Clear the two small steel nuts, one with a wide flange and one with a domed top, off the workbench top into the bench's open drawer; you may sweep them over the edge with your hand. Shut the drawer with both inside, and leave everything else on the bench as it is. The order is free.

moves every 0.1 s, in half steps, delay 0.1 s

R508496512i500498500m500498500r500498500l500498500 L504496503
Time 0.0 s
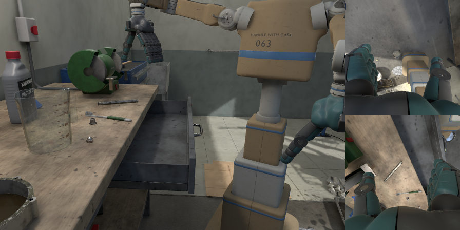C518 R461524543500600500586500449157t500404681i543593684m514593684r486593684l457593684e497457619 L600576385500600500413500550156t500597680i543407683m514407683r486407683l457407683e649526451

Rt500494495i500501498m500501498r500501498l500501498
Rt500507502i500486505m500486505r500486505l500486505
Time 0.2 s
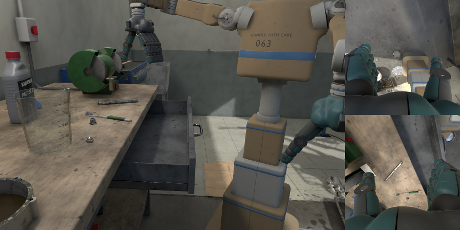C518 R461524543501600501586500449157t500404681i543592684m514592684r486592684l457592684e497457619 L600576385500600500413500550156t500597680i543407683m514407683r486407683l457407683e649526451

Rt500524508i500486504m500486504r500486504l500486504
Rt500523508i500486504m500486504r500486504l500486504
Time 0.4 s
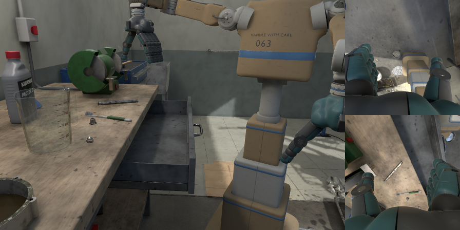C518 R461524543501600501586500449157t500405680i543587685m514587685r486587685l457587685e497457619 L600576385500600500413500550156t500597680i543407683m514407683r486407683l457407683e649526451

Rt500524507i500488503m500488503r500488503l500488503
Rt500524505i500490502m500490502r500490502l500490502
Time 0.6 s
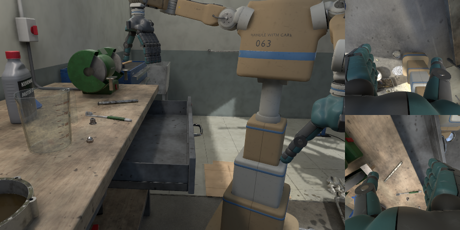C518 R461524543501600501586500449134t500419686i543579687m514579687r486579687l457579687e497457619 L600576385500600500413500550156t500597680i543407683m514407683r486407683l457407683e649526451

Rt500524504i500490502m500490502r500490502l500490502
Rt500524503
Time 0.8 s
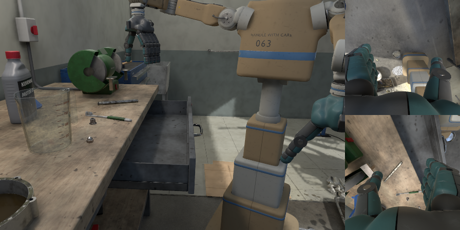C518 R461524543501600501586500449117t500430688i543573689m514573689r486573689l457573689e497457619 L600576385500600500413500550156t500597680i543407683m514407683r486407683l457407683e649526451

Rt500524501i500495500m500495500r500495500l500495500
Rt500524500i500496500m500496500r500496500l500496500
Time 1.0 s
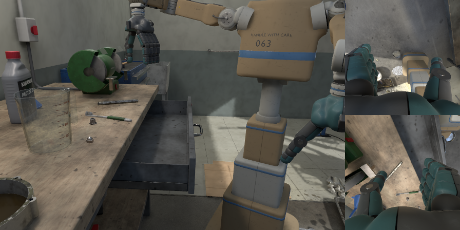C518 R461524543501600501586500449100t500443690i543569690m514569690r486569690l457569690e497457619 L600576385500600500413500550156t500597680i543407683m514407683r486407683l457407683e649526451

Rt500524499i500496500m500496500r500496500l500496500
Rt500524497i500496499m500496499r500496499l500496499
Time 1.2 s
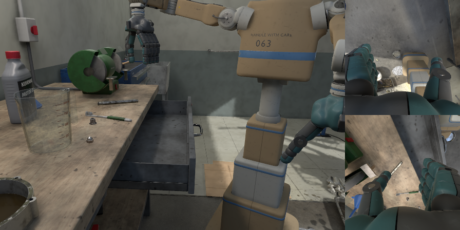C518 R461524543501600501586500449086t500455690i543566689m514566689r486566689l457566689e497457619 L600576385500600500413500550156t500597680i543407683m514407683r486407683l457407683e649526451

Rt500524496
Rt500523494i500496499m500496499r500496499l500496499
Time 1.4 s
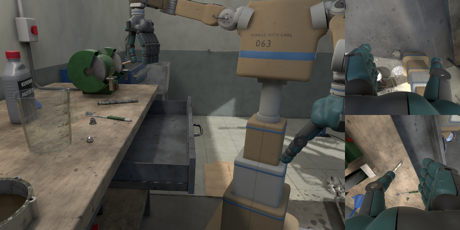C518 R461524543501600501586500449071t500467689i543564689m514564689r486564689l457564689e497457619 L600576385500600500413500550156t500597680i543407683m514407683r486407683l457407683e649526451

R506494501494500499500t500523493i500495499m500495499r500495499l500495499
R501488462476500498500t500522492i500495499m500495499r500495499l500495499
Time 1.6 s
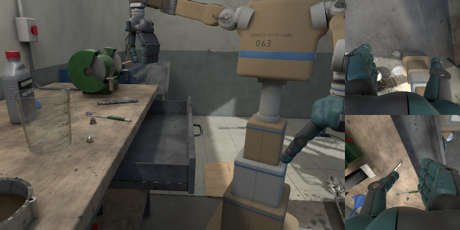C518 R461524543501600500586499450057t500479686i543562688m514562688r486562688l457562688e497457619 L600576385500600500413500550156t500597680i543407683m514407683r486407683l457407683e649526451

R495484424458502495500t500522491i500495499m500495499r500495499l500495499
R492480409451504491500t500521490i500494499m500494499r500495499l500495499
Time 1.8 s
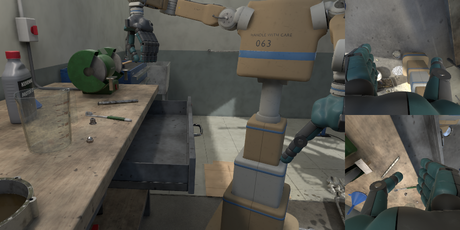C518 R460523537502599489586493450042t500491683i543558688m514558688r486558688l457558688e496458619 L600576385500600500413500550156t500597680i543407683m514407683r486407683l457407683e649526451

R489480411447504491500t500520489i500494499m500494499r500494499l500494499
R488476417446506493500t500520488i500494499m500494499r500494499l500494499
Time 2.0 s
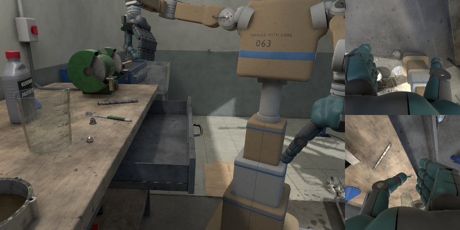C518 R458521526505596471585481451028t500501678i543555687m514555687r486555687l457555687e495463618 L600576385500600500413500550156t500597680i543407683m514407683r486407683l457407683e649526451

R486470420446508495500t500518487i500495499m500495499r500495499l500495499
R483466426446510495500t500514489i500495499m500495499r500495499l500495499
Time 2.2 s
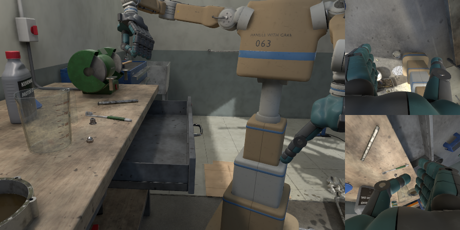C518 R455519516507588454583469453015t500512672i543552687m514552687r486552687l457552687e495464618 L600576385500600500413501550156t500597680i543407683m514407683r486407683l457407683e649526451

R480466429446512493500t500510490i500495499m500495499r500495499l500495499
R475464435448514493500t500507491i500495498m500495498r500495498l500495498
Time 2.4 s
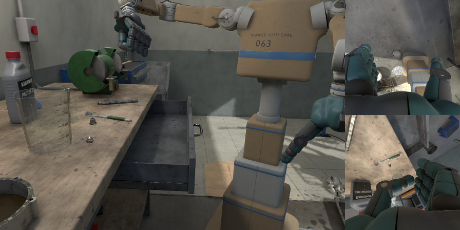C518 R453515507506578437580459457004t500519666i543549686m514549686r486549686l457549686e495466619 L600576385500600500413500550156t500597680i543407683m514407683r486407683l457407683e649526451

R472464440448516493500t500505492
R471462448449520491500t500504492i500496498m500496498r500496498l500496498
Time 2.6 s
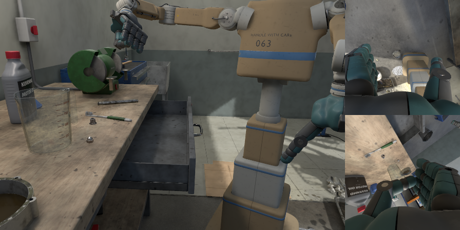C518 R449512499505565424577449461000t500523661i543546685m514546685r486546685l457546685e494471619 L600576385500600500413500550156t500597680i543407683m514407683r486407683l457407683e649526451

R468464454449522491500t500504492i500497499m500497499r500497499l500497499
R464466461451522491500t500504492
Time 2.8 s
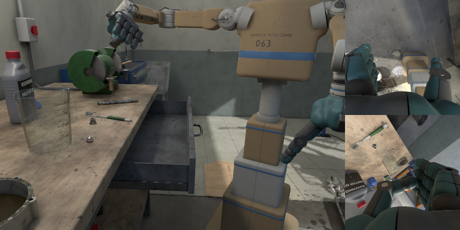C518 R445508493500550413572440465000t500525657i543544684m514544684r486544684l457544684e494475619 L600576385500600500413500550156t500597680i543407683m514407683r486407683l457407683e649526451

R461468467453524490500t500503492
R458472472456528486500t500503492
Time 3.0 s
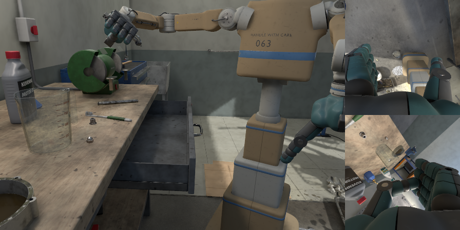C518 R440505489494534406567432471000t500527653i543543684m514543684r486543684l457543684e494482619 L600576385500600500413500550156t500597680i543407683m514407683r486407683l457407683e649526451

R457478476456530486500t500502493
R457486480458532484500
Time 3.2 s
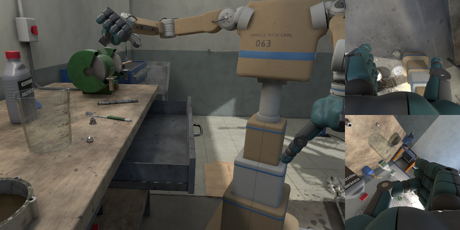C518 R435502485486520403560424475000t500529649i543543684m514543684r486543684l457543684e494489617 L600576385500600500413500550156t500597680i543407683m514407683r486407683l457407683e649526451

R454492484460532483500
R453498488463534481500
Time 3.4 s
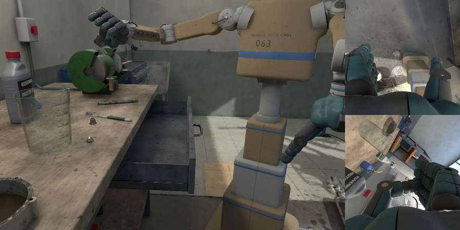C518 R429501483475507403553417480000t500529646i543543684m514543684r486543684l457543684e495497615 L600576385500600500413500550156t500597680i543407683m514407683r486407683l457407683e649526451

R457504492467534482500
R470506497474526485500
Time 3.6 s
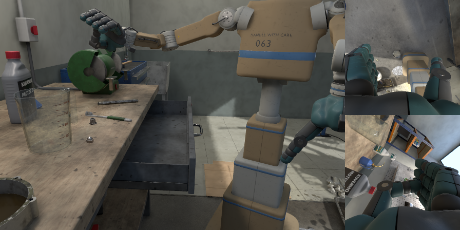C518 R423502482463497407545412485000t500530645i543543684m514543684r486543684l457543684e496506612 L600576385500600500413501550156t500597680i543407683m514407683r486407683l457407683e649526451

R482506499483518491500
R486506502487514492500
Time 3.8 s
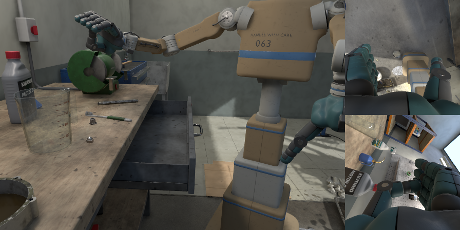C518 R420503481455491411539409489000t500530645i543543684m514543684r486543684l457543684e497512609 L600576385500600500413501550156t500597680i543407683m514407683r486407683l457407683e649526451

R491502505491510494500
hold
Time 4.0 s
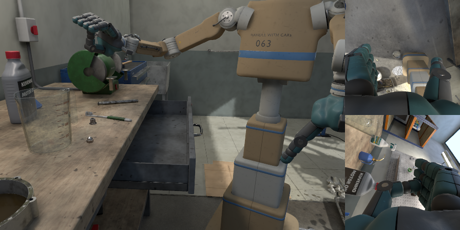C518 R418504481451488414536407492000t500530645i543543684m514543684r486543684l457543684e498516607 L600576385500600500413501550156t500597680i543407683m514407683r486407683l457407683e649526451

hold
hold
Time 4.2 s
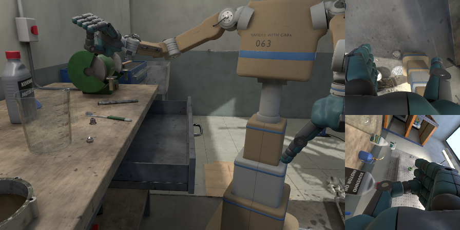C518 R418504481450488414536407492000t500530645i543543684m514543684r486543684l457543684e499517606 L600576385500600500413500550156t500597680i543407683m514407683r486407683l457407683e649526451

hold
hold
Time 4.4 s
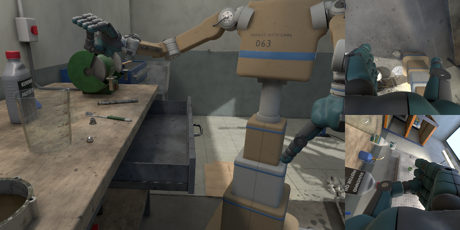C518 R418504481450488414536407492000t500530645i543543684m514543684r486543684l457543684e499517606 L600576385500600500413500550156t500597680i543407683m514407683r486407683l457407683e649526451

R505494507
hold
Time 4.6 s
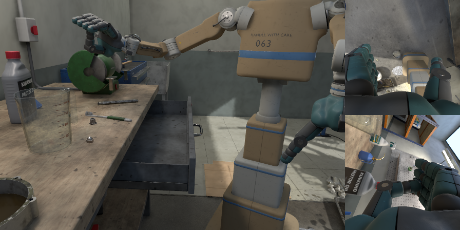C518 R418504481450488414536407492000t500530645i543543684m514543684r486543684l457543684e499517606 L600576385500600500413500550156t500597680i543407683m514407683r486407683l457407683e649526451

R505494507
hold
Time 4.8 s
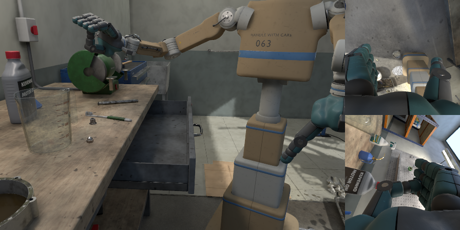C518 R418503481450488414536407492000t500530645i543543684m514543684r486543684l457543684e499516607 L600576385500600500413500550156t500597680i543407683m514407683r486407683l457407683e649526451

hold
R497496504494504497500
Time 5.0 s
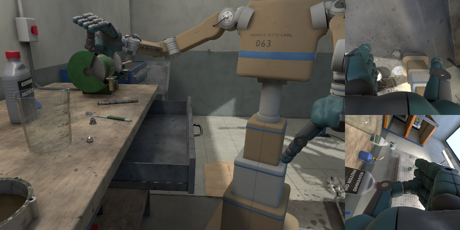C518 R418503481450488414536407492000t500530645i543543684m514543684r486543684l457543684e499516607 L600576385500600500413500550156t500597680i543407683m514407683r486407683l457407683e649526451

R493502503491508494500
R492508501491510492500
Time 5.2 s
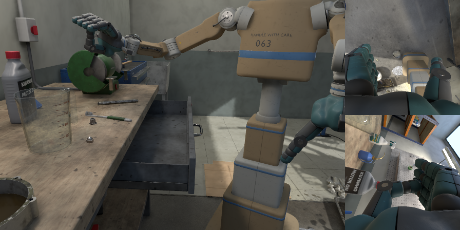C518 R418503481448487415534406494000t500530645i543543684m514543684r486543684l457543684e499517606 L600576385500600500413500550156t500597680i543407683m514407683r486407683l457407683e649526451

R492506499493512493500
R492504499494512491500
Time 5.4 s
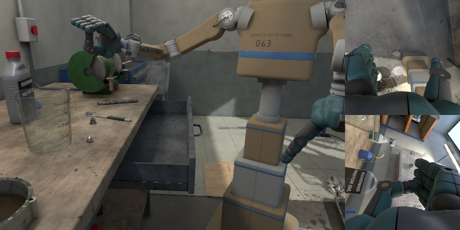C518 R416505481445485418532405496000t500530645i543543684m514543684r486543684l457543684e500519605 L600576385500600500413501550156t500597680i543407683m514407683r486407683l457407683e649526451

R492504501493510493500
R491506503491510492500
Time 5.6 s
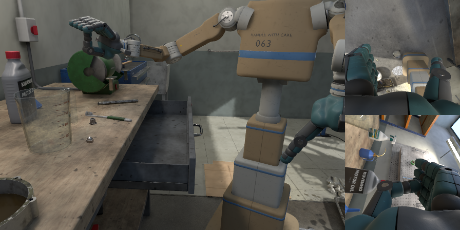C518 R415505480441485421528404497000t500530645i543543684m514543684r486543684l457543684e500521602 L600576385500600500413500550156t500597680i543407683m514407683r486407683l457407683e649526451

R491508503491512492500
R488514500490516488500
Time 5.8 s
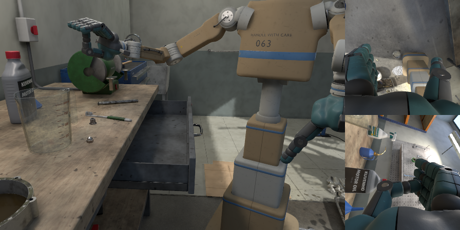C518 R414507480437484424525403499000t500530645i543543684m514543684r486543684l457543684e501523601 L600576385500600500413500550156t500597680i543407683m514407683r486407683l457407683e649526451

R481526495485522481500
R477538490483528473500
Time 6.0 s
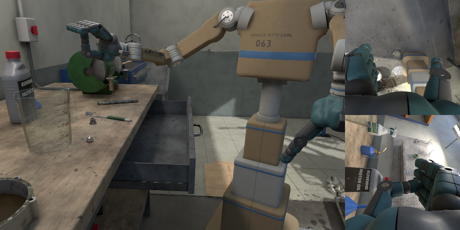C518 R411509480432485429520402501000t500530645i543543684m514543684r486543684l457543684e502526598 L600576385500600500413501550156t500597680i543407683m514407683r486407683l457407683e649526451

R480548488484532467500
R486552485486532465500
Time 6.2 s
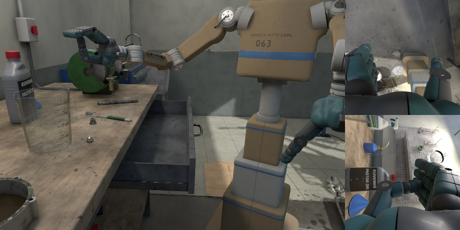C518 R408514479423488438510401507000t500530645i543543684m514543684r486543684l457543684e504531591 L600576385500600500413501550156t500597680i543407683m514407683r486407683l457407683e649526451

R491560482490530464500
R498566479495526460500
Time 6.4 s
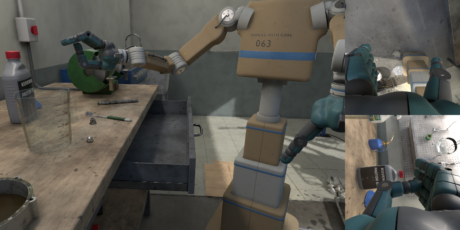C518 R406521477415496447498401511000t500530645i543543684m514543684r486543684l457543684e506535584 L600576385500600500413501550156t500597680i543407683m514407683r486407683l457407683e649526451

R506568477499524457500
R515570474504522456500
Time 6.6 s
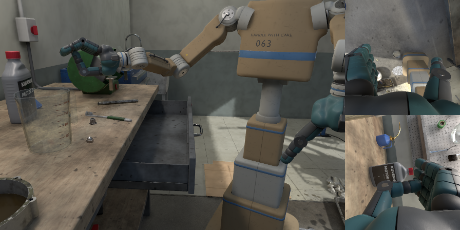C518 R406529475411509456484402514000t500530645i543543684m514543684r486543684l457543684e508537576 L600576385501600500413501550156t500597680i543407683m514407683r486407683l457407683e649526451

R521572471508520457500
R528570470510518455500
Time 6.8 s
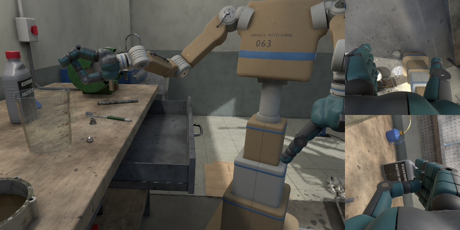C518 R407538472410524463469406514000t500530645i543543684m514543684r486543684l457543684e510537568 L600576385501600500413501550156t500597680i543407683m514407683r486407683l457407683e649526451

R536566470514514456500
R542564471516512456500
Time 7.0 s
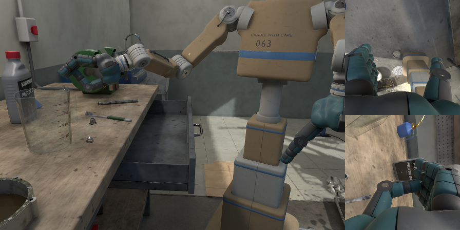C518 R410546468413540470455412513000t500530645i543543684m514543684r486543684l457543684e511536560 L600576385501600500413501550156t500597680i543407683m514407683r486407683l457407683e649527451

R547560474518510454500
R549554478520508457500
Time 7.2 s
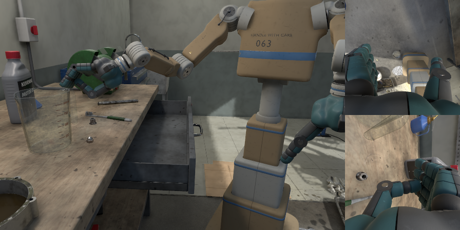C518 R415554465420555477441420511000t500530645i543543684m514543684r486543684l457543684e512534552 L600576385501600500413501550156t500597680i543407683m514407683r486407683l457407683e649527451

R550548482522508457500
R548542490524508457500
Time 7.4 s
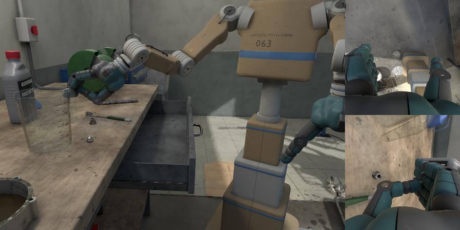C518 R420561463430569484429430507000t500530645i543543684m514543684r486543684l457543684e512530545 L600576385501600500413501550156t500597680i543407683m514407683r486407683l457407683e649527451

R543532497526510458500
R535524506522510465500
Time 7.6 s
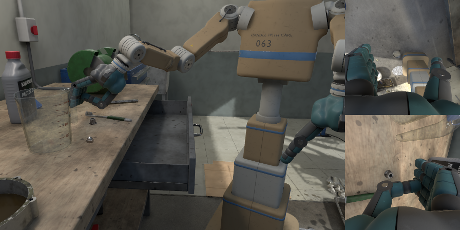C518 R425566462441581492419441503000t500530645i543543684m514543684r486543684l457543684e512524537 L600576385501600500413501550156t500597680i543407683m514407683r486407683l457407683e649527451

R523506506511506482500
hold
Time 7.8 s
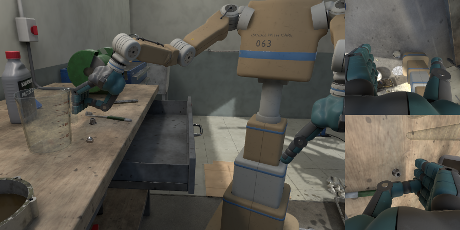C518 R428569462451587501413451502000t500530645i543543684m514543684r486543684l457543684e511516529 L600577385501600500413501550156t500597680i543407683m514407683r486407683l457407683e649527451

R505494507500500500500
R503494505
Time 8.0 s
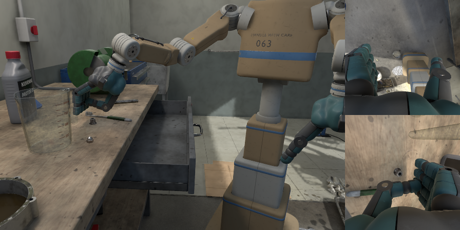C518 R429569462452587501413452503000t500530645i543543684m514543684r486543684l457543684e511515529 L600576385500600500413500550156t500597680i543407683m514407683r486407683l457407683e649527451

hold
hold
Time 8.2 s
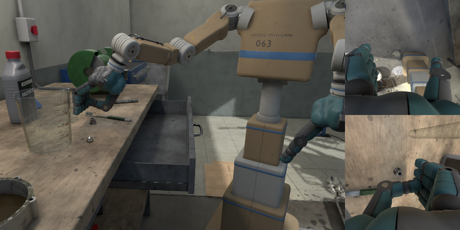C518 R428569462452588501413452502000t500530645i543543684m514543684r486543684l457543684e511515529 L600576385500600500413501550156t500597680i543407683m514407683r486407683l457407683e649527451

R509512506
R515528507
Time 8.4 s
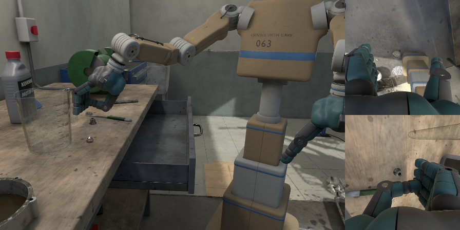C518 R428569462452587501413452502000t500530645i543543684m514543684r486543684l457543684e511515528 L600577385500600500413500550156t500597680i543407683m514407683r486407683l457407683e649527451

R519538509
R519532505
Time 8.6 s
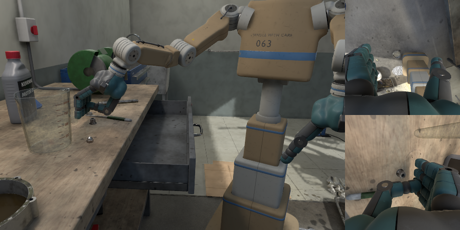C518 R430573463452588501412452502000t500530645i543543684m514543684r486543684l457543684e512516529 L600576385500600500413500550156t500597680i543407683m514407683r486407683l457407683e649527451

R526522501500498500500
R536510494
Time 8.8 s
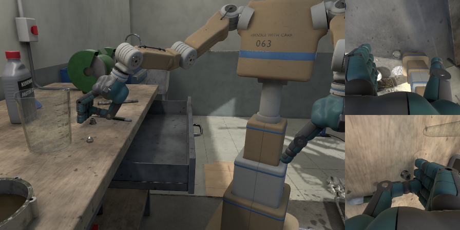C518 R431577463452588501413452502000t500530645i543543684m514543684r486543684l457543684e513519529 L600576385501600500413501550156t500597680i543407683m514407683r486407683l457407683e649527451

R546504490
R555498485
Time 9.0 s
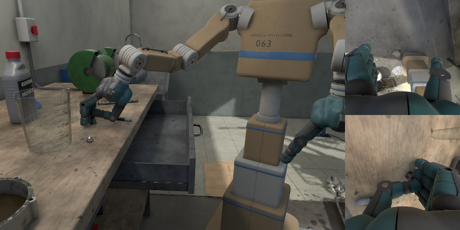C518 R435579462452588501412452501000t500530645i543543684m514543684r486543684l457543684e515522530 L600576385501600500413500550156t500597680i543407683m514407683r486407683l457407683e649527451

R562494483
R567496479
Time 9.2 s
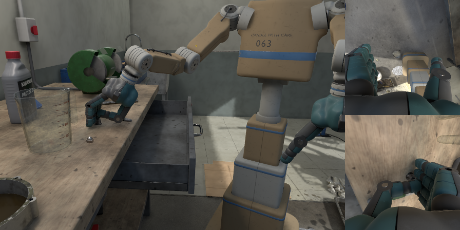C518 R441579460452587501413452502000t500530645i543543684m514543684r486543684l457543684e517525530 L600576385501600500413500550156t500597680i543407683m514407683r486407683l457407683e649527451

R569496478
R571498478
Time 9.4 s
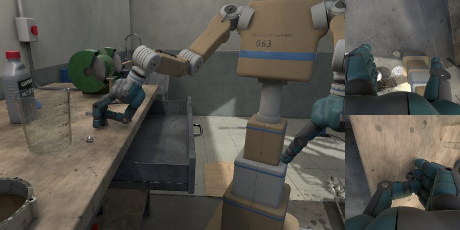C518 R448579457451587501413451502000t500530645i543543684m514543684r486543684l457543684e521527529 L600576385501600500413500550156t500597680i543407683m514407683r486407683l457407683e649527451

R569496478
R569496478
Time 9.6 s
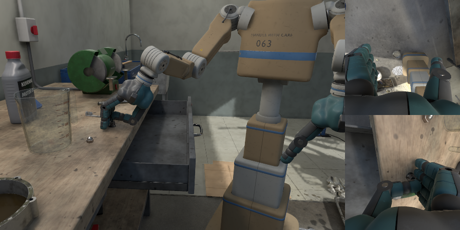C518 R456579454451587501413451502000t500530645i543543684m514543684r486543684l457543684e525530528 L600576385500600500413500550156t500597680i543407683m514407683r486407683l457407683e649527451

R569496478
R569498480
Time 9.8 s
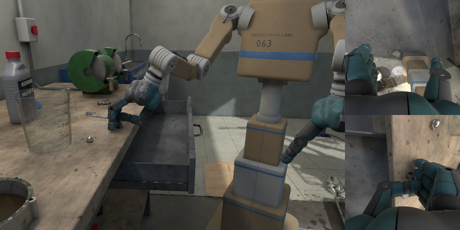C518 R463579451451587501413451502000t500530645i543543684m514543684r486543684l457543684e529532526 L600576385500600500413500550156t500597680i543407683m514407683r486407683l457407683e649527451

R569498480
R567494479
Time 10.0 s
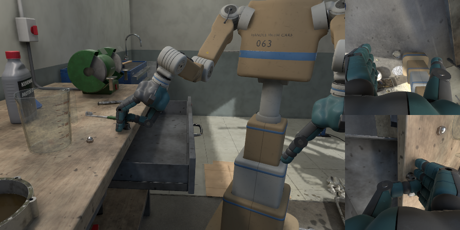C518 R470579449451587501413451502000t500530645i543543684m514543684r486543684l457543684e533534524 L600576385500600500413500550156t500597680i543407683m514407683r486407683l457407683e649527451

R560474480
R549458484
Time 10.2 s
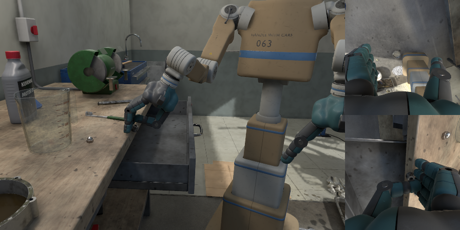C518 R477578446451587501413451502000t500530645i543543684m514543684r486543684l457543684e538535523 L600577385500600500413500550156t500597680i543407683m514407683r486407683l457407683e649527451

R528468493
hold
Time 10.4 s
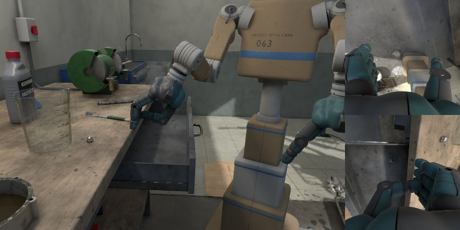C518 R482573444451587501413451502000t500530645i543543684m514543684r486543684l457543684e541534520 L600577385500600500413500550156t500597680i543407683m514407683r486407683l457407683e649527451

R499496504
hold
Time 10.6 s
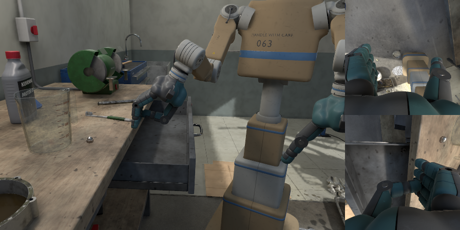C518 R482573444451587501413451502000t500530645i543543684m514543684r486543684l457543684e541534520 L600577385500600500413500550156t500597680i543407683m514407683r486407683l457407683e649527451

hold
hold
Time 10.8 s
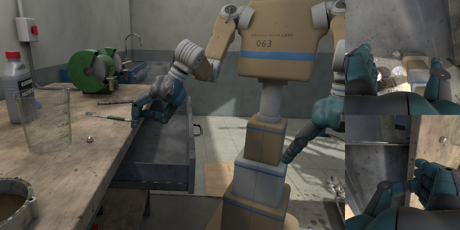C518 R482573444452588501413452502000t500530645i543543684m514543684r486543684l457543684e541534520 L600577385500600500413500550156t500597680i543407683m514407683r486407683l457407683e649527451

hold
R500496502
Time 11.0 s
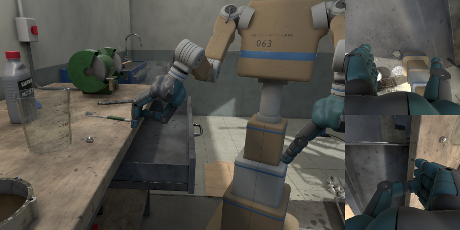C518 R482573444452588501412452502000t500530645i543543684m514543684r486543684l457543684e541534520 L600576385500600500413500550156t500597680i543407683m514407683r486407683l457407683e649527451

hold
hold
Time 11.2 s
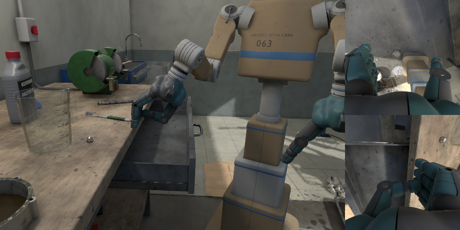C518 R482573444452587501413452502000t500530645i543543684m514543684r486543684l457543684e541534520 L600577385500600500413500550156t500597680i543407683m514407683r486407683l457407683e649527451

hold
R482492489491488505500
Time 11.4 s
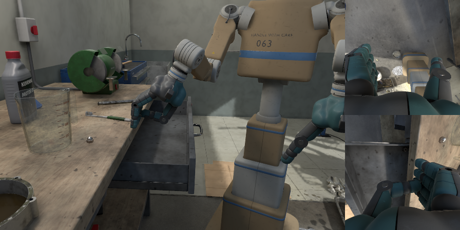C518 R481573444452588501412452502000t500530645i543543684m514543684r486543684l457543684e541534520 L600577385500600500413500550156t500597680i543407683m514407683r486407683l457407683e649527451

R460488473482476509500
R446486462478472508500
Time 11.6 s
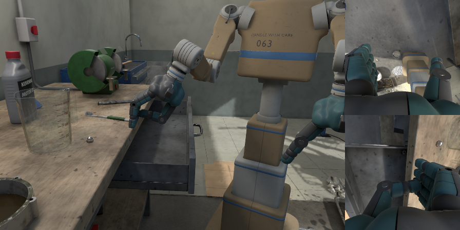C518 R479572441450586495414450499000t500530645i543543684m514543684r486543684l457543684e540534520 L600577384500600500413500550156t500597680i543407683m514407683r486407683l457407683e649527451

R437486456477470506500
R433484452475470506500
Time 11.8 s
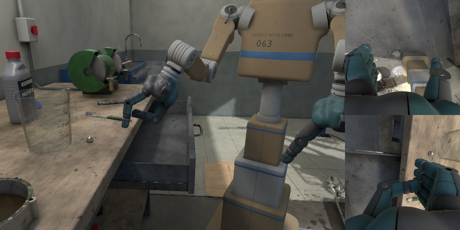C518 R472571436449584483415447493000t500530645i543543684m514543684r486543684l457543684e537535523 L600576385500600500413500550156t500597680i543407683m514407683r486407683l457407683e649527451

R434484450475472504500
R434482450475472502500
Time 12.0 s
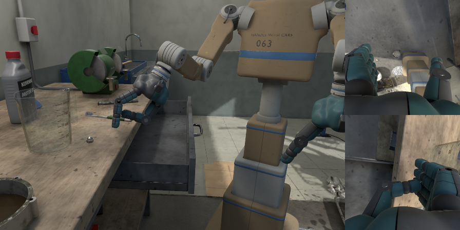C518 R465570430450581470417445489000t500530645i543543684m514543684r486543684l457543684e532533525 L600576385500600500413500550156t500597680i543407683m514407683r486407683l457407683e649527451

R435482452473472501500
R442482459473472501500
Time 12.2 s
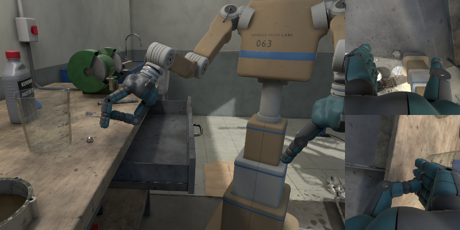C518 R458569424454578459419444485000t500530645i543543684m514543684r486543684l457543684e527530526 L600576385500600500413500550156t500597680i543407683m514407683r486407683l457407683e649527451

R451486469476474500500
R471486483484484499500
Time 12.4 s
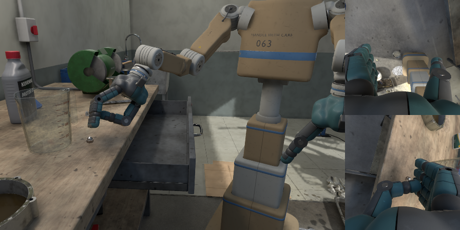C518 R452568420458574448420442482000t500530645i543543684m514543684r486543684l457543684e522526527 L600576385500600500413500550156t500597680i543407683m514407683r486407683l457407683e649527451

hold
hold
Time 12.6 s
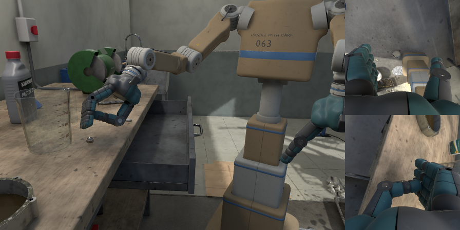C518 R449568418462572442421442481000t500530645i543543684m514543684r486543684l457543684e519523527 L600576385500600500413500550156t500597680i543407683m514407683r486407683l457407683e649527451

R505496505498500502500
hold
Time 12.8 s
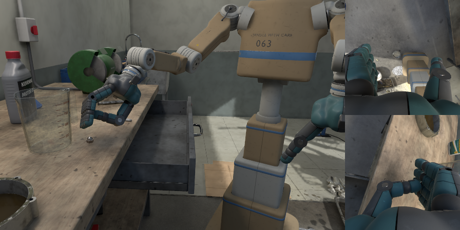C518 R449567418461572442421442481000t500530645i543543684m514543684r486543684l457543684e519524527 L600576385500600500413500550156t500597680i543407683m514407683r486407683l457407683e649527451

hold
hold
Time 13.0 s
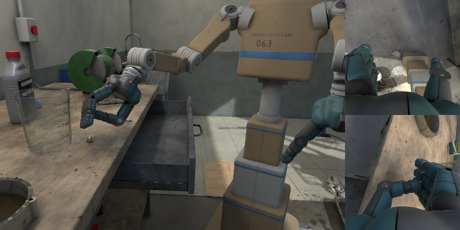C518 R449567418461571442421442481000t500530645i543543684m514543684r486543684l457543684e519524528 L600576385500600500413500550156t500597680i543407683m514407683r486407683l457407683e649527451

hold
R506494503
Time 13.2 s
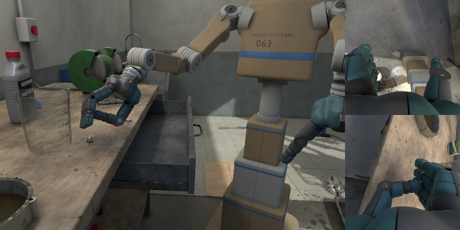C518 R449568418461571442421442481000t500530645i543543684m514543684r486543684l457543684e519524528 L600576385500600500413500550156t500597680i543407683m514407683r486407683l457407683e649527451

R508494503
hold
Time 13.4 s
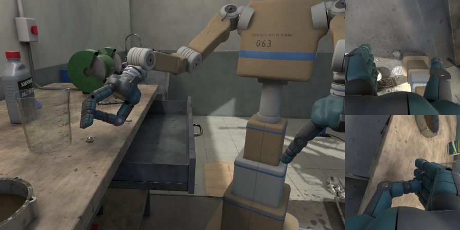C518 R449567418461571442421441481000t500530645i543543684m514543684r486543684l457543684e519524528 L600576385500600500413500550156t500597680i543407683m514407683r486407683l457407683e649527451

hold
hold
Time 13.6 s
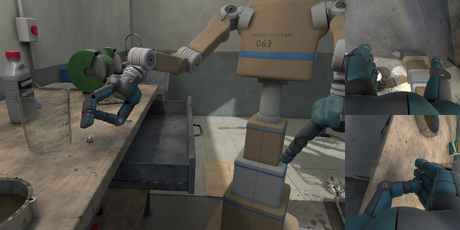C518 R449567418461571442421441481000t500530645i543543684m514543684r486543684l457543684e519524528 L600576385500600500413500550156t500597680i543407683m514407683r486407683l457407683e649527451

R498512498
R495528491
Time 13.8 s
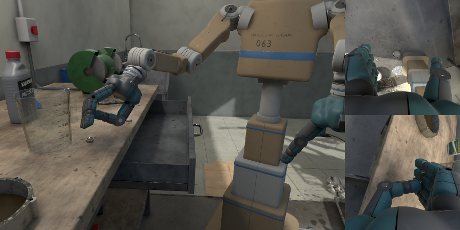C518 R449568418461571442421441481000t500530645i543543684m514543684r486543684l457543684e519524528 L600576385500600500413500550156t500597680i543407683m514407683r486407683l457407683e649527451

R497536493
R502530500
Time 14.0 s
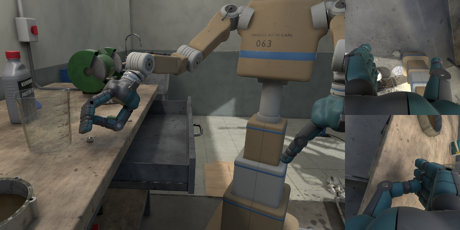C518 R448572416461571442421442481000t500530645i543543684m514543684r486543684l457543684e519522526 L600576385500600500413501550156t500597680i543407683m514407683r486407683l457407683e649527451

R516518515
R528504525 L503496505
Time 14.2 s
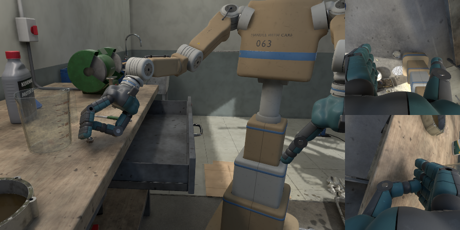C518 R448576416461571442421442481000t500530645i543543684m514543684r486543684l457543684e520522525 L600577384500600500413500550156t500597680i543407683m514407683r486407683l457407683e649527451

R538498535
R544496540
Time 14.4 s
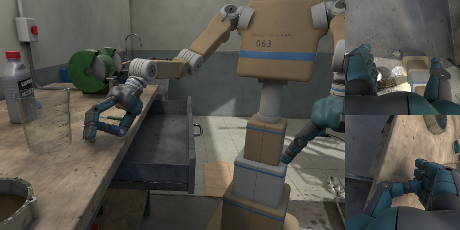C518 R451576419461571442421441481000t500530645i543543684m514543684r486543684l457543684e521527528 L600577385500600500413500550156t500597680i543407683m514407683r486407683l457407683e649527451

R549500545504500501500
R551500546508498501500
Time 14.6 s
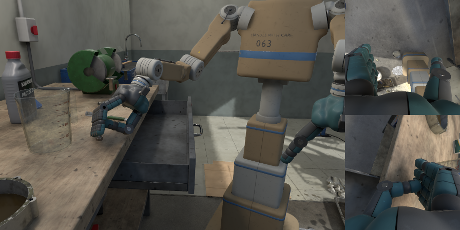C518 R456576424461571442421441481000t500530645i543543684m514543684r486543684l457543684e523533533 L600576385500600500413500550156t500597680i543407683m514407683r486407683l457407683e649527451

R552500548512498500500i500499499m500499499r500499499l500499499
R554502552514498500500i500498499m500498499r500498499l500498499
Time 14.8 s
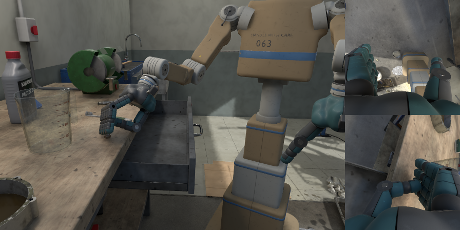C518 R461576429460573444422441479000t500530645i543543684m514543684r486543684l457543684e525539538 L600577385500600500413500550156t500597680i543407683m514407683r486407683l457407683e649527451

R556502552516498501500i500498499m500498499r500498499l500498499
R556504552518498501500
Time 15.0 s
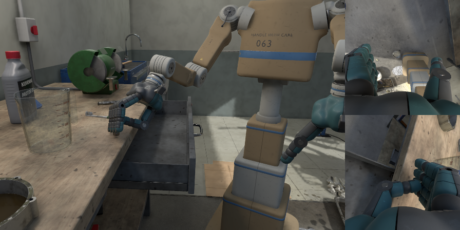C518 R467576434460575447422442476000t500530645i543542683m514542683r486542683l457542683e528543541 L600577385500600500413500550156t500597680i543407683m514407683r486407683l457407683e649527451

R556504551518498501500
R554502550518498501500i500501500m500501500r500501500l500501500
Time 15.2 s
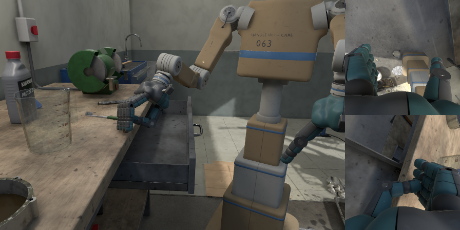C518 R473577440460578452423443471000t500530645i543541683m514541683r486541683l457541683e531546544 L600576385500600500413500550156t500597680i543407683m514407683r486407683l457407683e649526451

R551494548520498502500
R544486540524498502500i500501501m500501501r500501501l500501501
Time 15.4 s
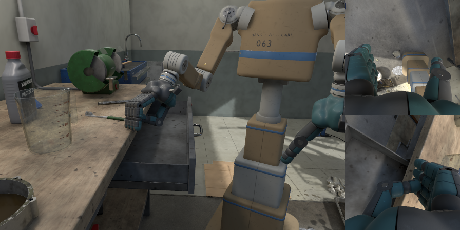C518 R478577445460581456424444467000t500530645i543541683m514541683r486541683l457541683e535550546 L600577385500600500413500550156t500597680i543407683m514407683r486407683l457407683e649526451

R533476530532500504500
R523468520534500504500
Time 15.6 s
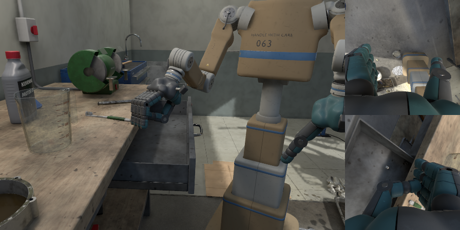C518 R482576449459584463424447462000t500530645i543542683m514542683r486542683l457542683e538551545 L600576385500600500413500550156t500597680i543407683m514407683r486407683l457407683e649526451

R514474511524500502500
R505488505510500500500
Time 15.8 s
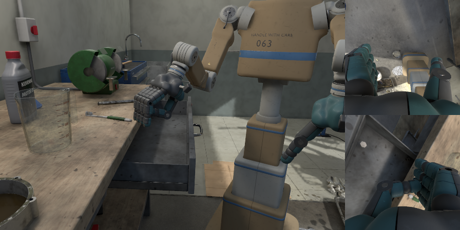C518 R484573451458587473425450456000t500530645i543542684m514542684r486542684l457542684e540549540 L600577385500600500413500550156t500597680i543407683m514407683r486407683l457407683e649526451

hold
hold
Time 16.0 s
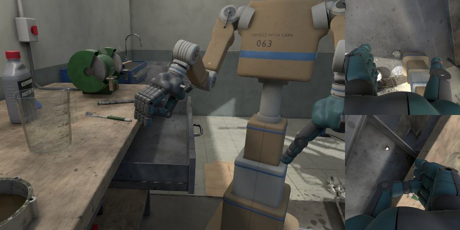C518 R485572451458587475425451455000t500530645i543542684m514542684r486542684l457542684e540548539 L600577384500600500413500550156t500597680i543407683m514407683r486407683l457407683e649526451

hold
hold
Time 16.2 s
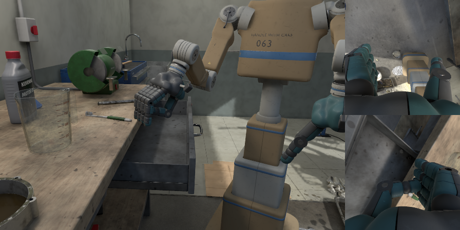C518 R485572451458587475425451455000t500530645i543542684m514542684r486542684l457542684e540548538 L600576385500600500413500550156t500597680i543407683m514407683r486407683l457407683e649527451

hold
R500498500
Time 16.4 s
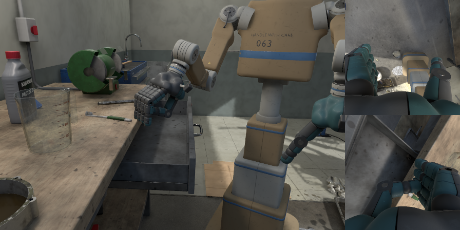C518 R485572451458587475425452455000t500530645i543542684m514542684r486542684l457542684e540548538 L600577385500600500413500550156t500597680i543407683m514407683r486407683l457407683e649527451

hold
hold
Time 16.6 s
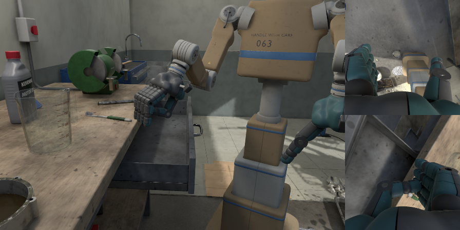C518 R484573451458587475425452455000t500530645i543542684m514542684r486542684l457542684e540548538 L600577385500600500413500550156t500597680i543407683m514407683r486407683l457407683e649527451

hold
R525504533500484500500
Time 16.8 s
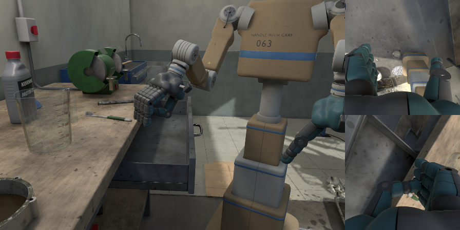C518 R484573451458587475425452455000t500530645i543542684m514542684r486542684l457542684e539548538 L600577385500600500413500550156t500597680i543407683m514407683r486407683l457407683e649527451

R550510562500468500500
R562514576500464500500
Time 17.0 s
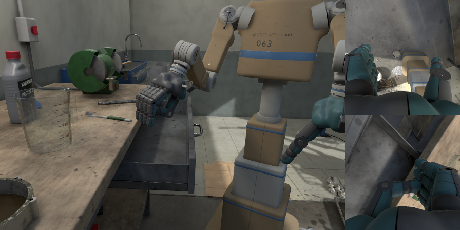C518 R488574455461588472429452449000t500530645i543542684m514542684r486542684l457542684e540549541 L600577384500600500413500550156t500597680i543407683m514407683r486407683l457407683e649526451

R560514574500464500500
R559518569502462500500
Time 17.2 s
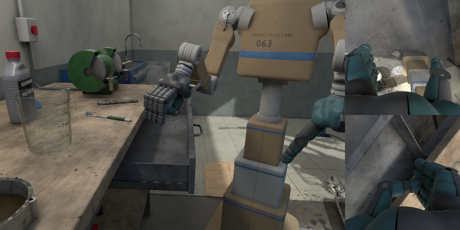C518 R494575463464587467436451441000t500530645i543542684m514542684r486542684l457542684e544555550 L600576385500600500413500550156t500597680i543407683m514407683r486407683l457407683e649527451

R559518567502462500500
R559516569502464498500
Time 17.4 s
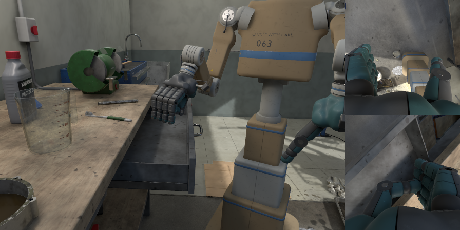C518 R501577470469587462446451432000t500530645i543542684m514542684r486542684l457542684e548559559 L600576385500600500413500550156t500597680i543407683m514407683r486407683l457407683e649526451

R559516571500462498500
R559516571500462498500
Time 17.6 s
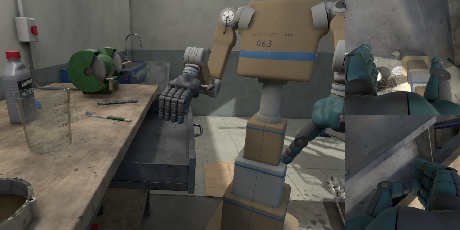C518 R507578477474587458455451425000t500530645i543542684m514542684r486542684l457542684e552562567 L600577385500600500413500550156t500597680i543407683m514407683r486407683l457407683e649526451

R559516571502462498500
R559514569502462500500
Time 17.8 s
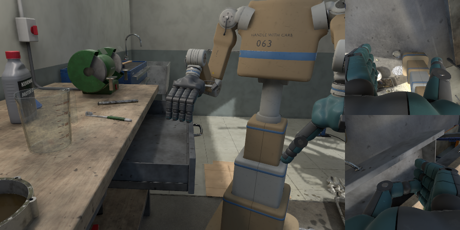C518 R513580485481587455466451420000t500530645i543542684m514542684r486542684l457542684e554564577 L600576385500600500413500550156t500597680i543407683m514407683r486407683l457407683e649526451

R561516570500464500500
R561516570500464498500
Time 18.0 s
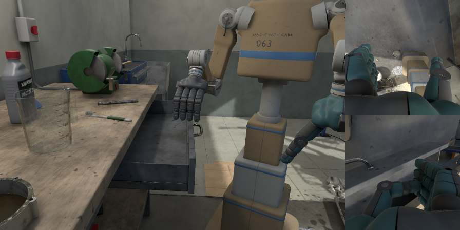C518 R520582492486587453478451416000t500530645i543542684m514542684r486542684l457542684e557565586 L600576385500600500413500550156t500597680i543407683m514407683r486407683l457407683e648526451

R561516570502462498500
R561516570502462498500
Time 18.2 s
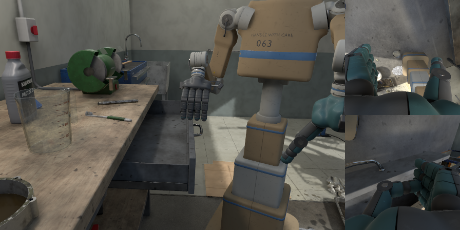C518 R526584499493587452489451413000t500530645i543542684m514542684r486542684l457542684e560564596 L600576385500600500413500550156t500597680i543407683m514407683r486407683l457407683e648526451

R562518572500462498500
R564522574500466498500
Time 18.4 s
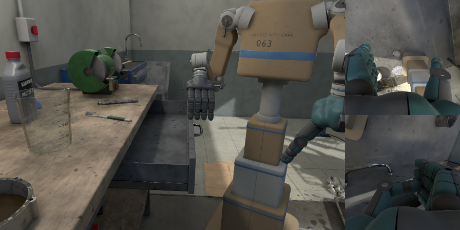C518 R533586506500587451501451413000t500530645i543542684m514542684r486542684l457542684e562563605 L600576385500600500413500550156t500597680i543407683m514407683r486407683l457407683e648526451

R566528577500472498500
R566532573500482500500
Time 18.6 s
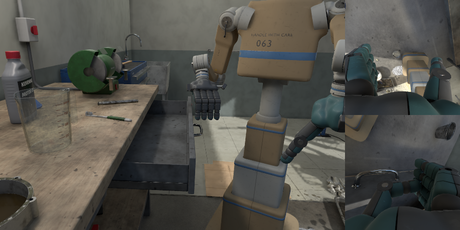C518 R540588514506587452512451413000t500530645i543542684m514542684r486542684l457542684e566560614 L600576385500600500413500550156t500597680i543407683m514407683r486407683l457407683e648526451

R565538568500488500500
R560546561
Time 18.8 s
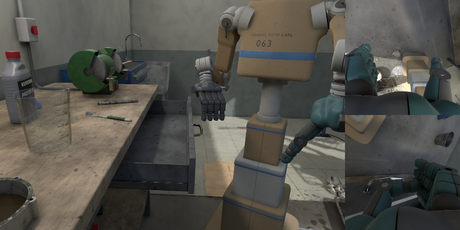C518 R547592522509587452517451414000t500530645i543542684m514542684r486542684l457542684e576558622 L600576385500600500413500550156t500597680i543407683m514407683r486407683l457407683e648526450

R549554555
R530566538
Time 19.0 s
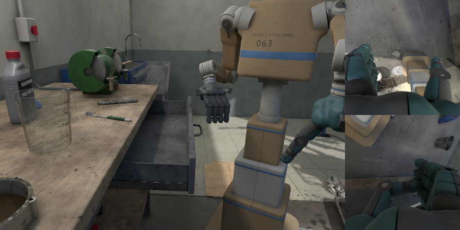C518 R553598528510587452518451415000t500530645i543542684m514542684r486542684l457542684e590555626 L600576385500600500413500550156t500597680i543407683m514407683r486407683l457407683e648526450

R508578522
R496580511
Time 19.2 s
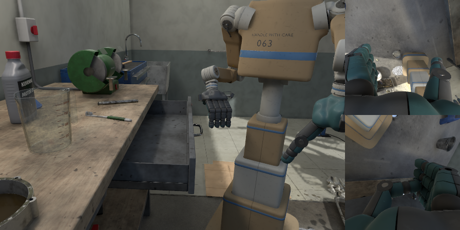C518 R556605531510587452518451415000t500530645i543542684m514542684r486542684l457542684e600551628 L601576385500600500413500550156t500597680i543407683m514407683r486407683l457407683e648526450

R494574509
R497544508
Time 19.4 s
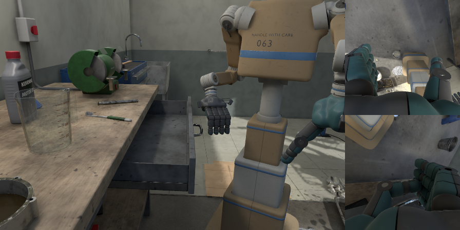C518 R555615532510587452518451415000t500530645i543542684m514542684r486542684l457542684e601551628 L600577385500600500413500550156t500597680i543407683m514407683r486407683l457407683e648525450

hold
R502498502
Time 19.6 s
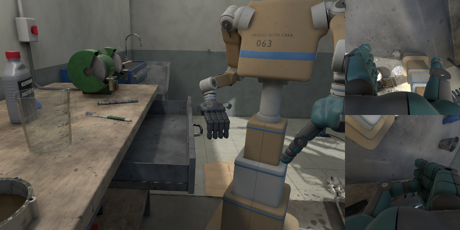C518 R555619533510587452518451415000t500530645i543542684m514542684r486542684l457542684e600551628 L600577385500600500413500550156t500597680i543407683m514407683r486407683l457407683e648526450

hold
R498498502
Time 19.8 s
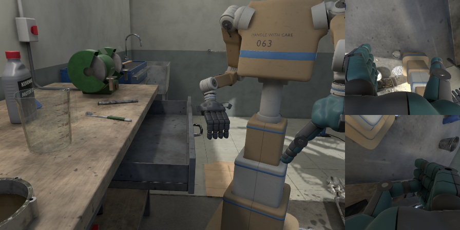C518 R555619533510587452518451415000t500530645i543542684m514542684r486542684l457542684e601551628 L600576385500600500413500550156t500597680i543407683m514407683r486407683l457407683e648526450

R482496501
R465496502500502500500
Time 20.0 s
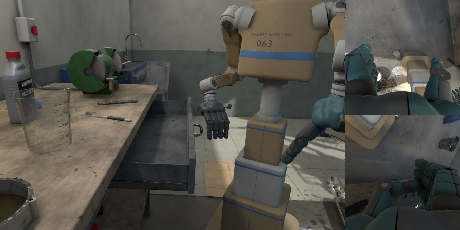C518 R555619533510587452518451414000t500530645i543542684m514542684r486542684l457542684e600551628 L600577385500600500413500550156t500597680i543407683m514407683r486407683l457407683e648526450

R451498502500508500500
R443498498500516500500
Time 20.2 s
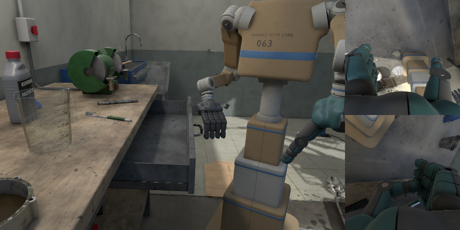C518 R550618533509587452517451414000t500530645i543542684m514542684r486542684l457542684e594552630 L600577385500600500413500550156t500597680i543407683m514407683r486407683l457407683e648526450

R436498493500526500500
R435496489500534498500i500499499m500499499r500499499l500499499
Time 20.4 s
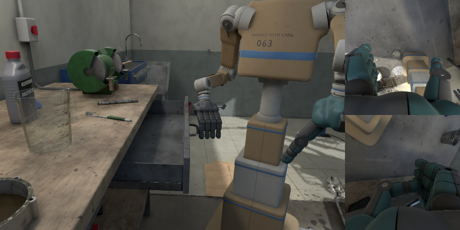C518 R544618533506588452511452413000t500530645i543542684m514542684r486542684l457542684e588552632 L601576385500600500413500550156t500597680i543407683m514407683r486407683l457407683e648526450

R433496488500538500500
R435498487500538500500i500499499m500499499r500499499l500499499
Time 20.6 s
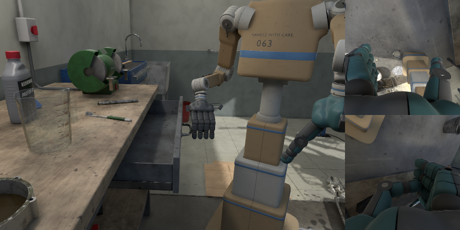C518 R537618531500588452500452412000t500530645i543542683m514542683r486542683l457542683e582552632 L600576385500600500413500550156t500597680i543407683m514407683r486407683l457407683e648525450

R437498489500538500500
R437496489498538500500
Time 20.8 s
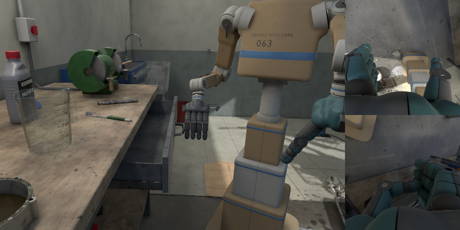C518 R529619530494588452488452413000t500530645i543541683m514541683r486541683l457541683e578553631 L600576385500600500413500550156t500597680i543407683m514407683r486407683l457407683e648525450

R437496489498538500500i500501501m500501501r500501501l500501501
R437496491500536500500i500502501m500502501r500502501l500502501
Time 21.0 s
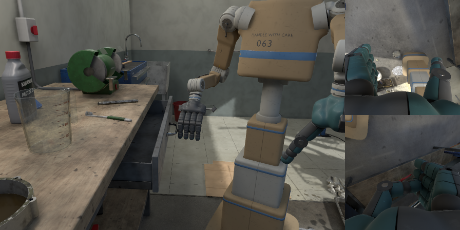C518 R522619528487587453476452416000t500530645i543541683m514541683r486541683l457541683e574553630 L600577385500600500413500550156t500597680i543407683m514407683r486407683l457407683e648526450

R437496491500536500500i500503502m500503502r500503502l500503502
R437498489500538500500
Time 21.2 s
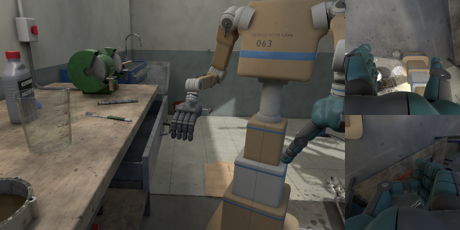C518 R515618527481588456465452420000t500530645i543543684m514543684r486543684l457543684e570554628 L600577385500600500413500550156t500597680i543407683m514407683r486407683l457407683e648526450

R437498489500538500500i500500501m500500501r500500501l500500501
R439496489500538502500i500498499m500498499r500498499l500498499
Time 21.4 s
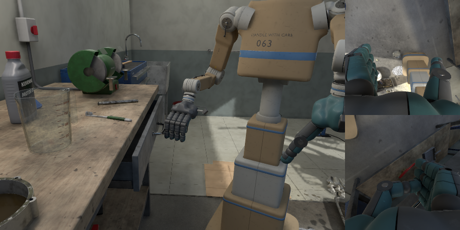C518 R508618525475588459454452425000t500530645i543544685m514544685r486544685l457544685e566556625 L600576385500600500413500550156t500597680i543407683m514407683r486407683l457407683e648526451

R437496489500538502500i500496498m500496498r500496498l500496498
R439496489498534500500i500498498m500498498r500498498l500498498
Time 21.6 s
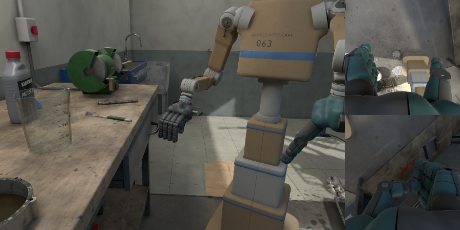C518 R501618524469588463444452432000t500530645i543543684m514543684r486543684l457543684e563557622 L600577385500600500413500550156t500597680i543407683m514407683r486407683l457407683e648526451

R442496494500524500500i500498498m500498498r500498498l500498498
R449496499500512500500i500500499m500500499r500500499l500500499
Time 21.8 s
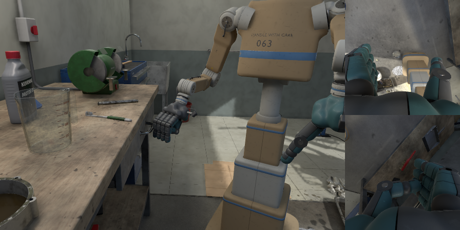C518 R494618523465588466437452439000t500530645i543541683m514541683r486541683l457541683e559558618 L600577385500600500413500550156t500597680i543407683m514407683r486407683l457407683e648526451

R459496503i500502500m500502500r500502500l500502500
R469496505i500504501m500504501r500504501l500504501
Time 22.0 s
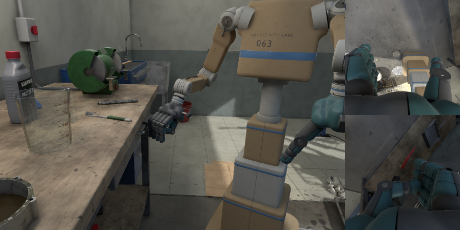C518 R489618523464588468435452441000t500530645i543540682m514540682r486540682l457540682e554557617 L600577385500600500413500550156t500597680i543407683m514407683r486407683l457407683e648526451

R475496504
R478496500i500501501m500501501r500501501l500501501
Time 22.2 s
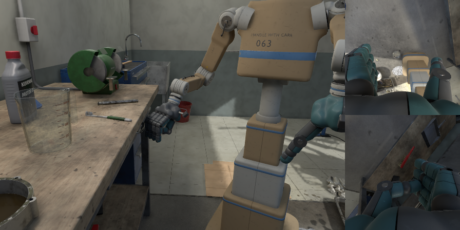C518 R485619524464588468435452441000t500530645i543542683m514542683r486542683l457542683e550556617 L600576385500600500413500550156t500597680i543407683m514407683r486407683l457407683e648526451

R484496501500502502500
Ri500502502m500502502r500502502l500502502
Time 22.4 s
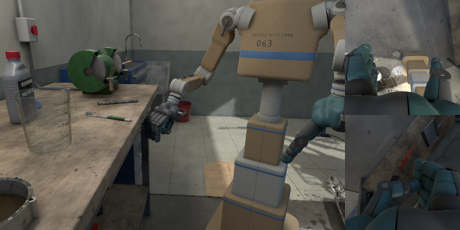C518 R485618523464587468435451442000t500530645i543540683m514540683r486540683l457540683e548555617 L601576385500600500413500550156t500597680i543407683m514407683r486407683l457407683e648526451

Ri500504502m500504502r500504502l500504502
R487498504i500507502m500507502r500507502l500507502
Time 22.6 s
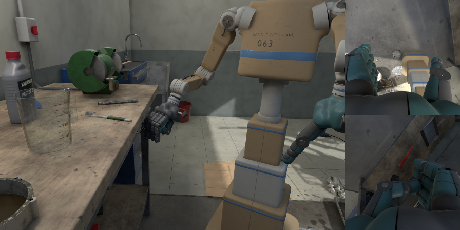C518 R485618523463587468435451442000t500529645i543539684m514539684r486539684l457539684e548555617 L601577384500600500413500550156t500597680i543407683m514407683r486407683l457407683e648526450

R493498503t500482518i500487500m500489500r500489500l500488500
R518498503t500439534i500493499m500492499r500492499l500489499 L499496504
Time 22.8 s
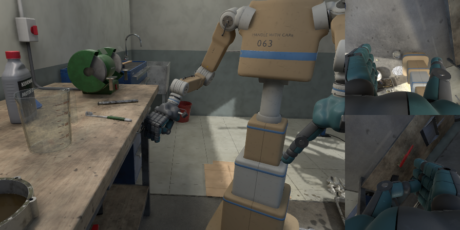C518 R485618523462587468435450442000t500529645i543540685m514540685r486540685l457540685e549556617 L601577385500600500413500550156t500597680i543407683m514407683r486407683l457407683e648526450

R547498500499498496500t500441532i500499499m500499499r500499499l500495499
R569494500501496496500t500441521i500510499m500510499r500510499l500508499
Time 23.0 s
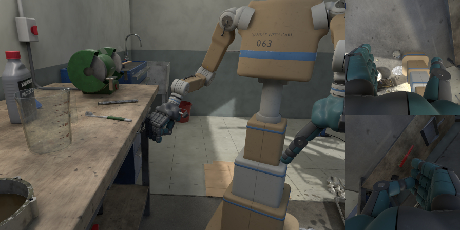C518 R487619523463587468435451442000t500508665i543533684m514533684r486533684l457533684e550556617 L600577385500600500413500550156t500597680i543407683m514407683r486407683l457407683e648526450

R578484497500494498500t500458511i500517500m500517500r500517500l500516500
R574476495500490498500t500463505i500519500m500519500r500519500l500519500 L508498501
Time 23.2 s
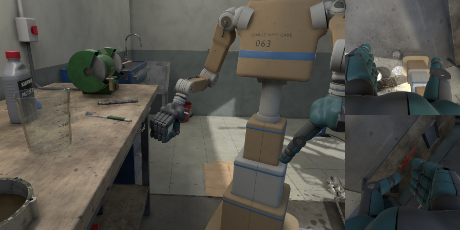C518 R494618523464587468436452441037t500476677i543539684m514539684r486539684l457539684e557558617 L600576385501600500413501550156t500597680i543407683m514407683r486407683l457407683e648526451

R570472494503486496500t500465502i500519500m500519500r500519500l500519500
R564468495505486497500t500469500i500519500m500519500r500519500l500519500
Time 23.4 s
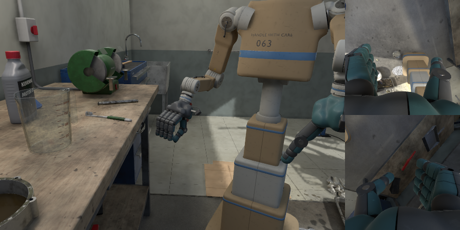C518 R502615522466588466438452438066t500458681i543550684m514550684r486550684l457550684e564559617 L601577385500600500413500550156t500597680i543407683m514407683r486407683l457407683e649526451

R558470496503486496500t500472500i500519500m500519500r500519500l500519500
R537480498503490496500t500475499i500518499m500518499r500518499l500518499 L502496502
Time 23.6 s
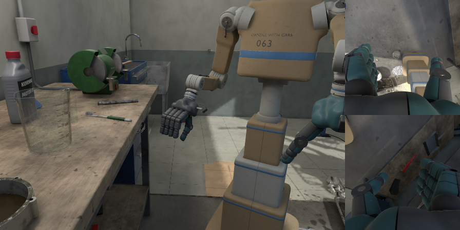C518 R509612522468589466441453434094t500441681i543561684m514561684r486561684l457561684e570560615 L600577385500600500413500550156t500597680i543407683m514407683r486407683l457407683e648526451

Rt500480500i500515500m500515500r500515500l500515500
R502498500t500480500i500519500m500519500r500519500l500519500
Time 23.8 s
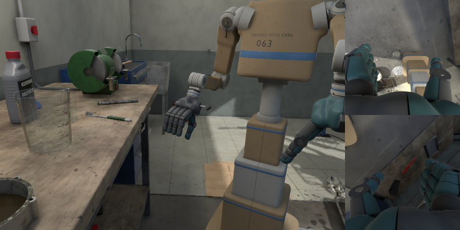C518 R512610521470589466443455432118t500428681i543572684m514572684r486572684l457572684e573561615 L600577385500600500413500550156t500597680i543407683m514407683r486407683l457407683e648526451

Rt500481500i500515501m500515501r500515501l500515501
hold
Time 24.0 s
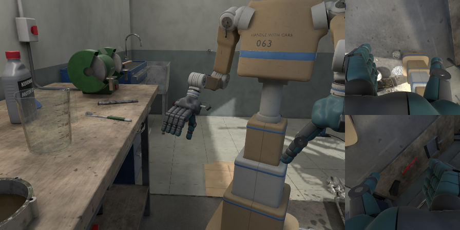C518 R512611521471589466442455432139t500418681i543582684m514582684r486582684l457582684e573561615 L600577385500600500413500550156t500597680i543407683m514407683r486407683l457407683e648526451

Ri500506500m500506500r500506500l500506500
Rt500494499i500505499m500505499r500505499l500505499
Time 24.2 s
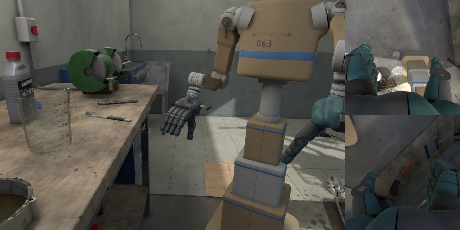C518 R512611521471589466442455432155t500408681i543588684m514588684r486588684l457588684e573561615 L600577385500600500413500550156t500597680i543407683m514407683r486407683l457407683e648526451

hold
hold
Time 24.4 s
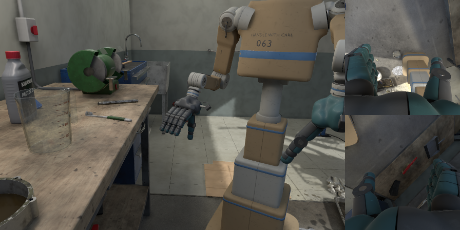C518 R512611521471589466442455432157t500405681i543591684m514591684r486591684l457591684e572561615 L600577385500600500413500550156t500597680i543407683m514407683r486407683l457407683e648526451

hold
Ri500501500m500501500r500501500l500501500
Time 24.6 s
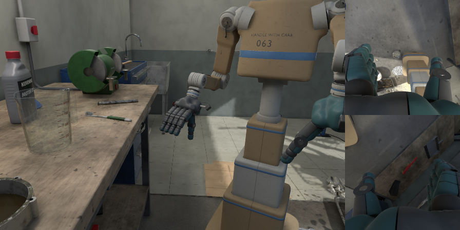C518 R512611521471589466442455432157t500404680i543592684m514592684r486592684l457592684e572561615 L600577385500600500413500550156t500597680i543407683m514407683r486407683l457407683e648526451

hold
hold
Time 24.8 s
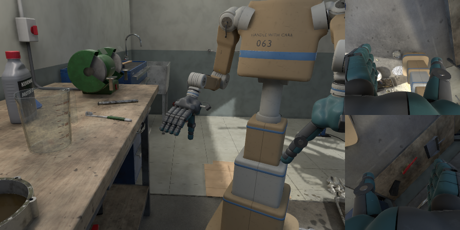C518 R512611521471589466442455432157t500404680i543593683m514593683r486593683l457593683e572561615 L600577385500600500413500550156t500597680i543407683m514407683r486407683l457407683e648526451

hold
hold
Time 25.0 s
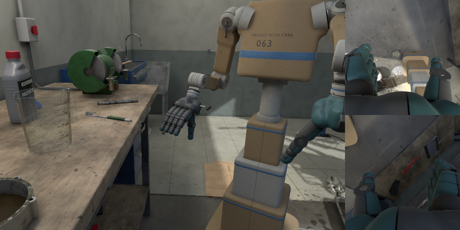C518 R512611521471589466442455432157t500404680i543593684m514593684r486593684l457593684e572561615 L600577385500600500413500550156t500597680i543407683m514407683r486407683l457407683e648526451

hold
hold
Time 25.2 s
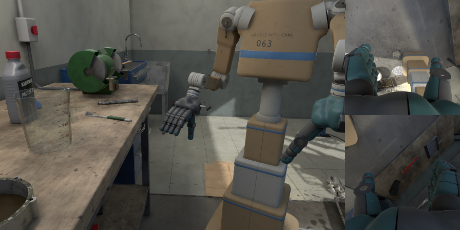C518 R512611521471589466442455432157t500404680i543593684m514593684r486593684l457593684e572561615 L600577385500600500413500550156t500597680i543407683m514407683r486407683l457407683e648526451

hold
hold
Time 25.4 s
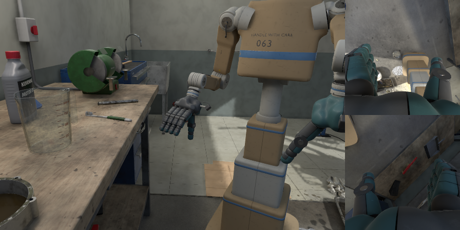C518 R512611521471589466442455432157t500404680i543593684m514593684r486593684l457593684e572561615 L600577385500600500413500550156t500597680i543407683m514407683r486407683l457407683e648526451

done
